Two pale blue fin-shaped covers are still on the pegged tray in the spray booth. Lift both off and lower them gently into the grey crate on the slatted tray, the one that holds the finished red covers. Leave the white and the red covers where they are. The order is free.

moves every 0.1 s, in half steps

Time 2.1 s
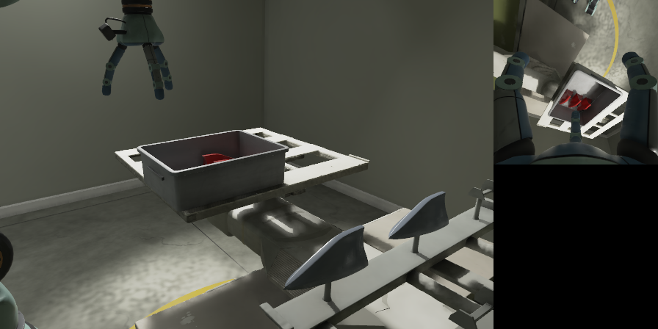C519 R445526450500600499444500583142t500418647i571541647m429541647e390490388

Rt500501500i499499500m501499500
Rt500501499i495497501m505497501
Ri482489506m518489506
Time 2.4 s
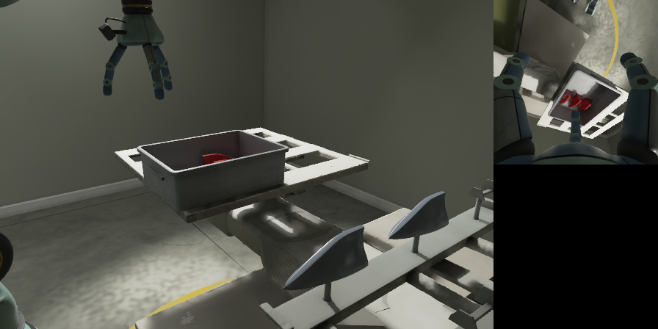C519 R445526450500600499444500583142t500419647i569539647m431539647e390490388

Rt500502499i482490505m518490505
Rt500504500i481489504m519490504
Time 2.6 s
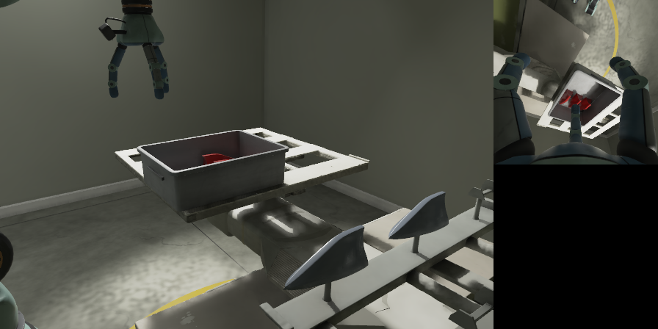C519 R445526450500600499444500583120t500421646i554531652m446531652e390490388

Rt500505501i481489502m519489502
Rt500507500i481489500m519489500
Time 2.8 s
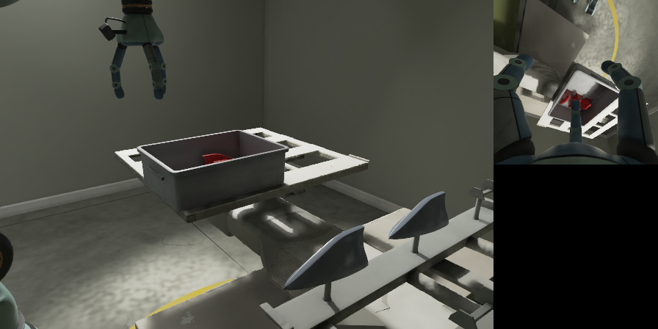C519 R445526450500600499444500583106t500423646i546526653m454527653e390490388

Rt500508500i481490499m518489499
Ri482490497m518489497
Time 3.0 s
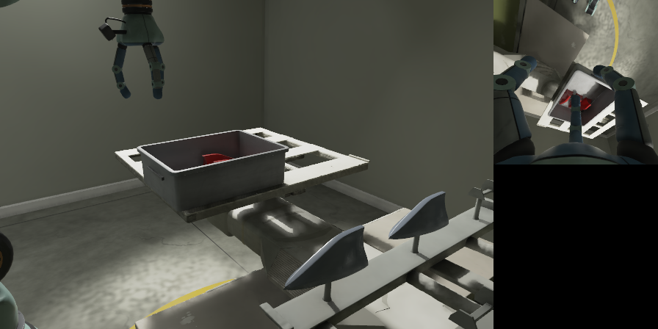C519 R445526450500600499444500583079t500430646i532518652m468518652e390490388

Ri483490496m517490496
Ri487492495m514492495
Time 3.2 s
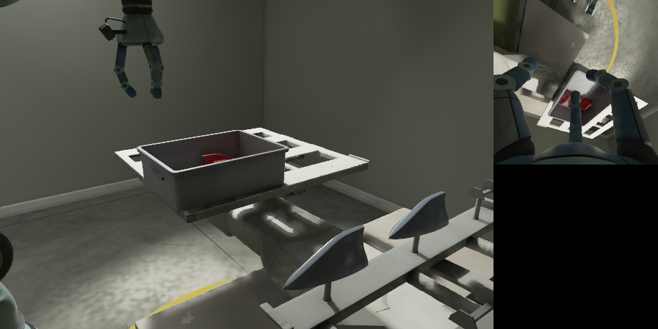C519 R445526450500600499444500583062t500431646i521512650m479512650e390490388

Rt500499500i491495496
hold
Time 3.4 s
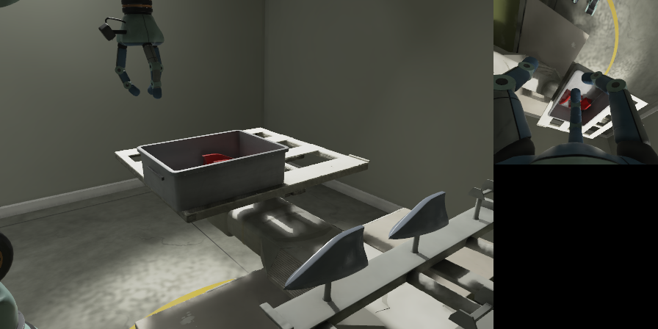C519 R445526450500600499444500583055t500431646i516509647m484509647e390490388

Ri498499499
R500502500
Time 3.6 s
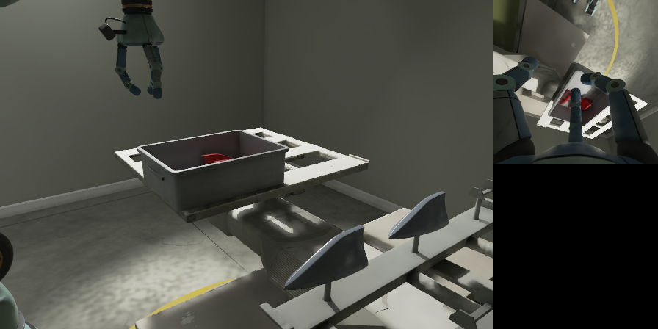C519 R445526450500600499444500583054t500430646i515509646m484509647e390490388

Re497488497
R500502500e494474494
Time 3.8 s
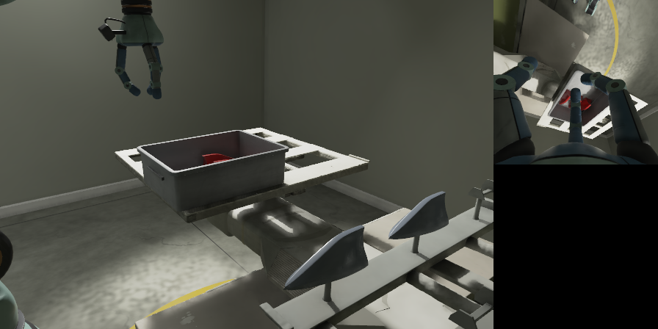C519 R444526450500600499444501583054t500430646i515509646m484509647e389489388

Re493464493
Re493462493
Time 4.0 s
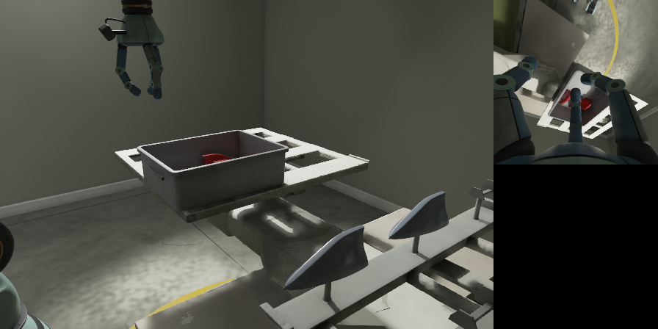C519 R445526450500600499444500583054t500430646i515509646m484509647e389486387

Re494460494
R500500500e494466494
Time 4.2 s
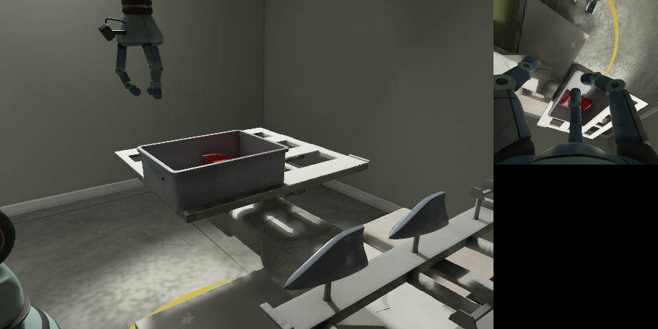C519 R444526450500600499444501583054t500430646i515509646m484509647e388481387

R501498501e497474497
Re499488499
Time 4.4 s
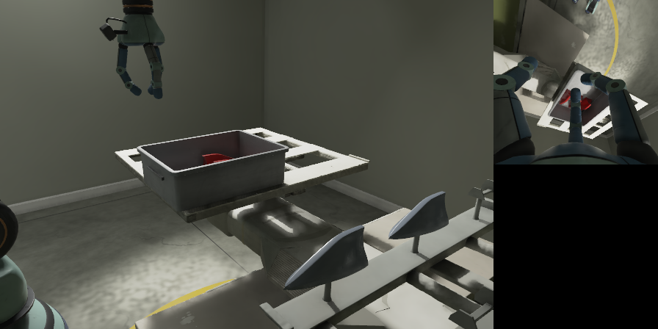C519 R445526450500600499444500583054t500430646i515509646m484509647e387478386

hold
hold
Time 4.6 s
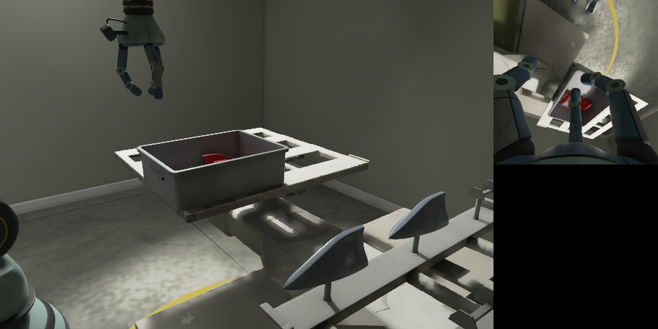C519 R445526450499600499444500583054t500430646i515509646m484509647e387478386

hold
hold
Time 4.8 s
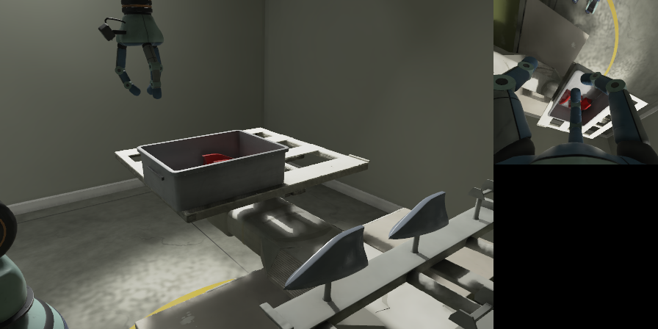C519 R444526450500600499444500583054t500430646i515509646m484509647e387478386

R501500501
R511504497t500498500
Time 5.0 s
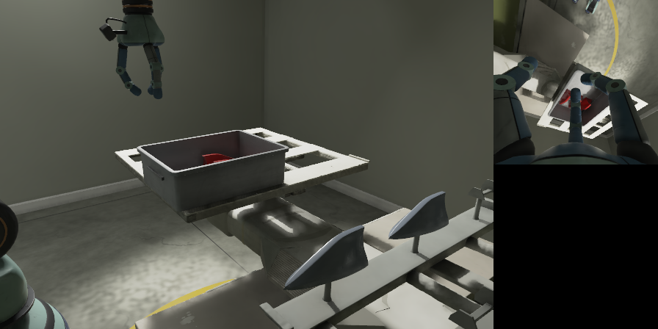C519 R445526450500600499444500583054t500430646i515509646m484509647e387478386

R531510489
R555520482503500497500
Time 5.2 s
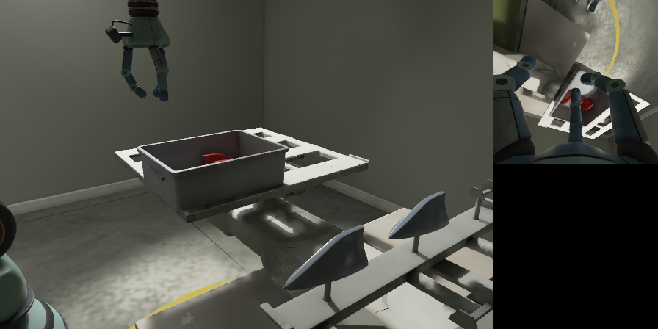C519 R448527449499600499444500583055t500428646i515509646m484509647e388478387

R575526480504502493500
R585530476504502490500
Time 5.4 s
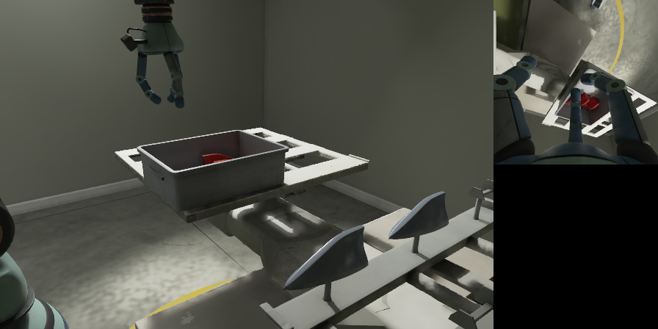C519 R458531446502600502444500583055t500428646i515509646m484509647e390478389

R591532473507502487500
R592532471509502486500
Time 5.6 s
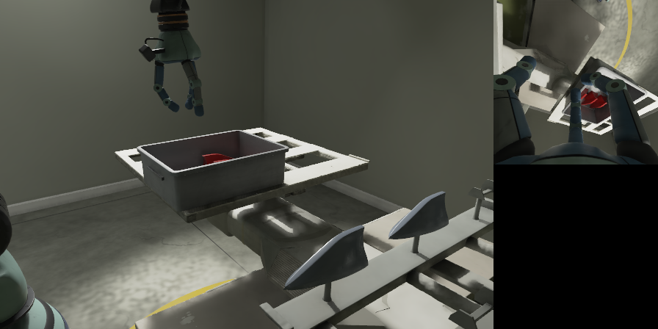C519 R468534443506600505445499583055t500428646i515509646m484509647e392478391

R592534471510502485500
R595534471510502485500
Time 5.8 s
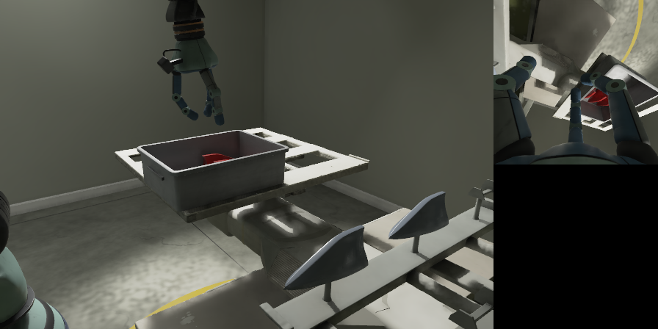C519 R479538440511599509445499584055t500428646i515509646m484509647e394479392

R595532471510502485500
R594532473510504485500
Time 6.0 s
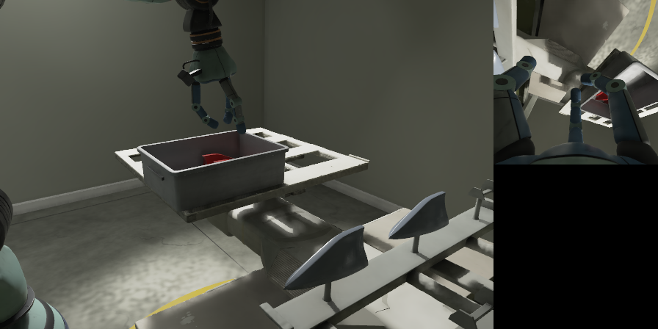C519 R489542437516598512446498584055t500428646i515509646m485509647e398479393

R594534473510504485500
R594534473509502483500
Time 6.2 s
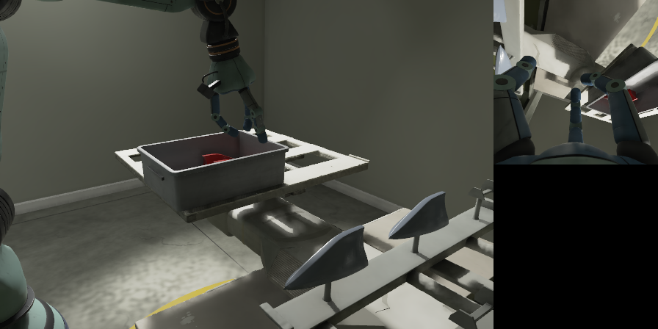C519 R500546434521596516447498585055t500428646i515509646m485509647e403480394

R594534473509502483500
R594534473510504485500
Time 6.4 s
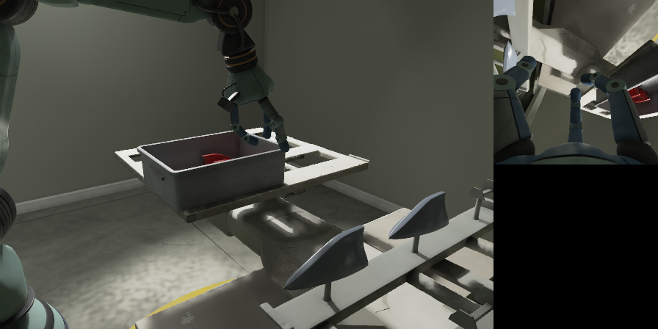C519 R510550431526595519447498585055t500428646i515509646m485509647e408482395

R595534471510504485500
R594532473510502485500
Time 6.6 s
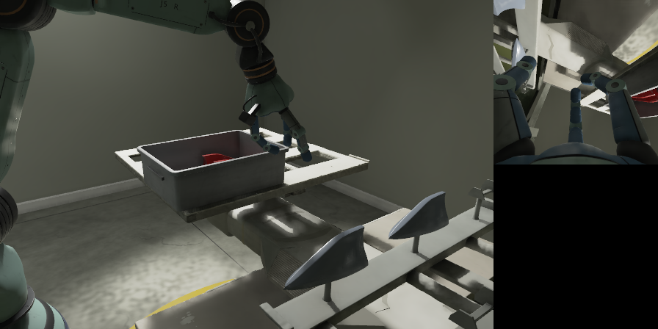C519 R520553428531592522448497585055t500428646i515509646m485509647e414484395

R594534473510502485500
R592534471510504485500
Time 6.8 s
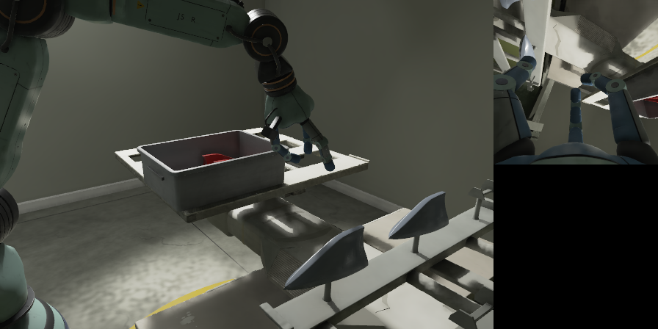C519 R531557425536590525448496586055t500428646i515509646m485509647e421486395

R594534473510504485500
R594534473510502485500
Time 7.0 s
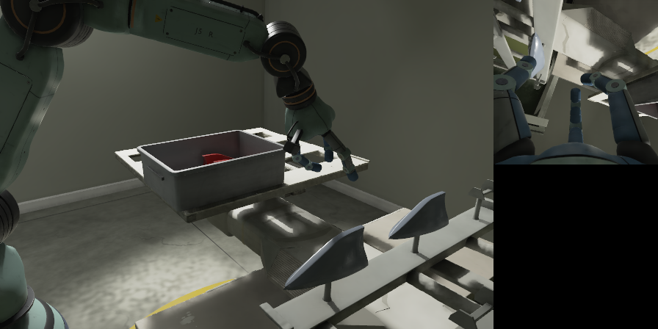C519 R538560422539588528449496586055t500428646i515509646m485509647e428490394

R594534473510502485500
R594534473509502489500
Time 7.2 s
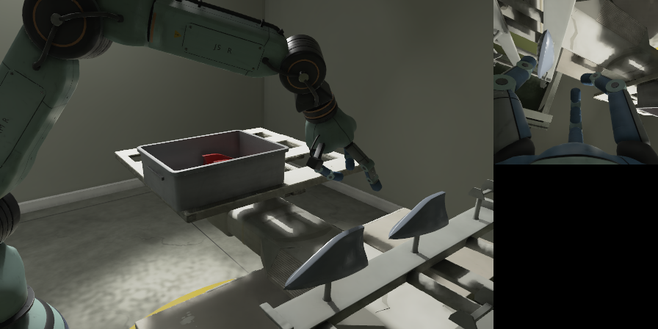C519 R549563419544585531449495586055t500428646i515509646m485509647e436494393

R592532474506502492500
R579528478
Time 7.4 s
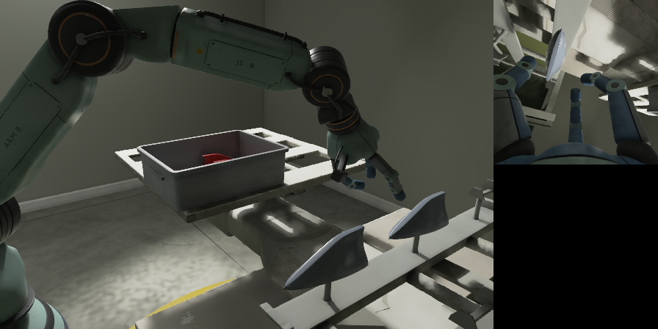C519 R561568416546583532450495586055t500428646i515509646m485509647e444500392

R562522484
R544514491
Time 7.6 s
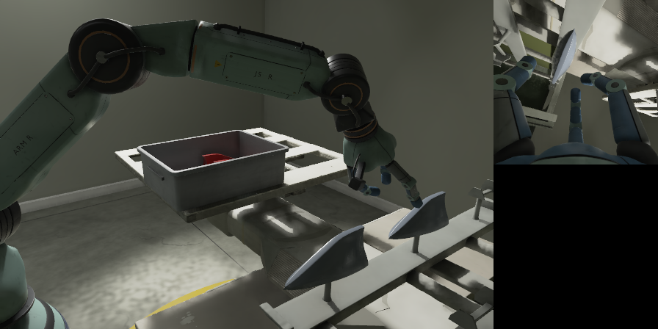C519 R567570414546583532450495586055t500428646i515509646m485509647e450506391

R526508495
R513504496
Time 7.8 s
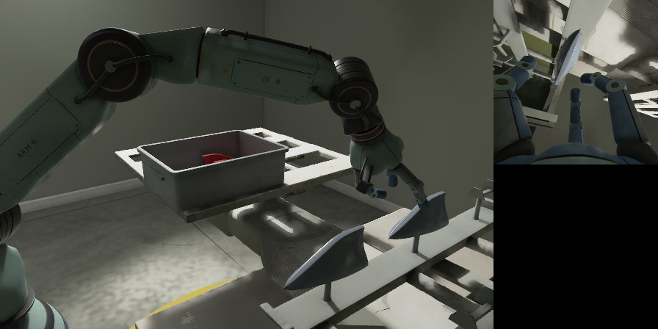C519 R569571414547582532450495586055t500428646i515509646m485509647e453509391

R504502499
hold
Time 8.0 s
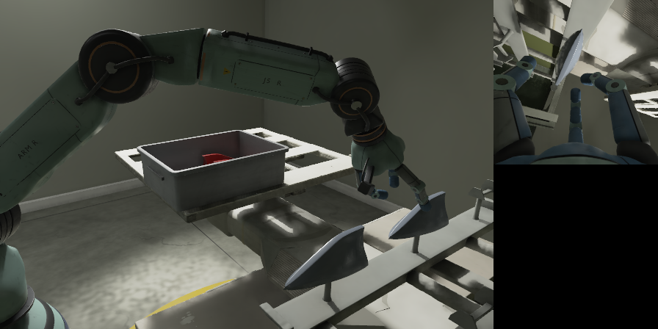C519 R570571413547582532450495586055t500428646i515509646m485509647e453510391

R501500501
hold
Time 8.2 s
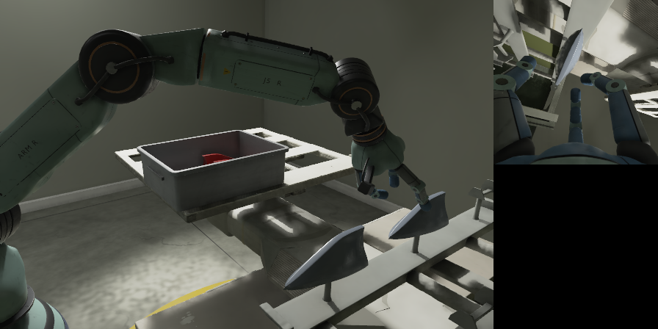C519 R570571413547582532450495586055t500428646i515509646m485509647e454510391

hold
hold
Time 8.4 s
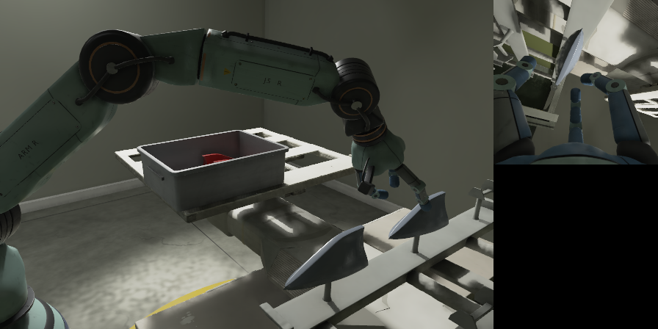C519 R570571413547582532450495586055t500428646i515509646m485509647e454510391

R514516514
R528532529
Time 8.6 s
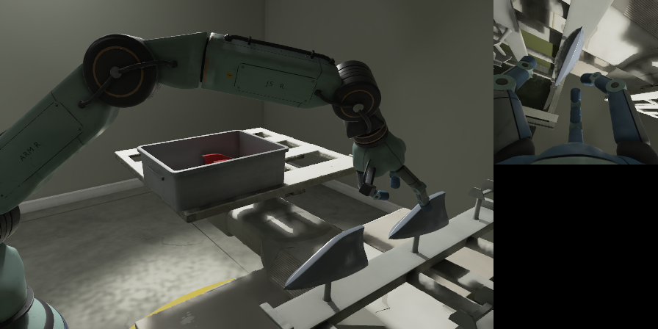C519 R572573415547582532450495586055t500428646i515509646m485509647e455511391

R541546539499500501500
R543550542
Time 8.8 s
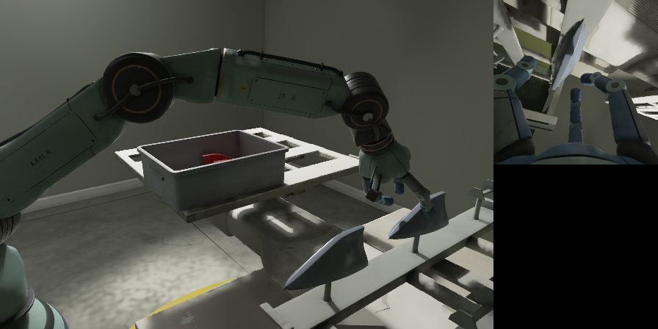C519 R576579420546583532450495586055t500428646i515509646m485509647e459517393

R539550537497500500500
R534544532
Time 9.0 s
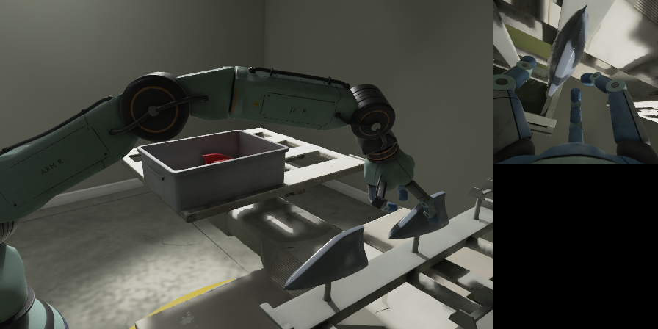C519 R580584424546583531450496586055t500428646i515509646m485509647e464525395

R527538522500500500500
R521534513
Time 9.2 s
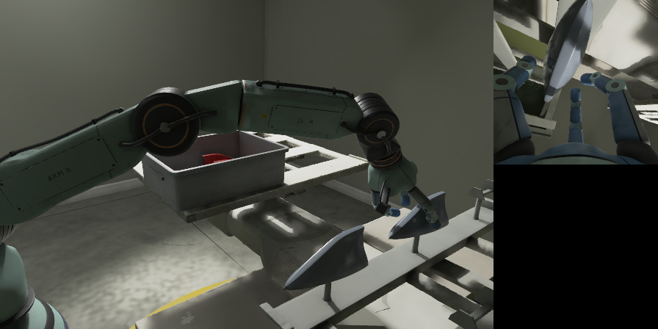C519 R583588426546584531450496586055t500428646i515509646m485509647e467531396

R516524504
R510514499
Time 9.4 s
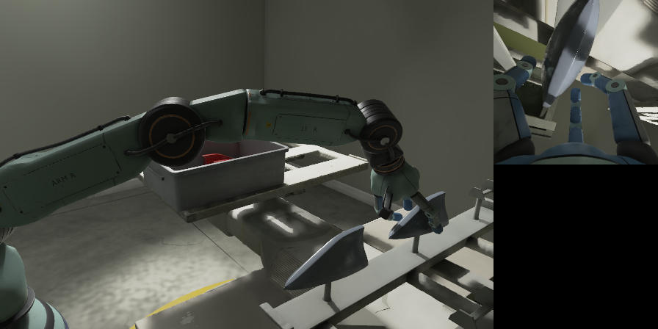C519 R584590426546583531450496586055t500428646i515509646m485509647e469536397

hold
R501500499
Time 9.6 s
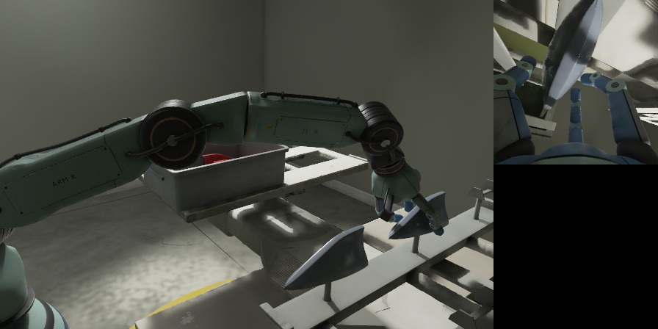C519 R585591426546583531450495586055t500428646i515509646m485509647e470537397

hold
hold
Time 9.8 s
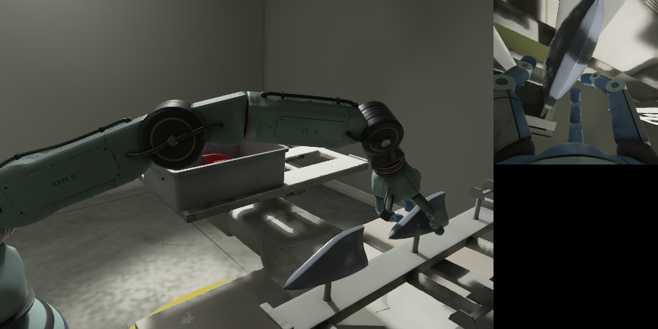C519 R585591426546583531450496586055t500428646i515509646m485509647e470537397

Rt500513501i495497500m505497500
Rt500521502
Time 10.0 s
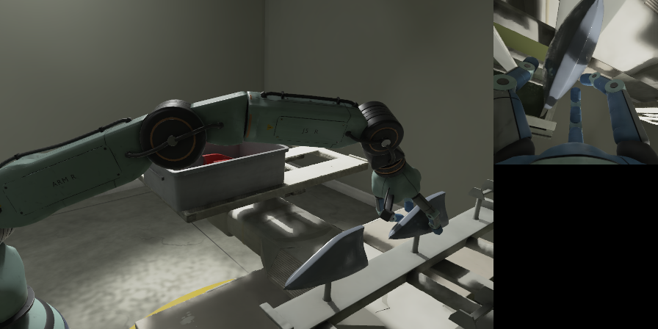C519 R585591426546583531450496586047t500436647i513508647m487508647e470537397

Rt500521502
Rt500519500
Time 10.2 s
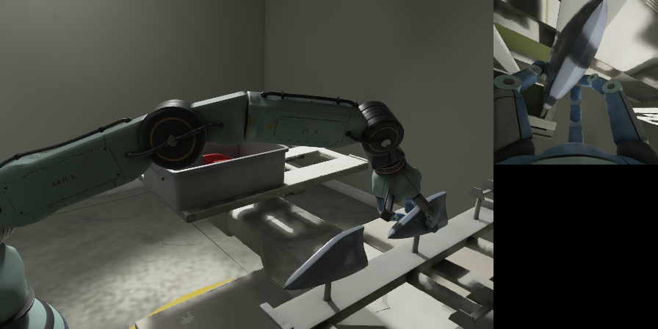C519 R585591425546583531450496586040t500442648i511507647m489507647e470537396

Rt500521499i498497500m502499500
R500502503t500521498i497495499m503497499
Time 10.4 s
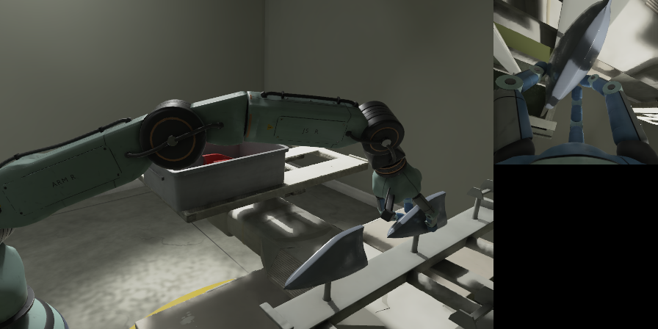C519 R585590425546583531450496586039t500446648i511510648m489509648e470537396

Rt500521498i497491498m503494498
Rt500521498i495486496m504490496
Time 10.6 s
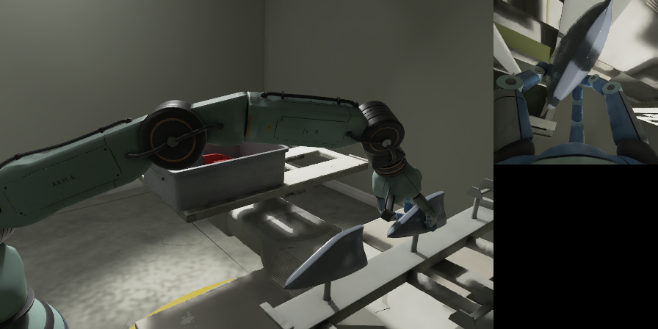C519 R585590425546583531450496586039t500447648i511510648m489510648e470537396

Rt500522497i493485494m503487495
Rm504487495
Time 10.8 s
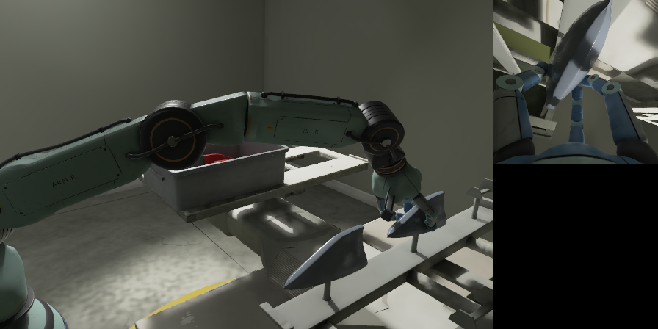C519 R585590425546583531450496586038t500447648i511509648m489509648e470537396

hold
hold
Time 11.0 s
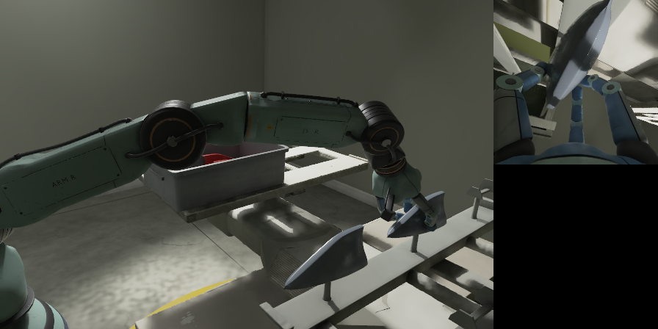C519 R585590425546583531450496586038t500447648i511509648m489509648e470537396

R497490503
R496476501
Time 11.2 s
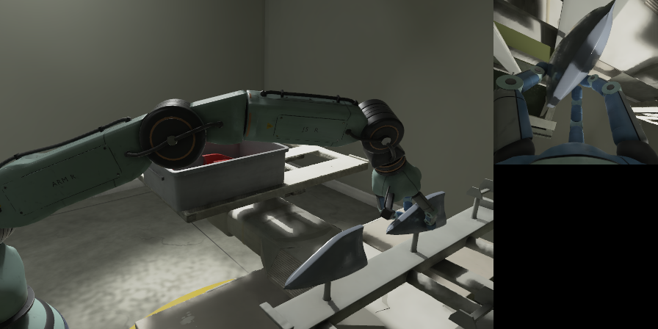C519 R585589426546583531450496586038t500447648i511510648m489508647e469536396

R493460499
R489446497
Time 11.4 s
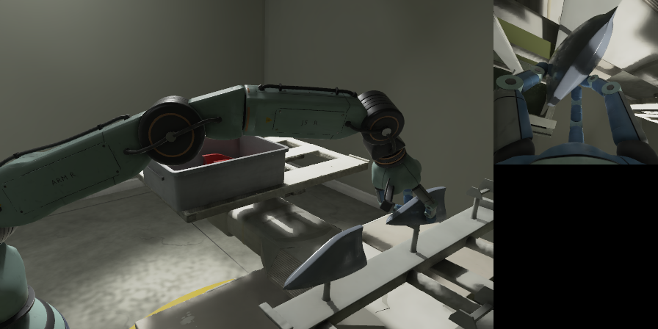C519 R584584426546583531450495586037t500447648i510510648m489508647e469535396

R477432500
R467426510
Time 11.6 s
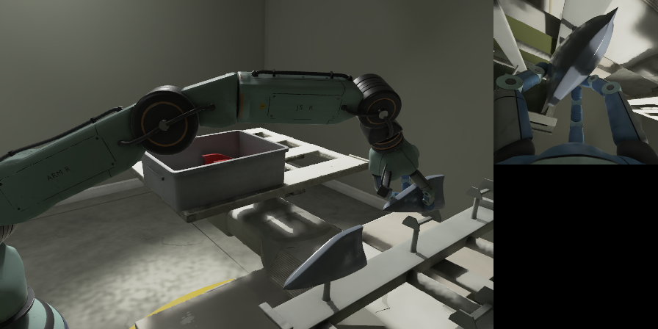C519 R581577426546583531450496586037t500447648i510510648m489508647e467531396

R446436528
R427450543500504500500
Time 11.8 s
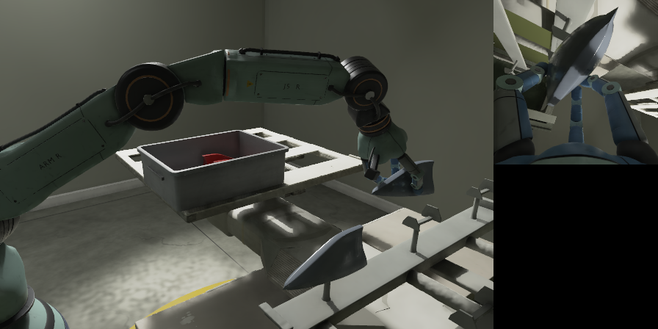C519 R577571428546583531450496586037t500447648i510510648m489508647e461521397

R415468550500512500500
R409482555500520500500
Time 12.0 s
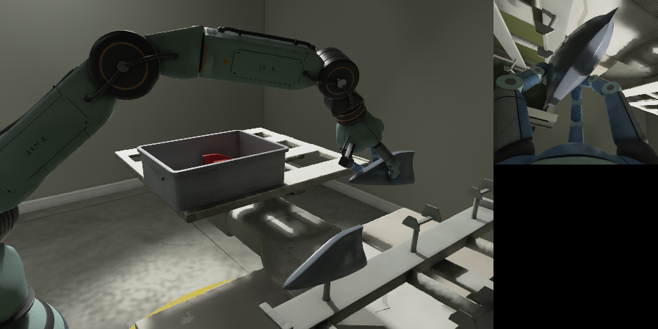C519 R565567435549583528456496589037t500447648i510510648m489508647e452510400

R409494558499526499500
R410500560499530499500
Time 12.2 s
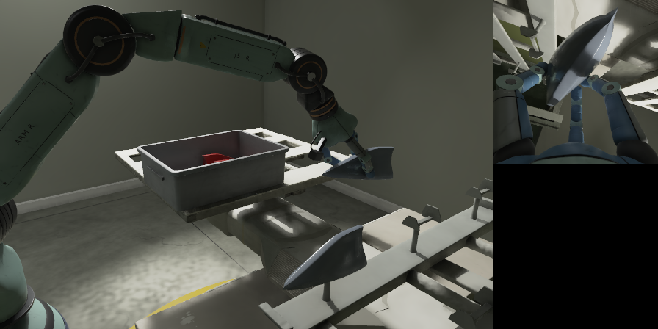C519 R555567442552582522465496594037t500447648i510510648m489508647e442501403

R412500561500534500500
R412500561500534500500
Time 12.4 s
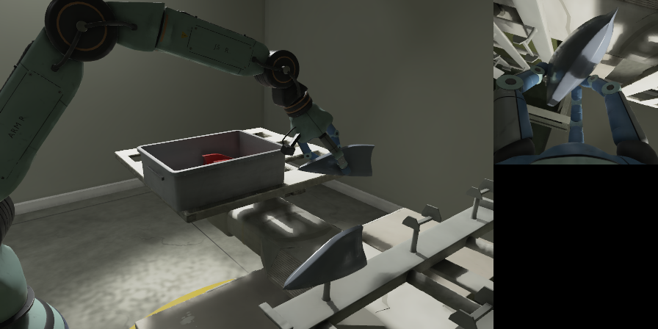C519 R546567448555582515478497597037t500447648i510510648m489508647e434496406

R409502561499534499500
R410502560500534497500
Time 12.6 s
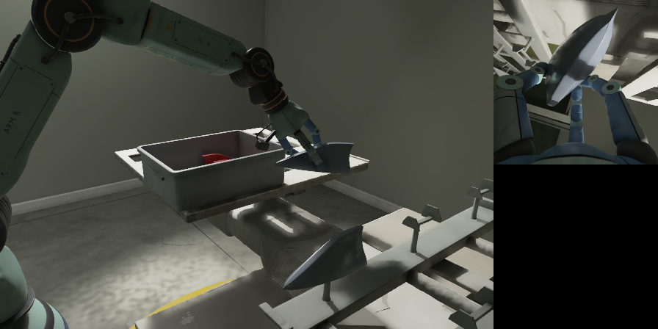C519 R536567455558581508490497599037t500447648i510510648m489508647e427492409

R413500560501534499500
R413500560500534500500
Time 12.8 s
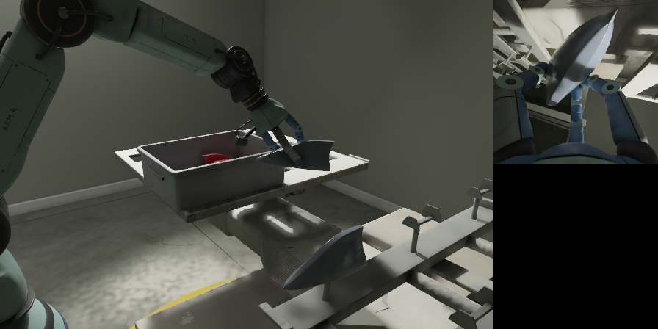C519 R529567460559580503500497600037t500447648i510510648m489508647e422490411

R413500560500536500500
R413502560501536499500
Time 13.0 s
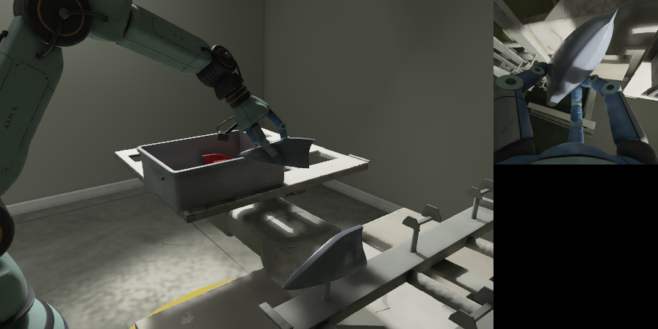C519 R516566468560580493516497599037t500447648i510510648m489508647e419490414

R413502560500534500500
R412502561499534499500
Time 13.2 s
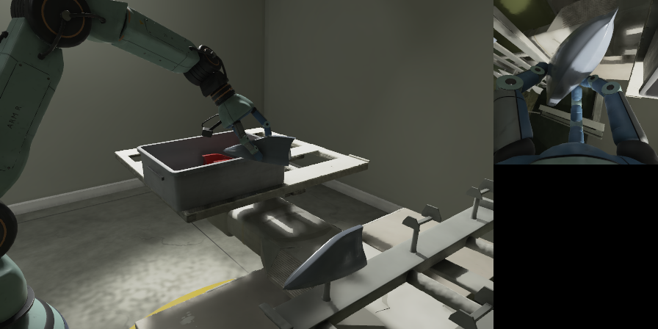C519 R507566474559579485529497596037t500447648i510510648m489508647e416490418

R412502561499536499500
R413504560500536500500
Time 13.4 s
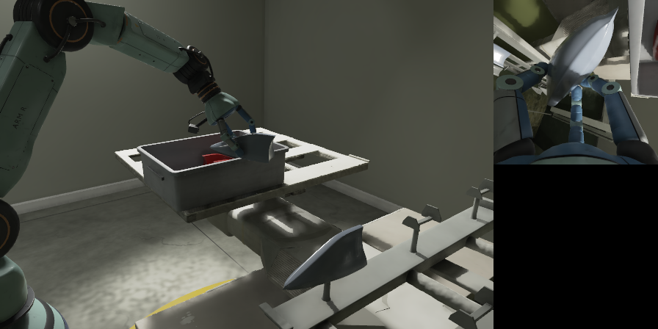C519 R499566479558578479538496592037t500447648i510510648m489508647e414492424

R413506560500534500500
R413508560500534500500
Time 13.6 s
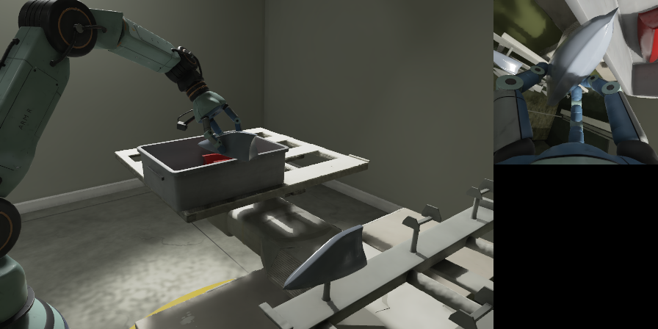C519 R487567487555578470552496585037t500447648i510510648m489508647e413495430

R412512561500534500500
R414514561500530500500
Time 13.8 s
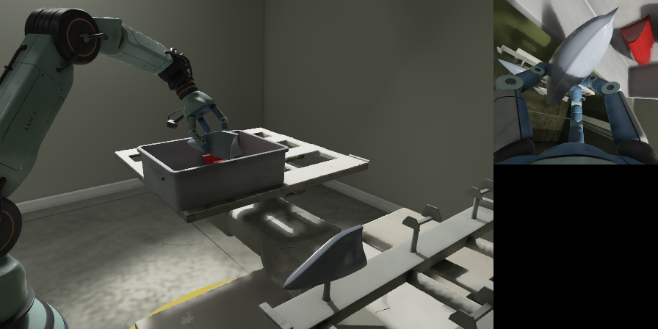C519 R477568493552578464562495578037t500447648i510510648m489508647e411499436

R417516558500522500500
R422518551500516500500
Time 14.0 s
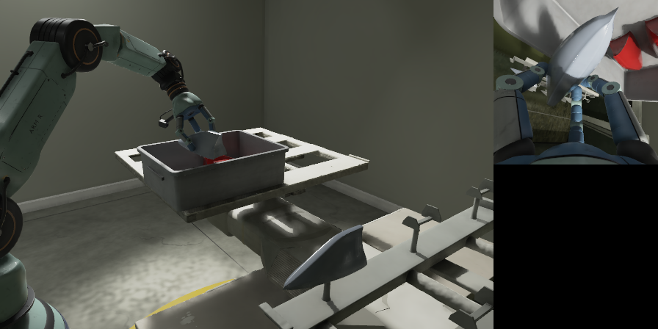C519 R471569498550577461567495574037t500447648i510510648m489508647e409503443

R436516540
R453512532
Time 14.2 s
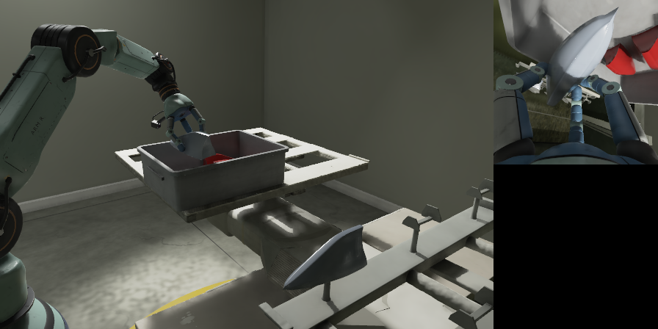C519 R463571503549577459569495572037t500447648i510510648m489508647e407505447

R471508519
R484506510
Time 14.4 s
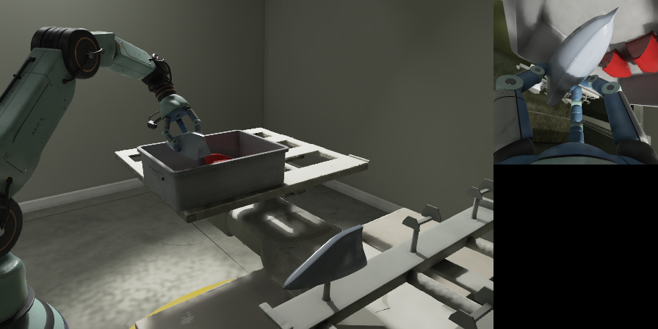C519 R459572506548577459569495572037t500447648i510510648m489508647e406507449

R491502506
hold
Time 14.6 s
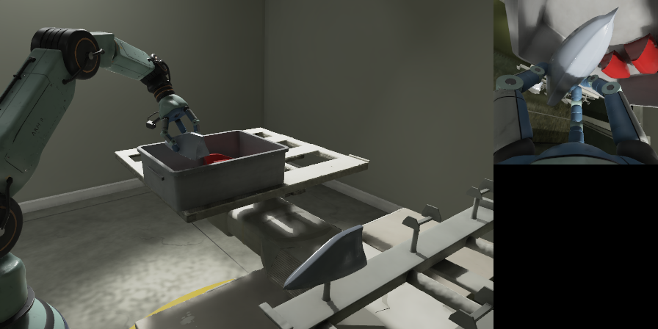C519 R458572506548577459569495572037t500447648i510510648m489508647e405507449

hold
hold
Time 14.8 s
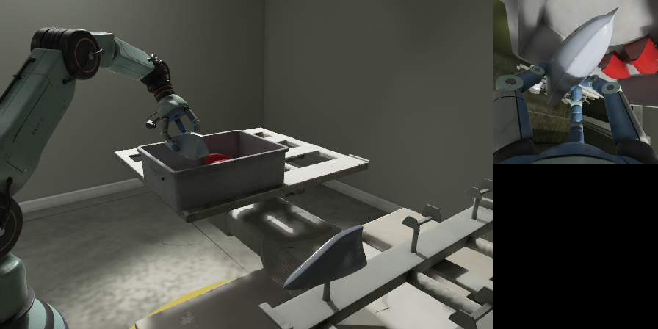C519 R458572506548577459569495572037t500447648i510510648m489508647e405507449

R503518500497500500500
R503538500493500501500
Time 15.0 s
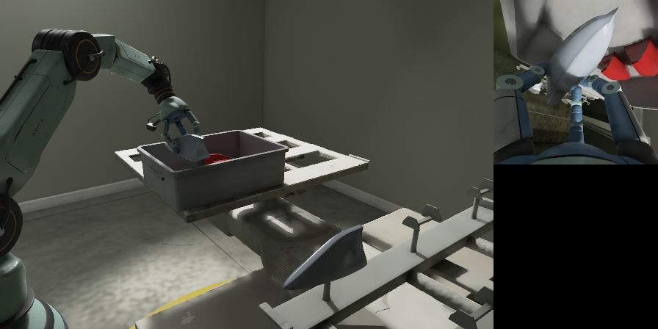C519 R459575506548577458569496572037t500447648i510510648m489508647e406508450

R503556500490498501500
R503566500492498500500
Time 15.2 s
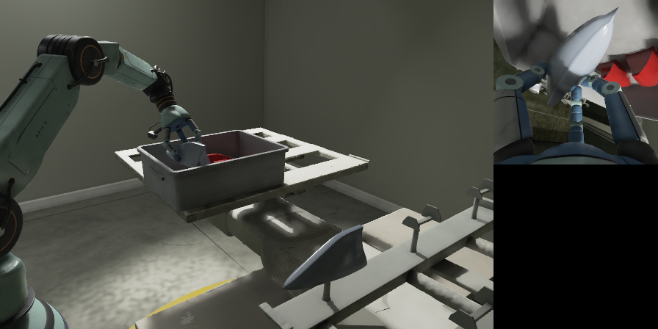C519 R459581506548575455569499573037t500447648i510510648m489508647e406510452

R500570500
R500568500499500501500
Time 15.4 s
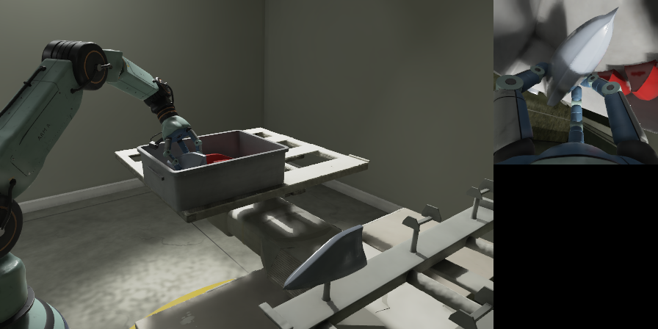C519 R459587506548575454569500573037t500447648i510510648m489508647e407513454

R500560500
R499554499
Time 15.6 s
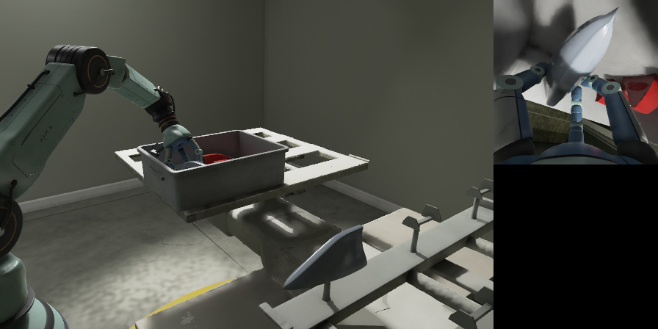C519 R459596506548575454569501573037t500447648i510510648m489508647e407516456

R499544501
R500538500
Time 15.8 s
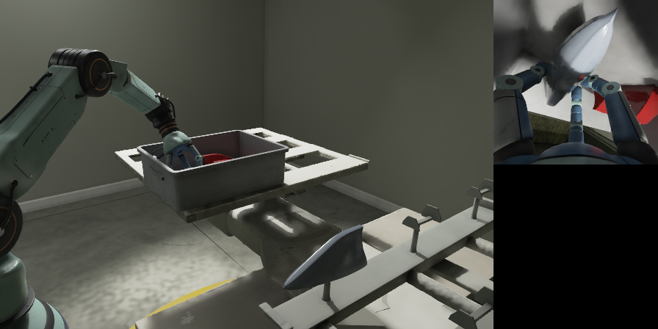C519 R459600506548575454569500573037t500447648i510510648m489508647e408517457

R500530500
R500520500
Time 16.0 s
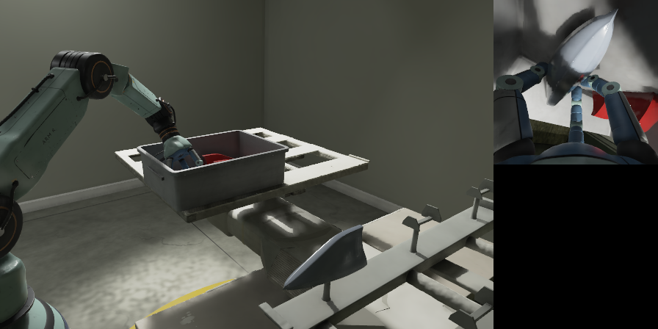C519 R459603506548575454569500573037t500447648i510510648m489508647e408519458

R500510500
hold
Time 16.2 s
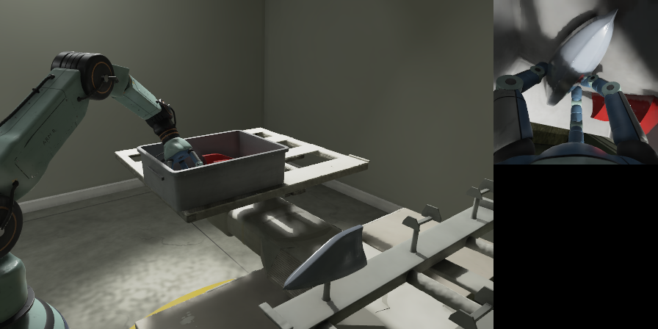C519 R459604506548575454569500573037t500447648i510510648m489508647e408519458

hold
hold
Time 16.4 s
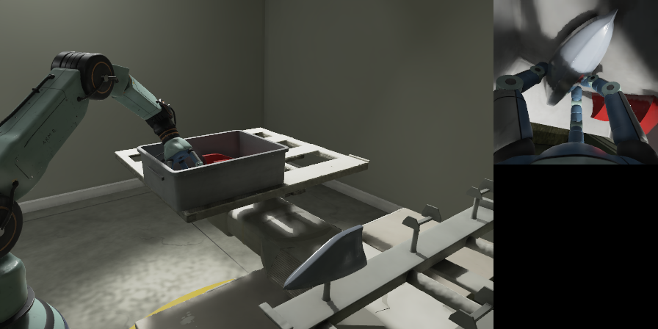C519 R459604506548575454569500573037t500447648i510510648m489508647e408519458

R499502501
R499506501
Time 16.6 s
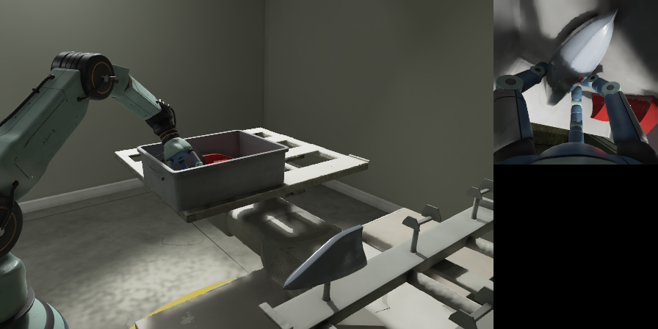C519 R459604506548575454569500573037t500447648i510510648m489508647e408519459

R500508500
R500506500
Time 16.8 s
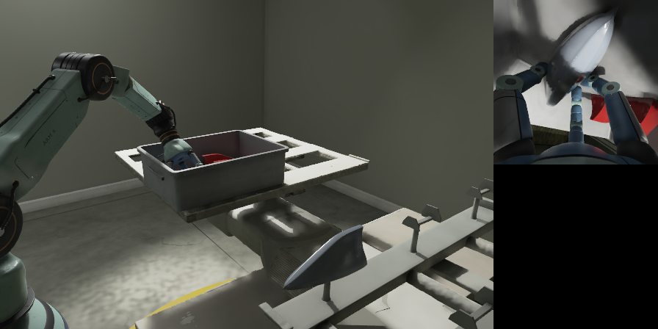C519 R459605506548575454569500573037t500447648i510510648m489508647e408520459

R500506500
R500506500t500515498m501496499
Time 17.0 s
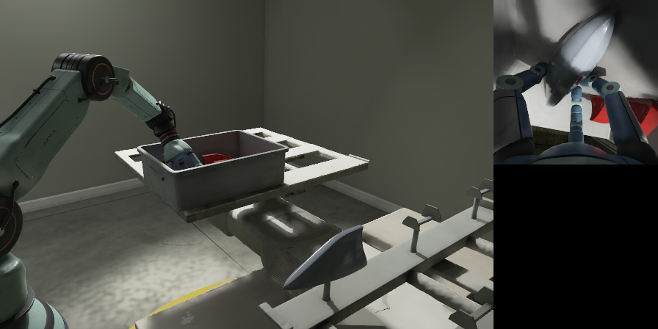C519 R459606506548575454569500573037t500447648i510510648m489508647e408520459

R500500500t500519497m502494498
Rt500521497i496489496
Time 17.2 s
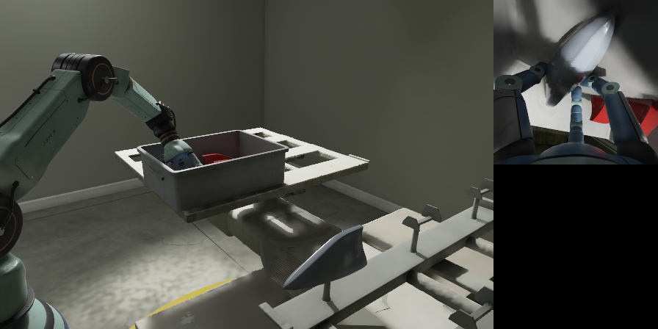C519 R459606506548575454569500573037t500447648i510510648m489508647e408520459

hold
Ri496488496
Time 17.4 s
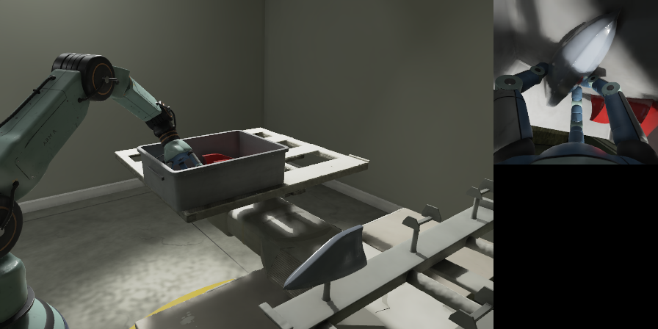C519 R459606506548575454569500573038t500448647i510511648m489509647e408520459

hold
hold
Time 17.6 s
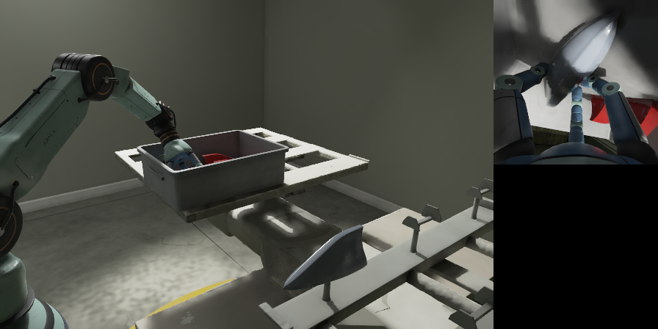C519 R459606506548575454569500573038t500448647i510511648m489509647e408520459

Rt500499500i502501500m498501500
Rt500483498i504502500m496502500
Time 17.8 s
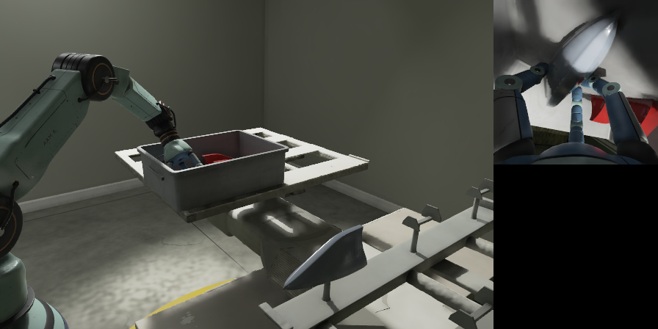C519 R459606506548575454569500573038t500447647i510511648m489509647e408520459

Rt500482498i505502500m495503500
Rt500482496i506501500m498501500
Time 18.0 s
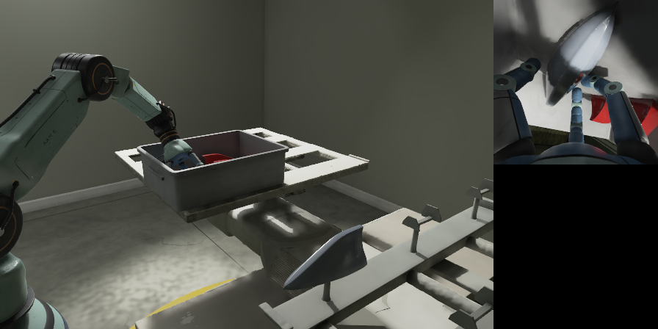C519 R459606506548575454569500573052t500432646i511512647m485511647e408520459

Rt500493499i505501501m501500500
Rt500499501i505500502m502499500
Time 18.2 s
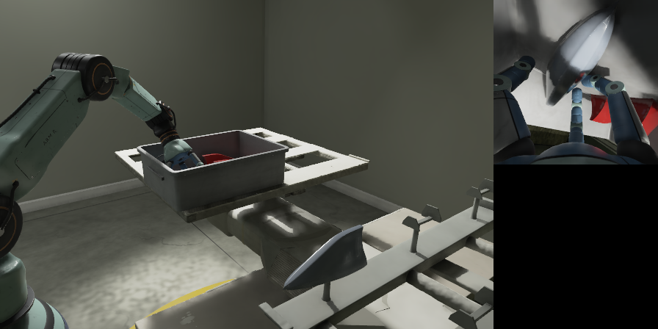C519 R459605506548575454569500573056t500427644i512512647m486511647e408520459

Rt500502502i501498502
Rt500502502i498497501
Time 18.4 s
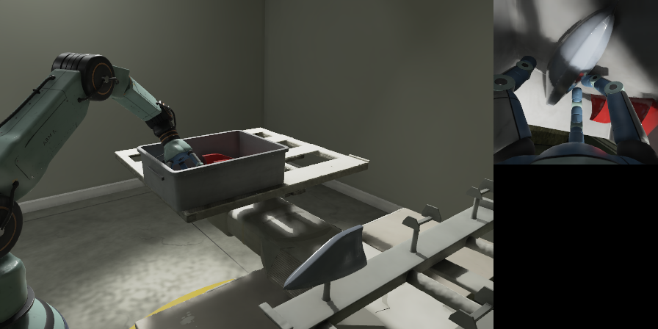C519 R459605506548575454569500573053t500429646i512511648m487510647e408520459

Ri497496501
Ri498497501
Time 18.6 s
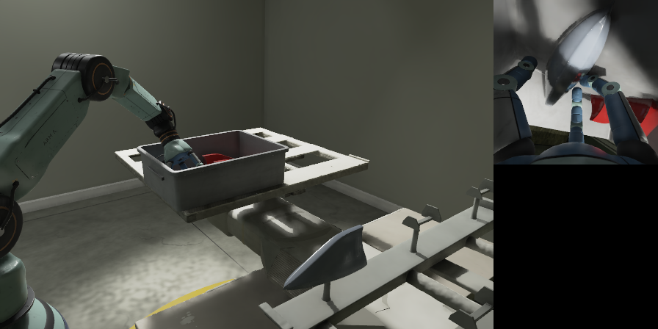C519 R459606506548575454569500573051t500429647i510509648m487510647e408520459

Ri500499501
Ri502502500
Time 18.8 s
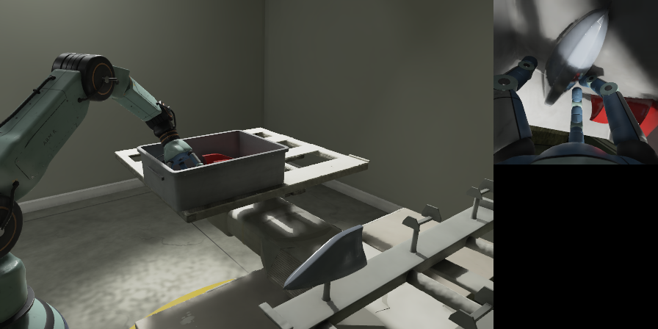C519 R459606506548575454569500573050t500429647i509509649m487510647e408520459

R500498500i504505500
R501486501i504506500
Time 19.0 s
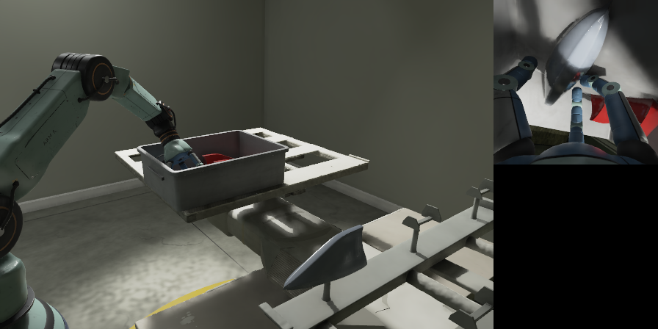C519 R459605506548575454569500573053t500429647i511512649m487510647e408520459

R504470504i503504499
R503448503t500501500i502499499m499499500
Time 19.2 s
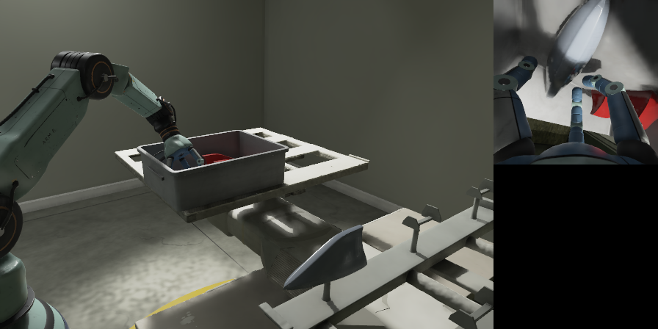C519 R459602506548575454569500573054t500429647i513514648m487510647e408519458

R501426499i501496499
R500406500i501496499m499499499
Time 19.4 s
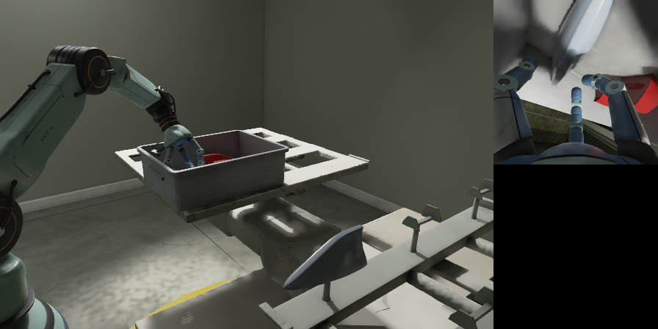C519 R460592506548575454569500573053t500430647i514511648m486509647e408516456

R500396497i501497499m499499499
R504396490500498500500t500501500
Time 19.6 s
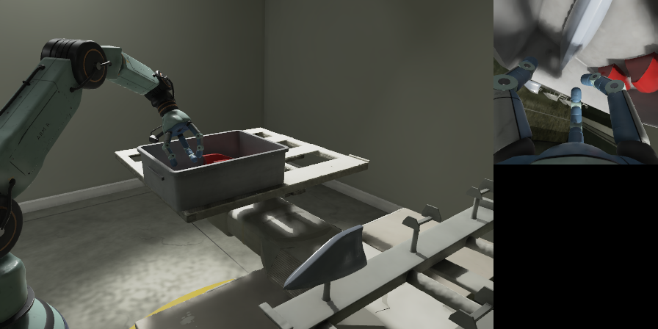C519 R460583506548575455569500573052t500430647i514510647m486509647e407512454

R510402476499496501500
R523420447500488506500
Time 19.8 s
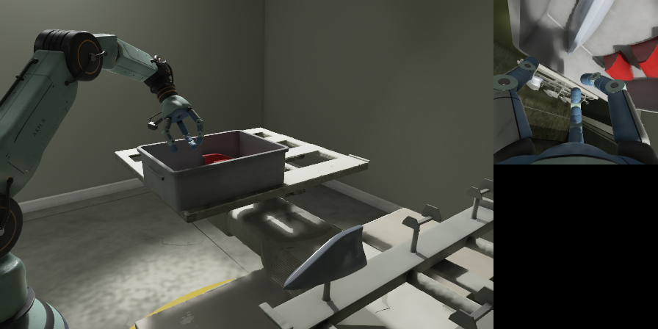C519 R461570503548576456566501575052t500431647i515509647m486508646e406508450

R536444420501480510500
R542466406501474513500
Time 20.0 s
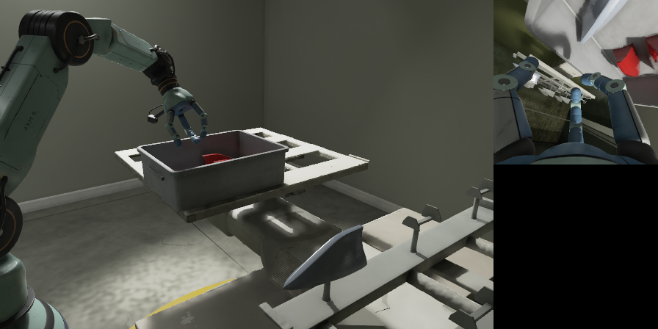C519 R466565493548578461559503580052t500431647i515509647m486508646e406499440

R544480404501470516500
R544490404500468517500
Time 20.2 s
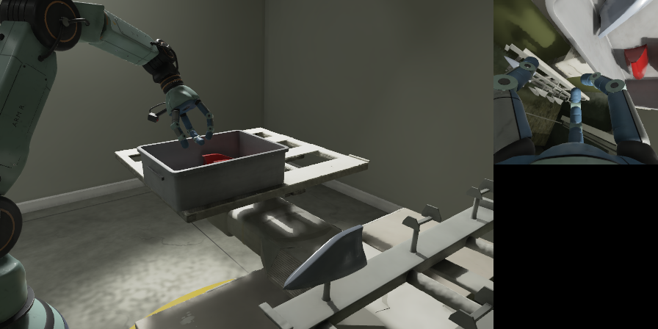C519 R470563483548581467549506587052t500431647i515509647m486508646e406492428

R545494400501466518500
R545496400501468518500
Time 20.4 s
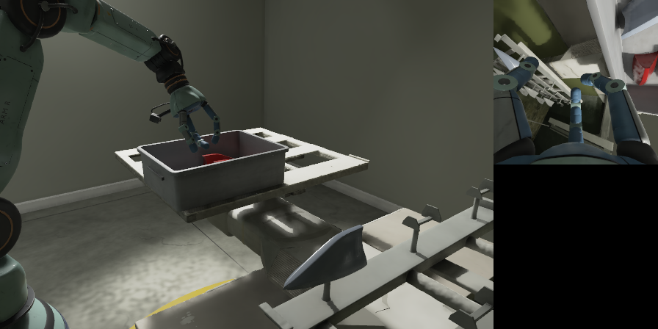C519 R475563472546585474536509593052t500431647i515509647m486508646e405486417

R545496403501468516500
R545498403501468516500
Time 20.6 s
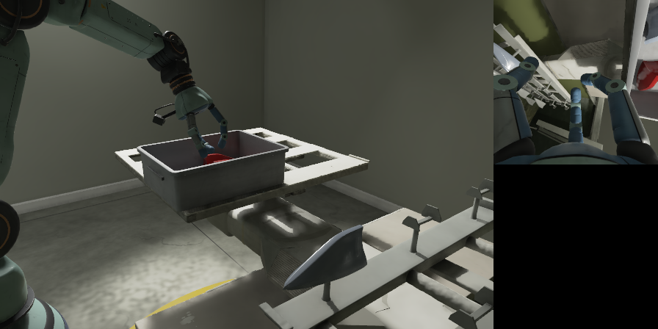C519 R480563461543588480524510597052t500431647i515509647m486508646e403483408

R544498402501468518500
R546498402501468518500
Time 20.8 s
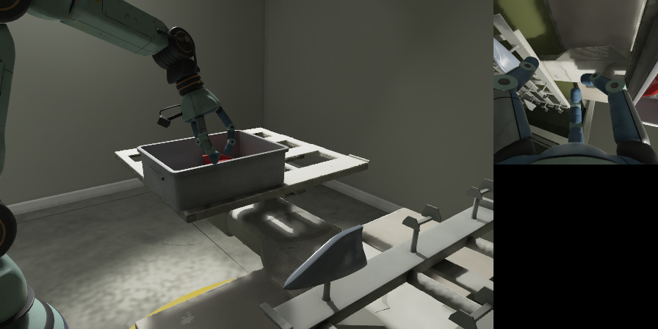C519 R485563450539591486511510599052t500431647i515509647m486508646e401481401

R546498404500468517500
R545500403500466517500
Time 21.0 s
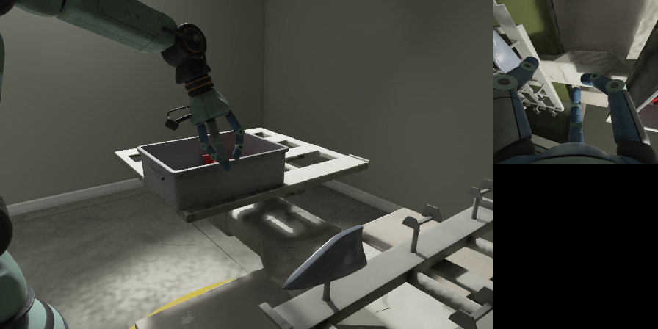C519 R490563439534594491498510599052t500431647i515509647m486508646e400480397

R545502403501466516500
R546504402500466514500
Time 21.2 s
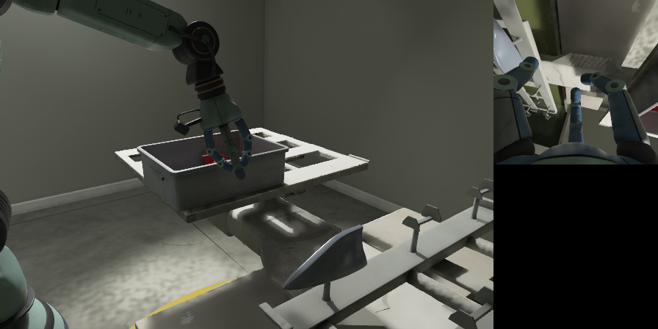C519 R494563431530595495488509599052t500431647i515509647m486508646e400480395

R548504403498468516500
R548506403500468517500
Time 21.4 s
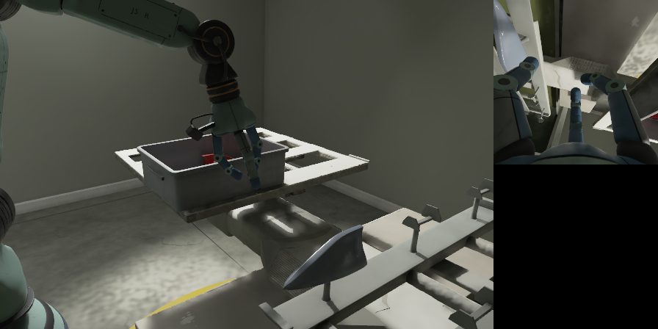C519 R500564418522597500472506596052t500431647i515509647m486508646e403480394

R546510402500466517500
R545512403498468516500
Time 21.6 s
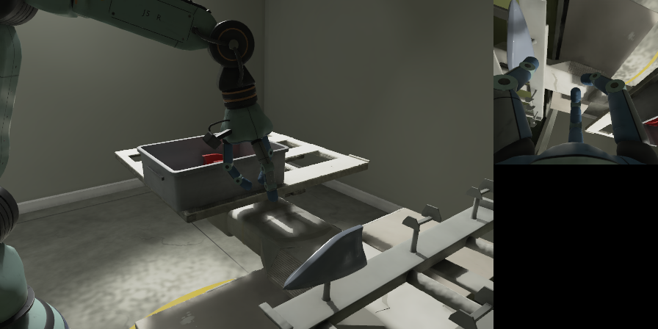C519 R505565407516599503460503592052t500431647i515509647m486508646e409482393

R545512403500470514500
R546514404500478511500
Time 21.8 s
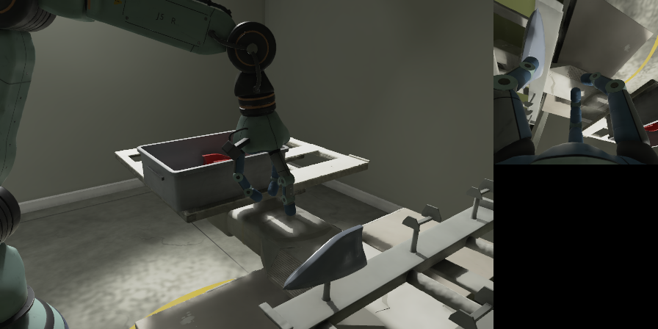C519 R510566396510599505451500587052t500431647i515509647m486508646e416484391

R546516407499486507500
R536514423497492503500
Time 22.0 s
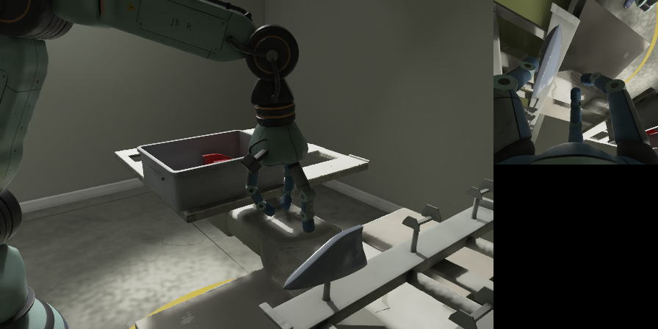C519 R513568389507600506447499585052t500431647i515509647m486508646e423487388

R528512440
R516508462
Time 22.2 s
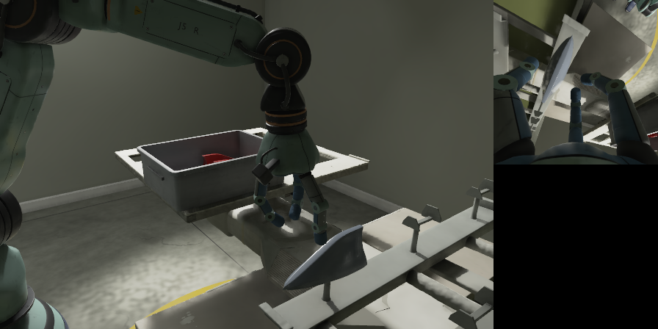C519 R517569380507600505446499584052t500431647i515509647m486508646e427488386

R509504480
R504500493
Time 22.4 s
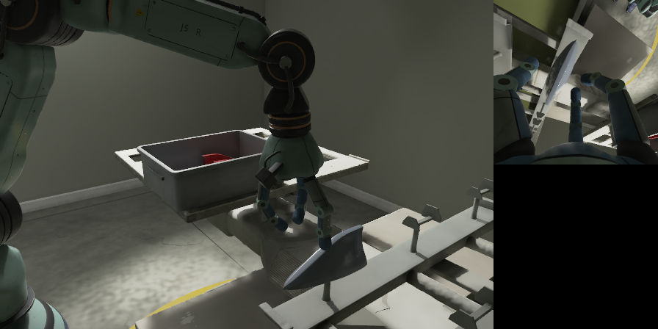C519 R518569379507600505446500584052t500431647i515509647m486508646e428489385

R501502499
hold
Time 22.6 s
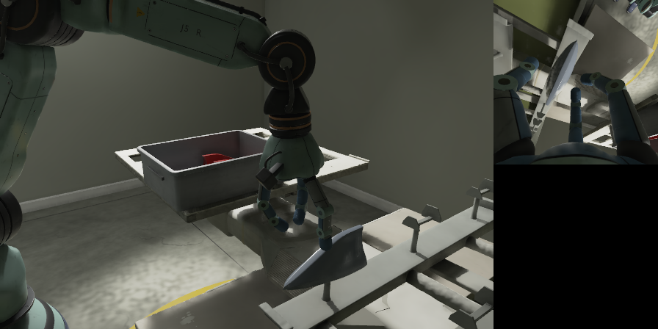C519 R518570379507600505446500584052t500431647i515509647m486508646e428489385

R500500500
hold
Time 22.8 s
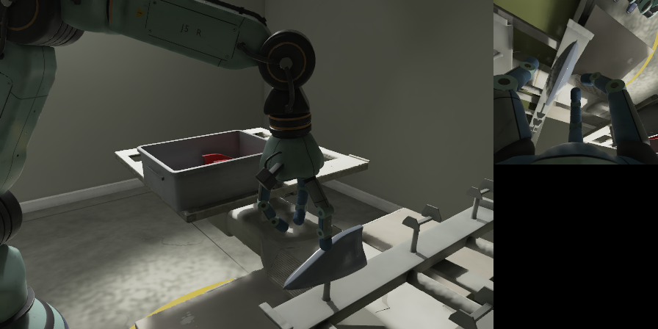C519 R518570379507600505446500584052t500431647i515509647m486508646e428489385

hold
R513518513
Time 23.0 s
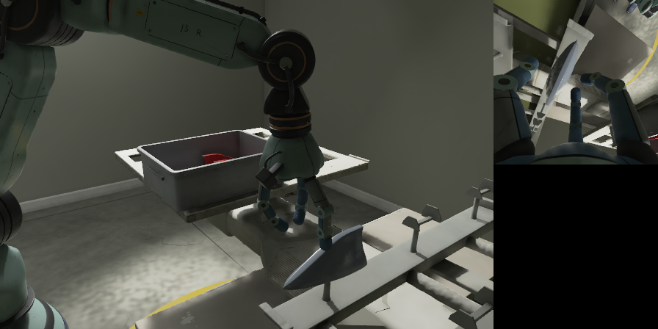C519 R518569379507600505446500584052t500431647i515509647m486508646e428489385

R527536527
R536550537
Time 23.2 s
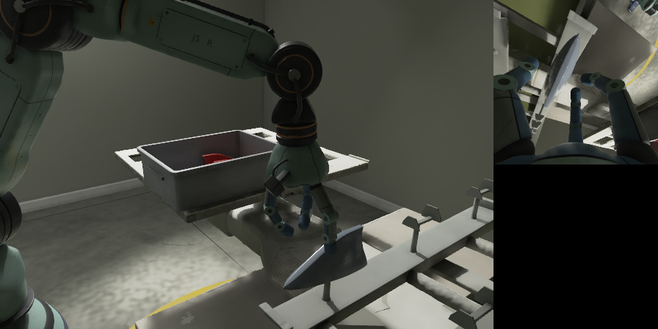C519 R521575382507600505446500584052t500431647i515509647m486508646e431491386

R539554537501500501500
R535552533
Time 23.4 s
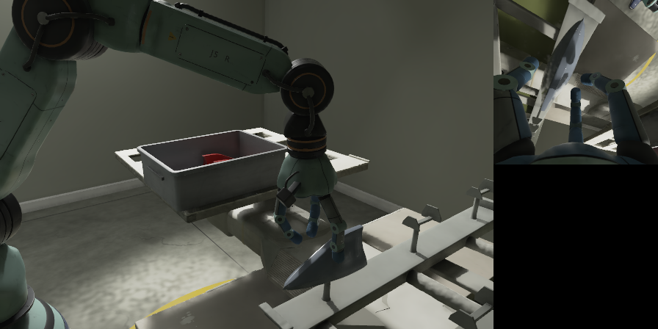C519 R526581387506600505446499584052t500431647i515509647m486508646e436494387

R529546527
R521540519
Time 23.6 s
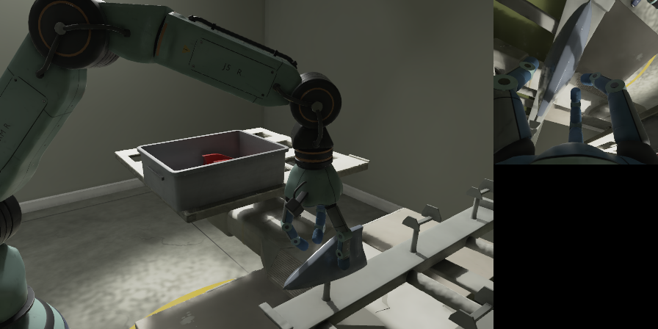C519 R529586389506600505446499584052t500431647i515509647m486508646e440497388

R515534510
R511524503
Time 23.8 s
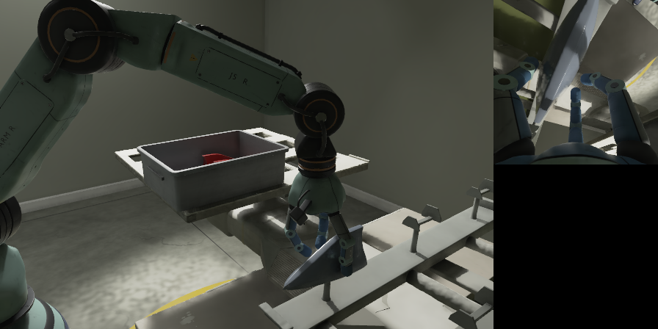C519 R530589390506600505446499584052t500431647i515509647m486508646e443499388

R507512499
R504506499
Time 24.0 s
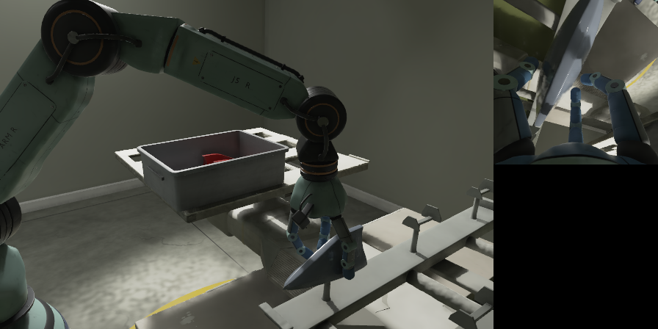C519 R531590390506600505446499584052t500431647i515509647m486508646e444500388

R503502497
hold
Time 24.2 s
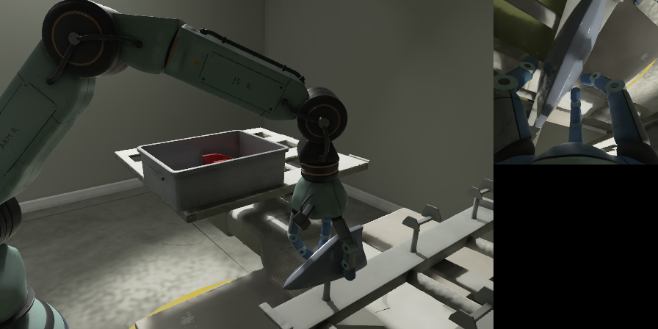C519 R531591390507600505446499584052t500431647i515509647m486508646e444500388

hold
hold
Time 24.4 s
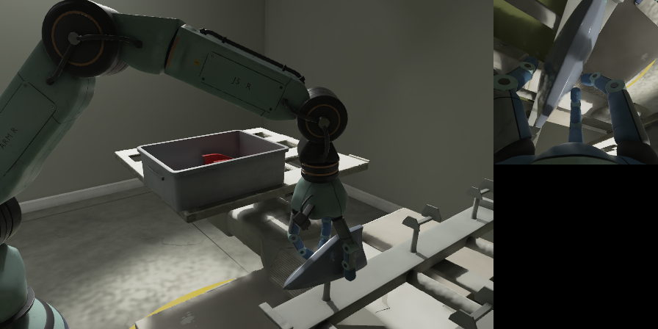C519 R531591390507600505446499584052t500431647i515509647m486508646e444500388

Rt500520501i496497500m504497500
hold
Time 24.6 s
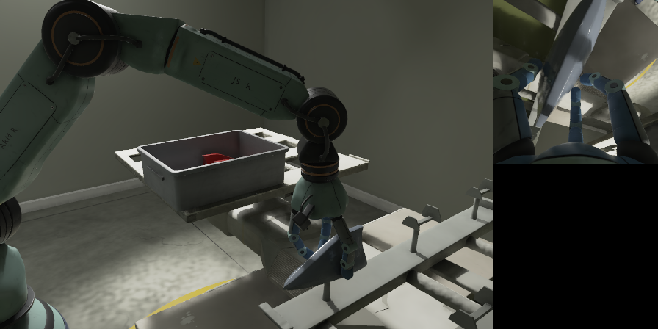C519 R531590390507600505446499584044t500440648i513508647m487508647e444500388

Rt500517500m504498500
Rt500521499i497498499m505495499
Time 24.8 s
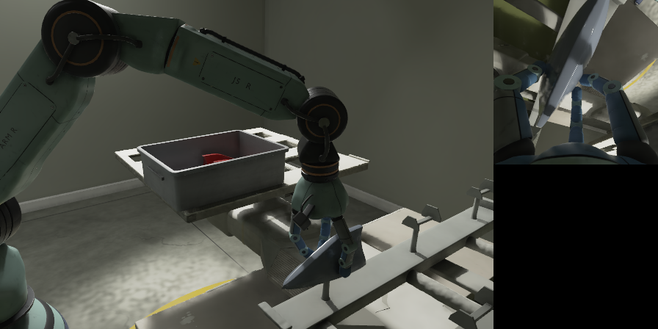C519 R531590389507600505446499584042t500443648i512508647m487509648e444500388

Rt500521498i495495498m506493498
Rt500521498i494492497m505490497
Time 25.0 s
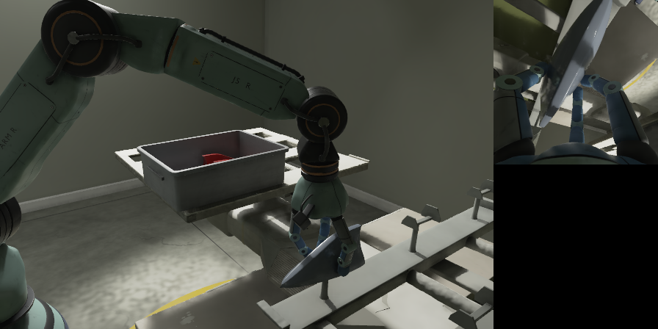C519 R531590389507600505446499584041t500446648i512510648m488512649e444500388

Rt500521498i495489497m506486495
Rt500522497i495486495m507485494
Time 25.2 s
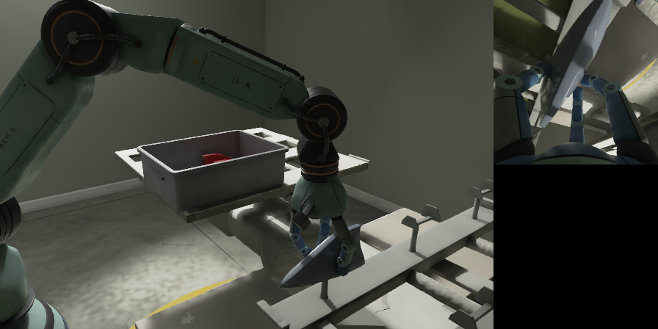C519 R531590389507600505446499584041t500447648i511510648m488511649e444500388

Ri493485494
hold
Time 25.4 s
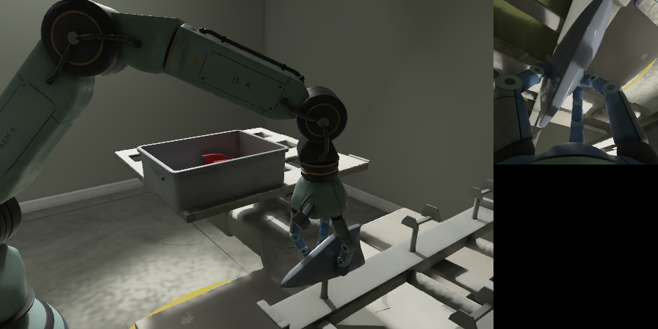C519 R531590390507600505446499584041t500446648i511510648m488511649e444500388

hold
R499490501
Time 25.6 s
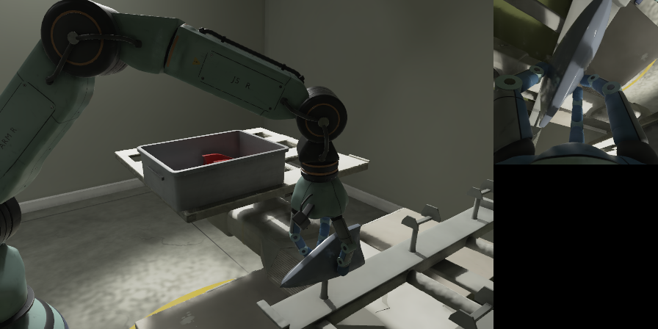C519 R531590390507600505446499584041t500446648i511510648m488511649e444500388

R496476501
R493460501
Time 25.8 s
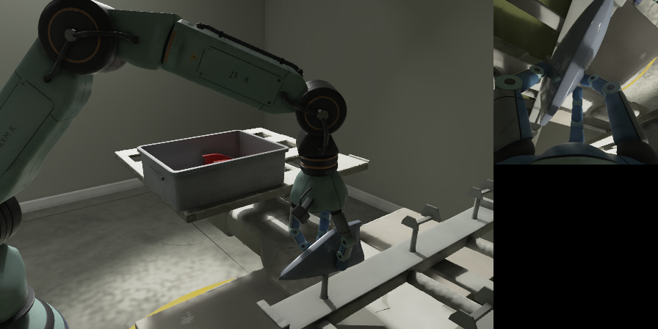C519 R530587390507600505446499584040t500446648i511510648m488511649e443499388

R489446500
R484432507
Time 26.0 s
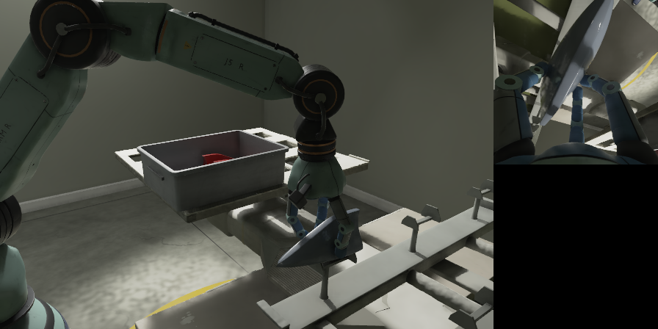C519 R529580390507600505446499584040t500446648i511510648m488511649e441497388

R477430520
R463436545499498501500
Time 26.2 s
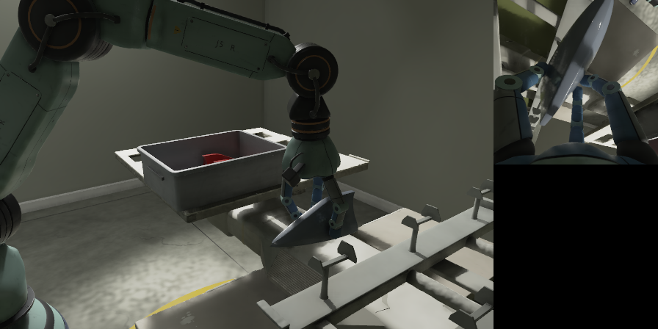C519 R526572393507600505446499584040t500446648i511510648m488511649e437495389

R451452567499494501500
R447470583501488501500
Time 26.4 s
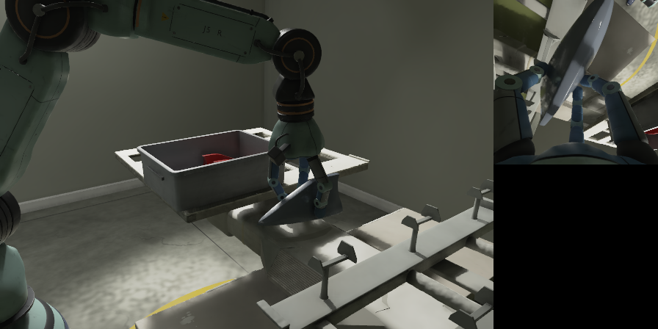C519 R522569399507600505445500583040t500446648i511510648m488511649e432491392

R445484590503480500500
R447494588503474500500
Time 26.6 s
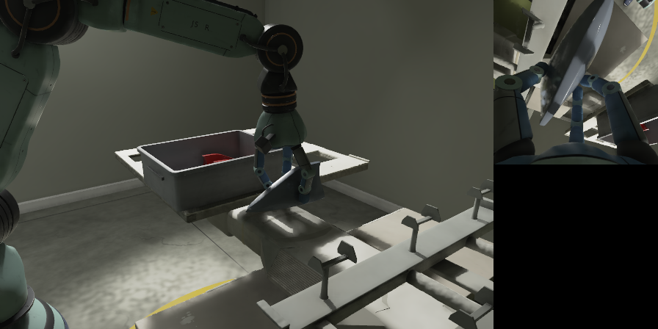C519 R514567411506600506437499578040t500446648i511510648m488511649e427489394

R445498590503468500500
R447500591504464501500
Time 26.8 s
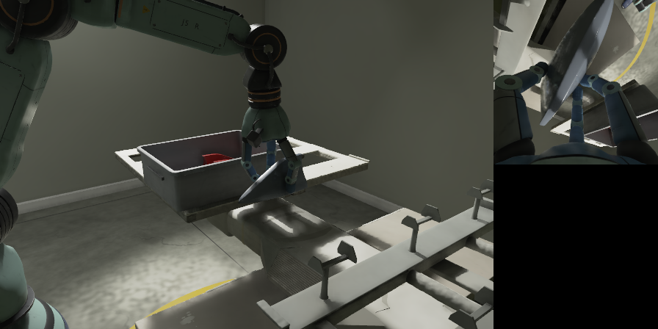C519 R508566422506600508427499569040t500446648i511510648m488511649e422487396

R448500590504464501500
R449500589503464500500
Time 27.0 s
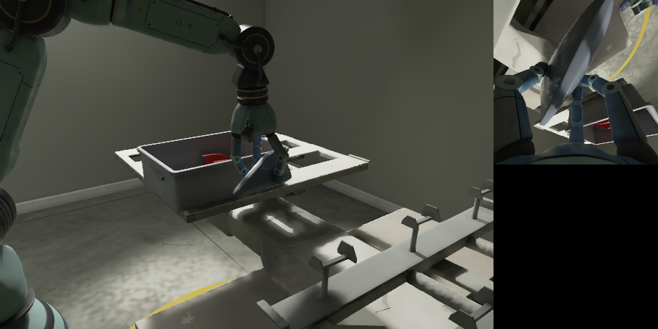C519 R504566429505599509421498561040t500446648i511510648m488511649e419486398

R448500590503464500500
R447500591506464500500
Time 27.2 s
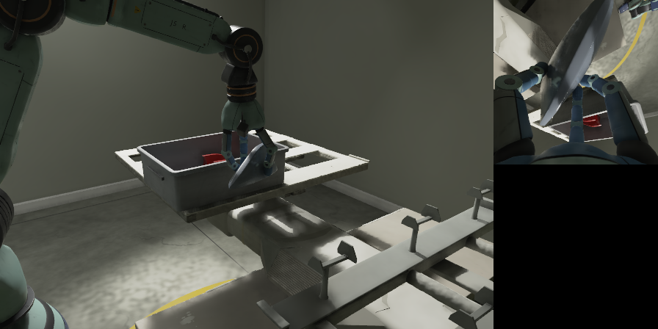C519 R497567442503599511411498546040t500446648i511510648m488511649e417486401

R447500588506464500500
R448500587503464500500
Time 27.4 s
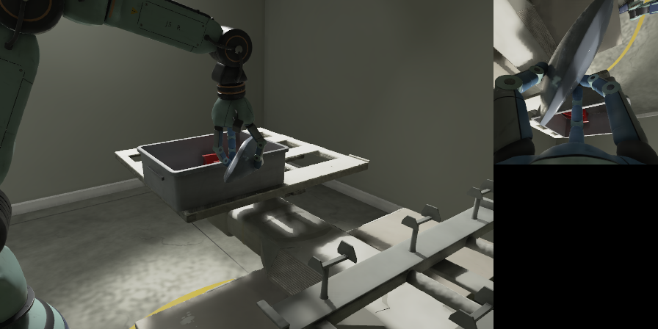C519 R491567452502599513406497533040t500446648i511510648m488511649e415485402

R448500590503464500500
R448500590506464500500
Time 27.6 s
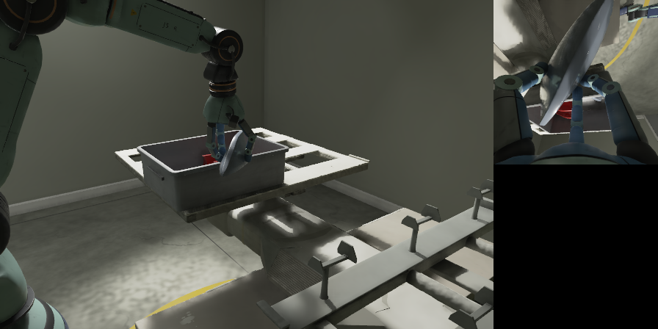C519 R485567462500599513402497520040t500446648i511510648m488511649e414485405

R448498590506464500500
R448498590503464500500
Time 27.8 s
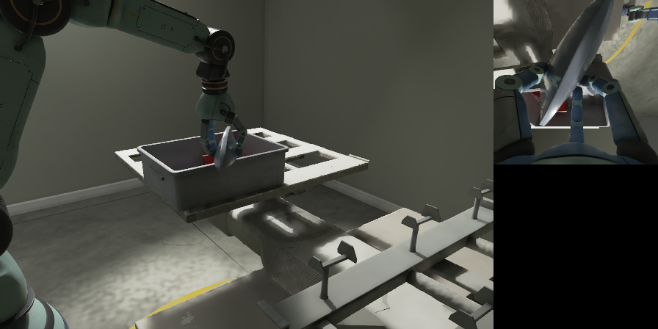C519 R481566469499599515400497509040t500446648i511510648m488511649e414486408

R447500591503464500500
R447502591506466500500
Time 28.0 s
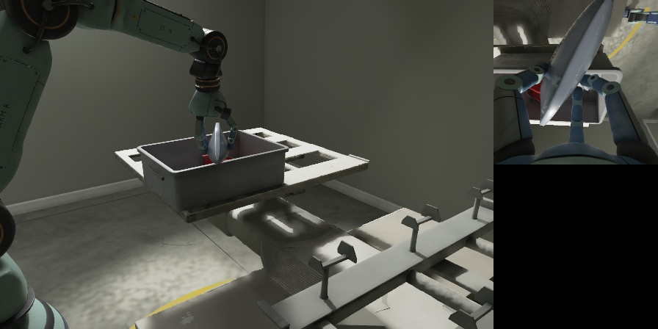C519 R475567479497599515400497495040t500446648i511510648m488511649e414487412

R447502591506466500500
R449504589503464500500
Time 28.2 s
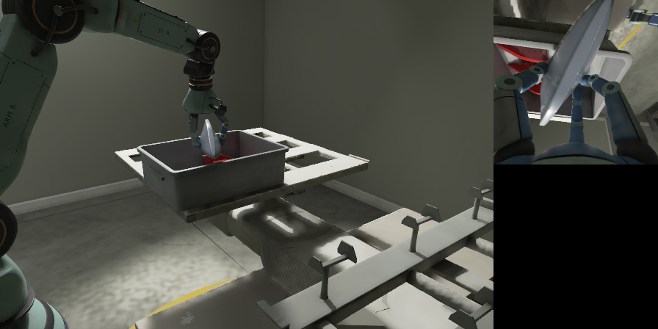C519 R469567490495599516402498482040t500446648i511510648m488511649e414489416

R449506589503464500500
R448508590506468500500
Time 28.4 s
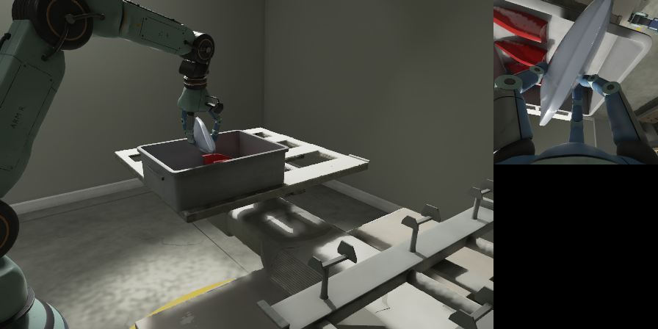C519 R462568502492599515406498466040t500446648i511510648m488511649e415491422

R448510590506472500500
R449514586503478500500
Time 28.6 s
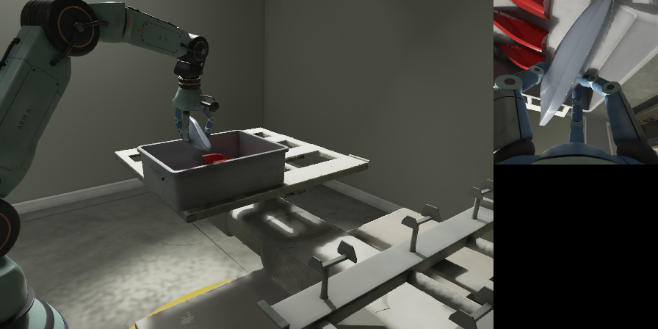C519 R457568509491598516409499458040t500446648i511510648m488511649e415494428

R452516580503486500500
R462512565503494500500
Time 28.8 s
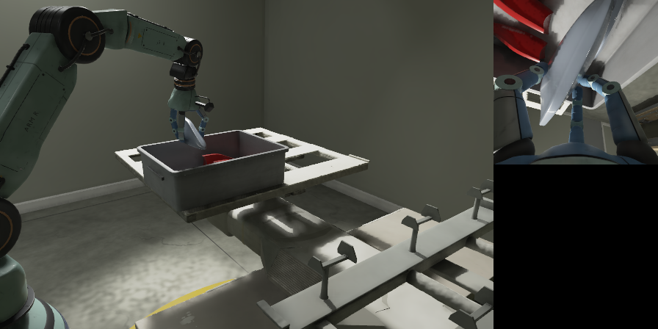C519 R451571520490598516412499452040t500446648i511510648m488511649e415498434

R471510548
R483506531
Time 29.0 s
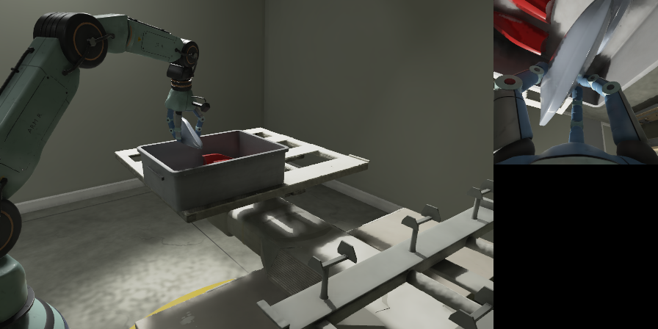C519 R448572525490598516412499452040t500446648i511510648m488511649e414500437

R491504517
R496500507
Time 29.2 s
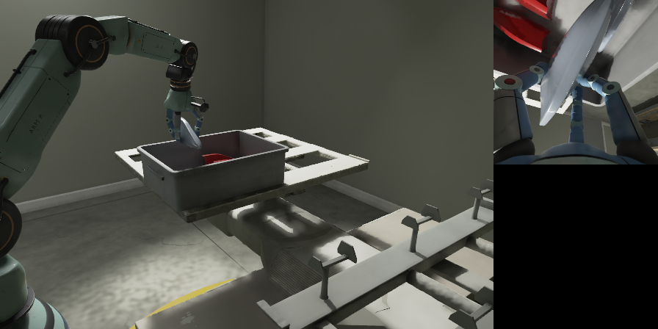C519 R447572526490598516412499452040t500446648i511510648m488511649e414501439

R497500503
hold
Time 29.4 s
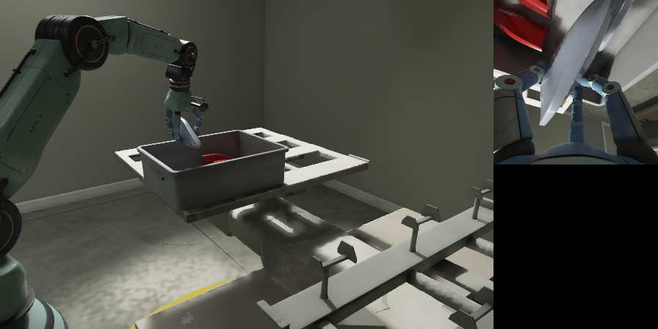C519 R447572527490598516412499452040t500446648i511510648m488511649e414501439

hold
hold
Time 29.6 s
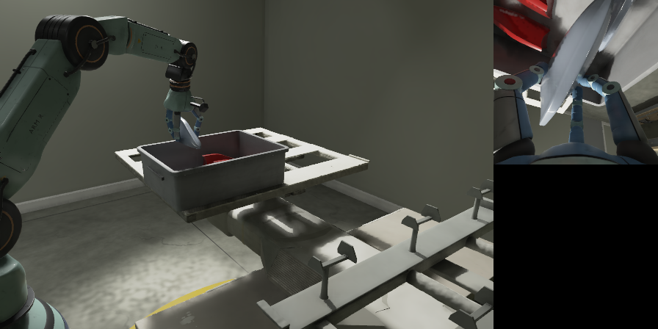C519 R447572527490598516412499452040t500446648i511510648m488511649e414501439

R504516499499496501500
R509536497499490501500
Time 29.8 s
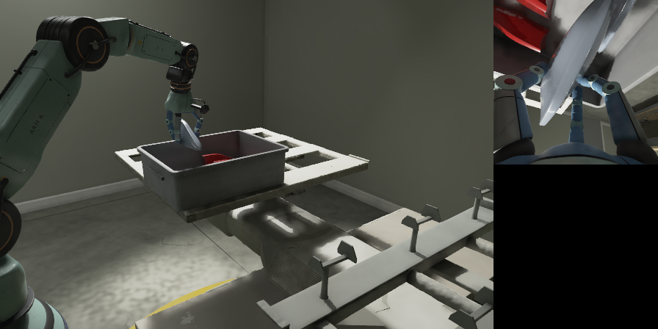C519 R448575526489598516413498450040t500446648i511510648m488511649e414502439

R509556497499490501500
R506568497499492501500
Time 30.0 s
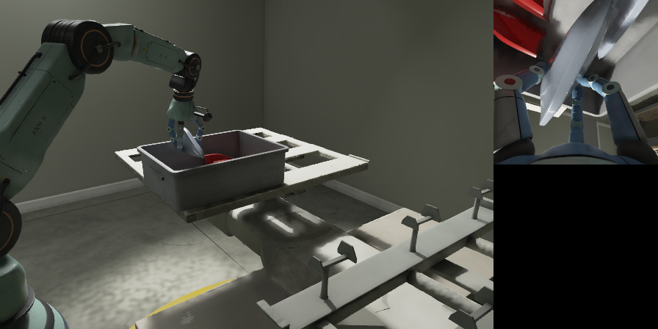C519 R448581526488598515415498447040t500446648i511510648m488511649e416503440

R503572497
R501568499
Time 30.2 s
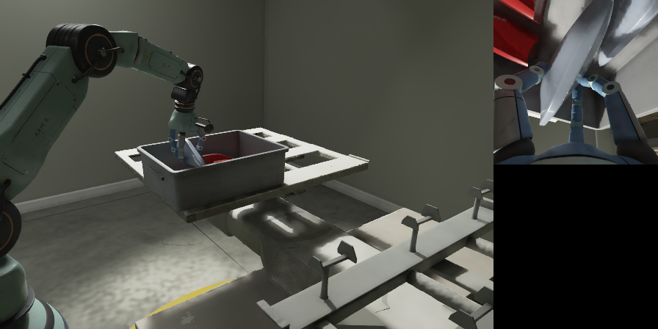C519 R449587526487598514416497446040t500446648i511510648m488511649e417505442

R500560500500500500500
R500554500
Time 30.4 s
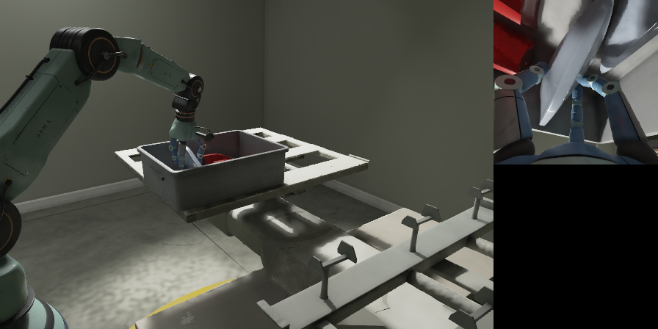C519 R449596526487598514416497446040t500446648i511510648m488511649e418507443

R501544501
R501536501
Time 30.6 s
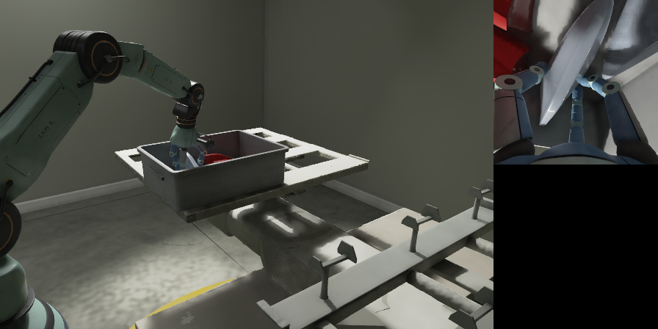C519 R449601526487598514416497446040t500446648i511510648m488511649e418508445

R499528499
R499520499
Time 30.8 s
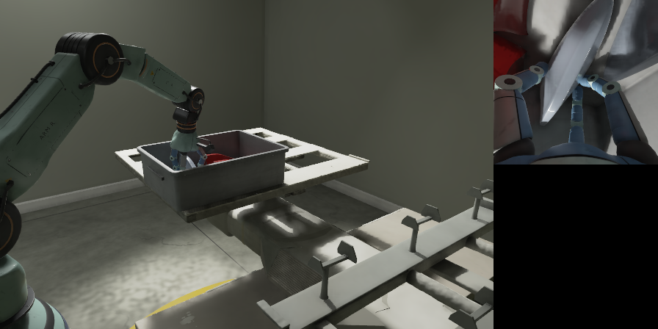C519 R448604526487598514416497446040t500446648i511510648m488511649e419509445

R500510500
hold
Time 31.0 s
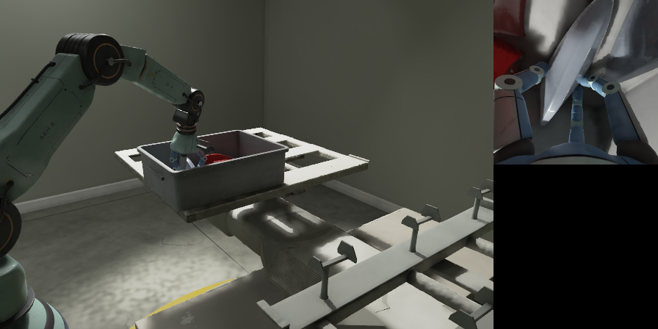C519 R448604526487598514416497446040t500446648i511510648m488511649e419510446

hold
hold
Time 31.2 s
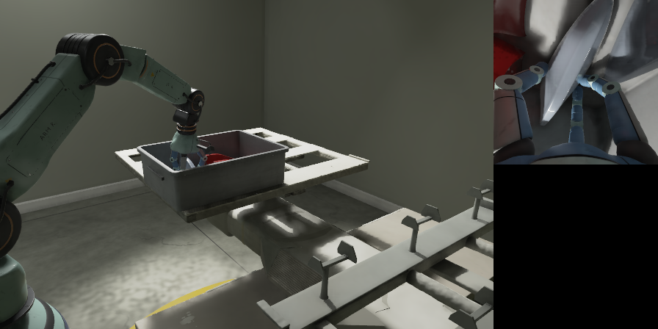C519 R449604526487598514416497446040t500446648i511510648m488511649e419510446

R500502500
R500504500
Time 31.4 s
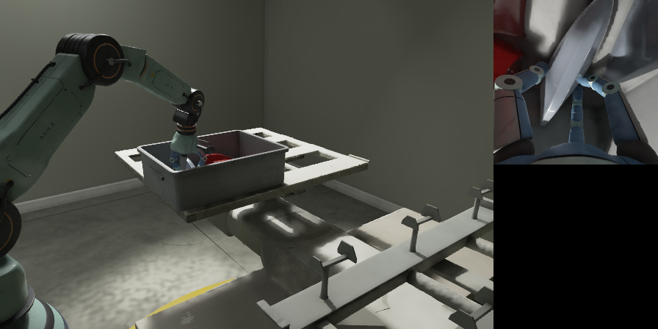C519 R449605526487598514416497446040t500446648i511510648m488511649e419510446

R500506500
R500506500
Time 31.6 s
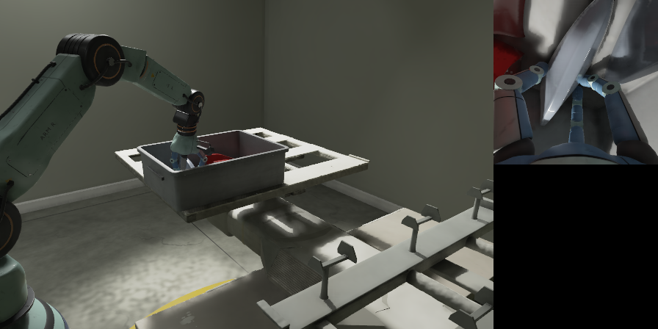C519 R449605526487598514416497446040t500446648i511510648m488511649e419510446

R500506500
R500506500
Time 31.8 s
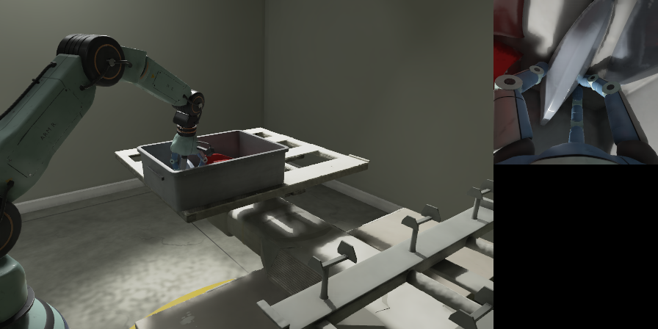C519 R449606526487598514416497446040t500446648i511510648m488511649e419510446

R500500500
hold
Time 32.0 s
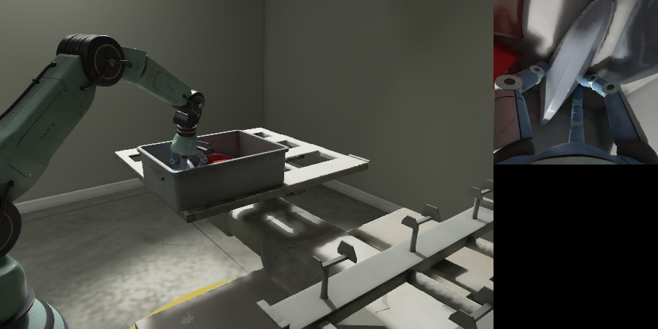C519 R449606526487598514416497446040t500446648i511510648m488511649e419510446

hold
hold
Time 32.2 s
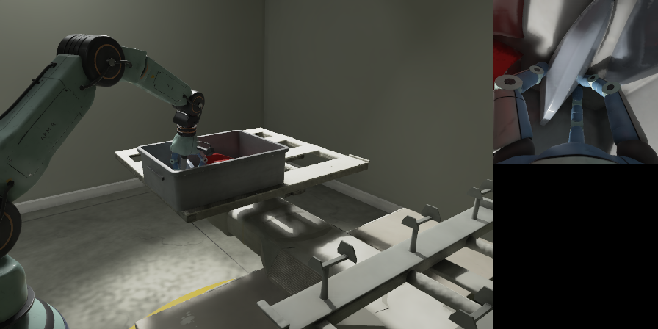C519 R449606526487598514416497446040t500446648i511510648m488511649e419510446

hold
hold
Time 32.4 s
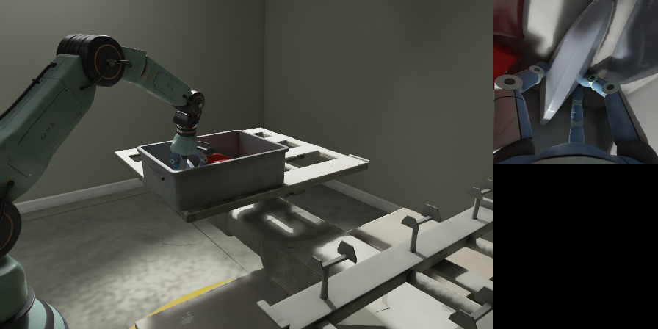C519 R449606526487598514416497446040t500446648i511510648m488511649e419510446

Rt500506500i499497499m494499499
Rt500484498i499500500m491497499
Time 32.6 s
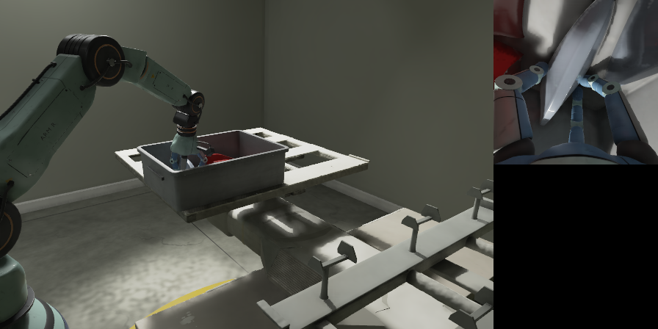C519 R449606526487598514416497446042t500446648i510510648m486511648e419510446

Rt500482497i500499500m490495499
Rt500482497i501499500m490495499
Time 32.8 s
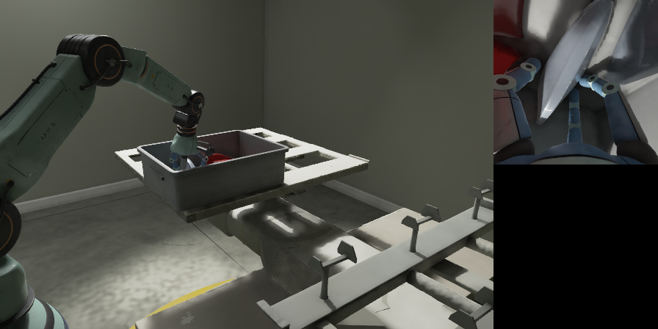C519 R449606526487598514416497446053t500431646i510509648m479507648e419510446

R501500499t500492499m501499499
Rt500498501m506502499
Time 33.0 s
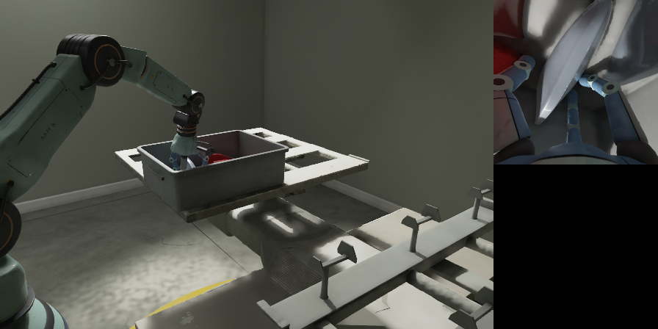C519 R449606526487598514416497446057t500426645i511509648m479506647e419510446

Rt500501502
Rt500503502i502500500m505502500
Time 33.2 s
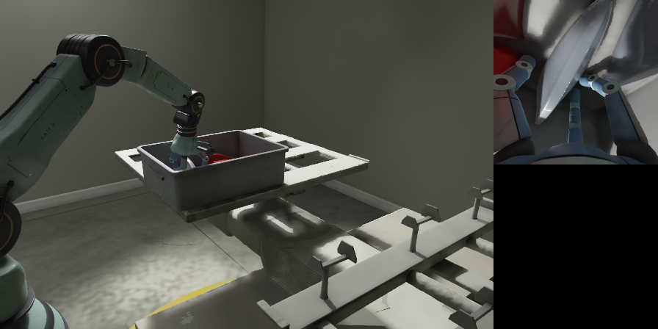C519 R449606526487598514416497446054t500427646i511509648m483508647e419510446

Rt500503501i503500499
Rt500503500m501500500
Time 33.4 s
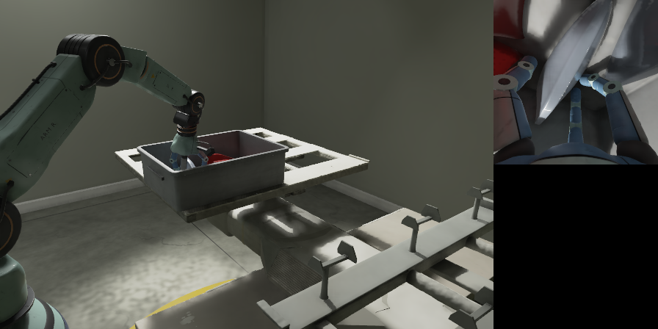C519 R449606526487598514416497446053t500429647i512509648m485509647e419510446

Ri502500499
hold
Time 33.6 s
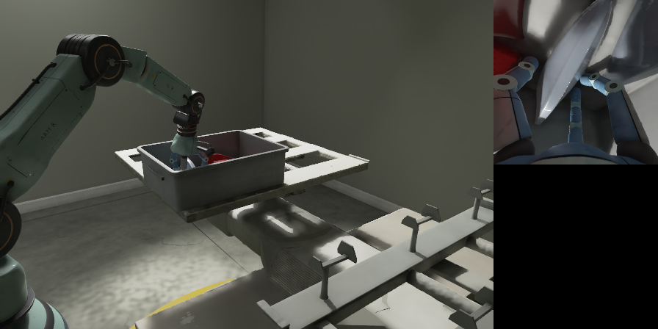C519 R449606526487598514416497446053t500431647i514509647m485509647e419510446

R499498499
R496488499i501500500
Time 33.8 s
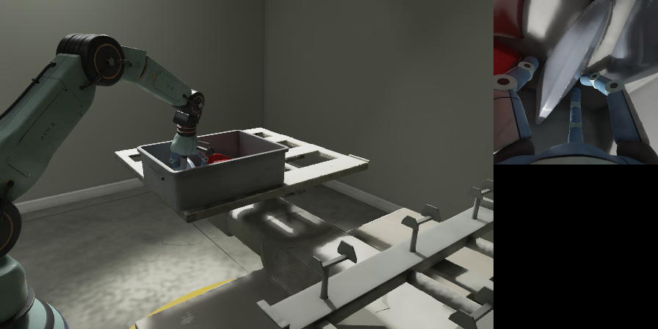C519 R449605526487598514416497446053t500431647i514509647m485508647e419510446

R494474497
R496452499
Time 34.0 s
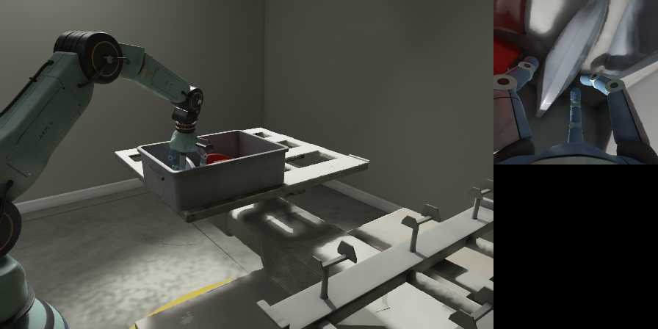C519 R448602525487598514416497446053t500431647i515509647m485508647e418509445

R499432499
R500414500
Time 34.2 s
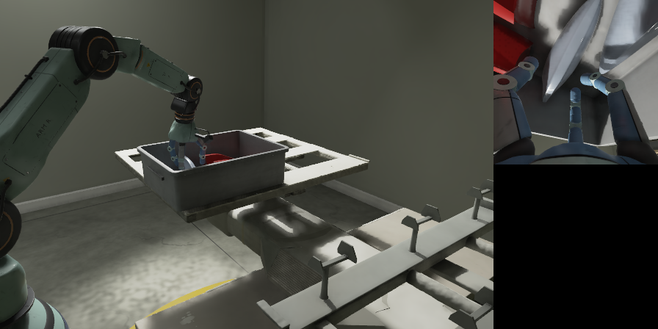C519 R448593525488598514416497446053t500431647i515509647m485508647e417506443

R500404500
R499400499
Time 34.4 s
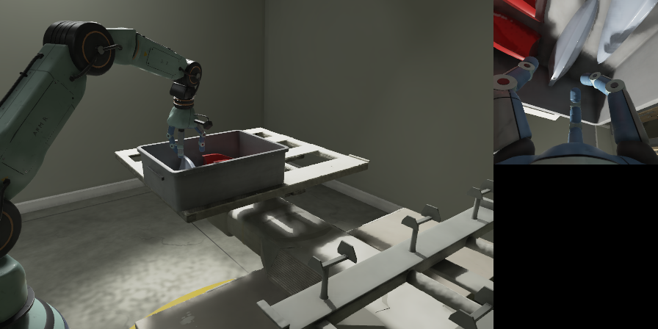C519 R448585525488598514416497446053t500431647i515509647m485508647e416504441

R496400496
R492406486
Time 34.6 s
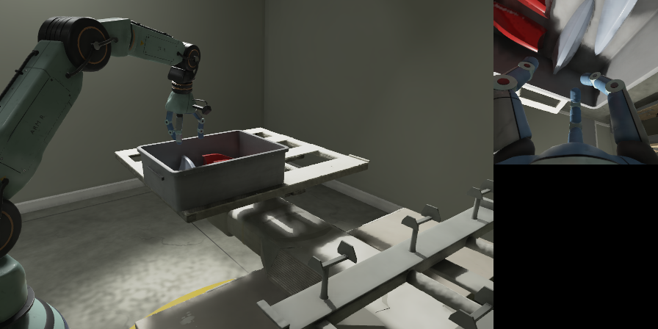C519 R447571525488598514416497446053t500431647i515509647m485508647e415502439

R489414474
R486434469
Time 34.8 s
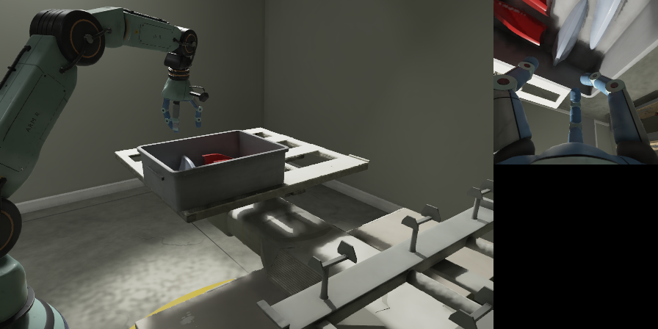C519 R446562521488598514416497446053t500431647i515509647m485508647e413499436

R486456472
R490476481
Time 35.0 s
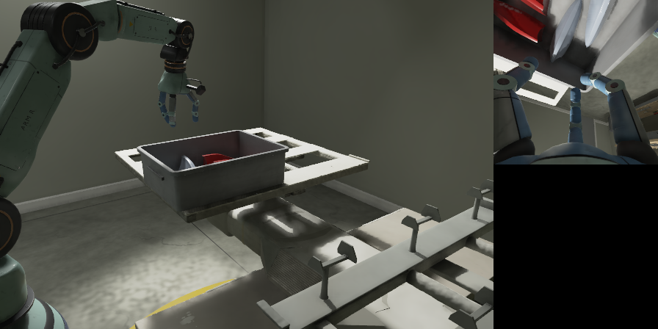C519 R445558519488598514416497446053t500431647i515509647m485508647e412496433

R496486490
R499494496
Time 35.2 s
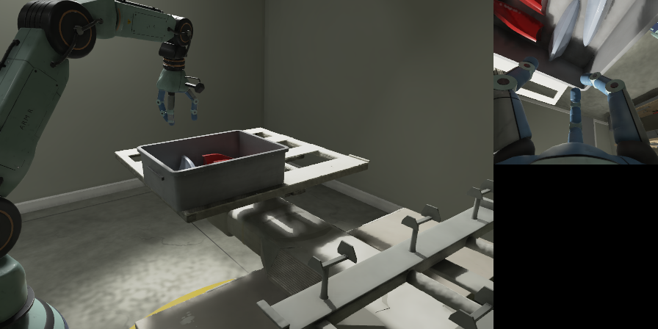C519 R444557518488598514416497446053t500431647i515509647m485508647e411495432

hold
hold
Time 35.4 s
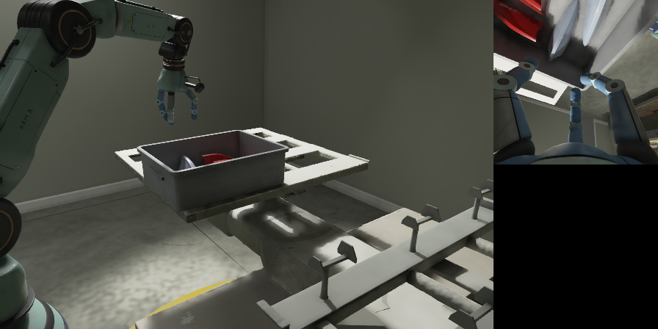C519 R444557518487598514416497446053t500431647i515509647m485508647e411495432

hold
hold
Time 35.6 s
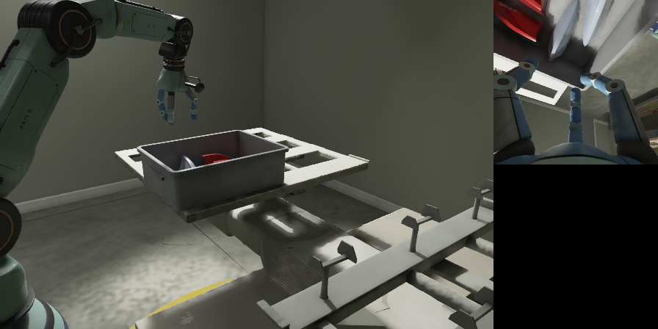C519 R444557518487598514416497446053t500431647i515509647m485508647e411495432

hold
hold
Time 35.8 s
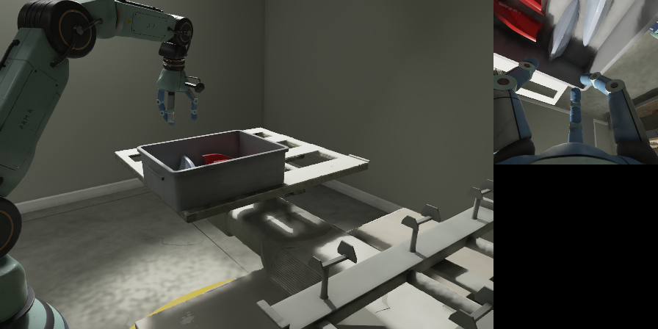C519 R444557518487598514416497446053t500431647i515509647m485508647e411495432

hold
hold
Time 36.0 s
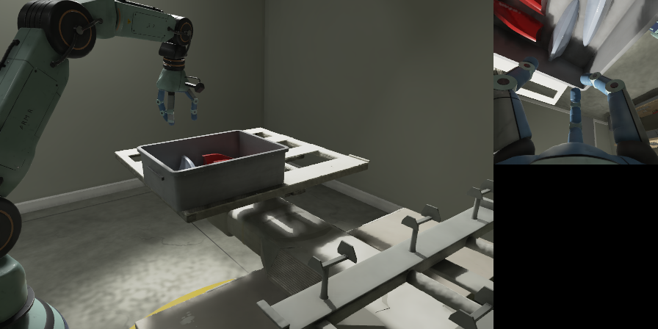C519 R444557518487598514416497446053t500431647i515509647m485508647e411495432

hold
hold
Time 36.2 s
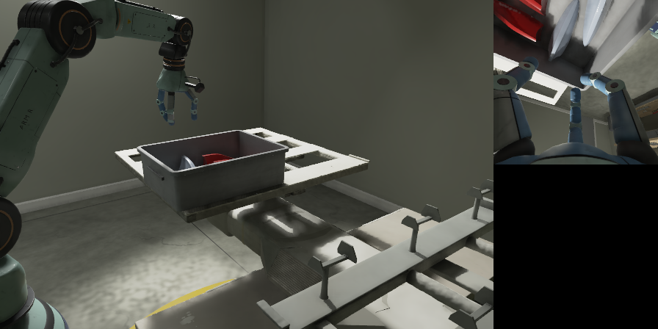C519 R444557518487598514416497446053t500431647i515509647m485508647e411495432

hold
hold
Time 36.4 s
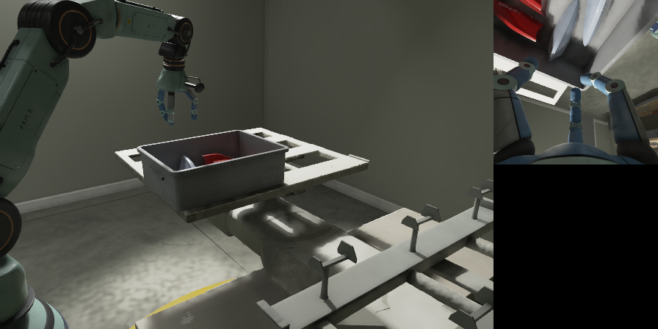C519 R444557518487598514416497446053t500431647i515509647m485508647e411495432

R500498500
hold
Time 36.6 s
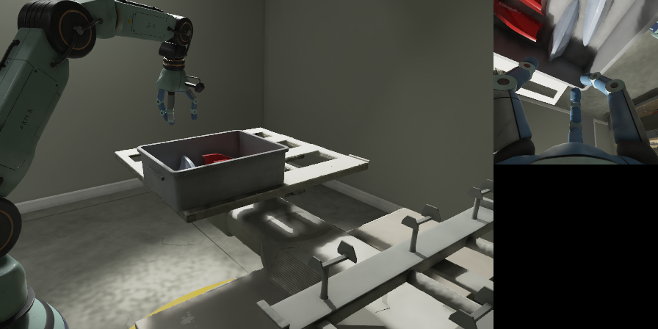C519 R444557518487598514416497446053t500431647i515509647m485508647e411495432

R500500500
done
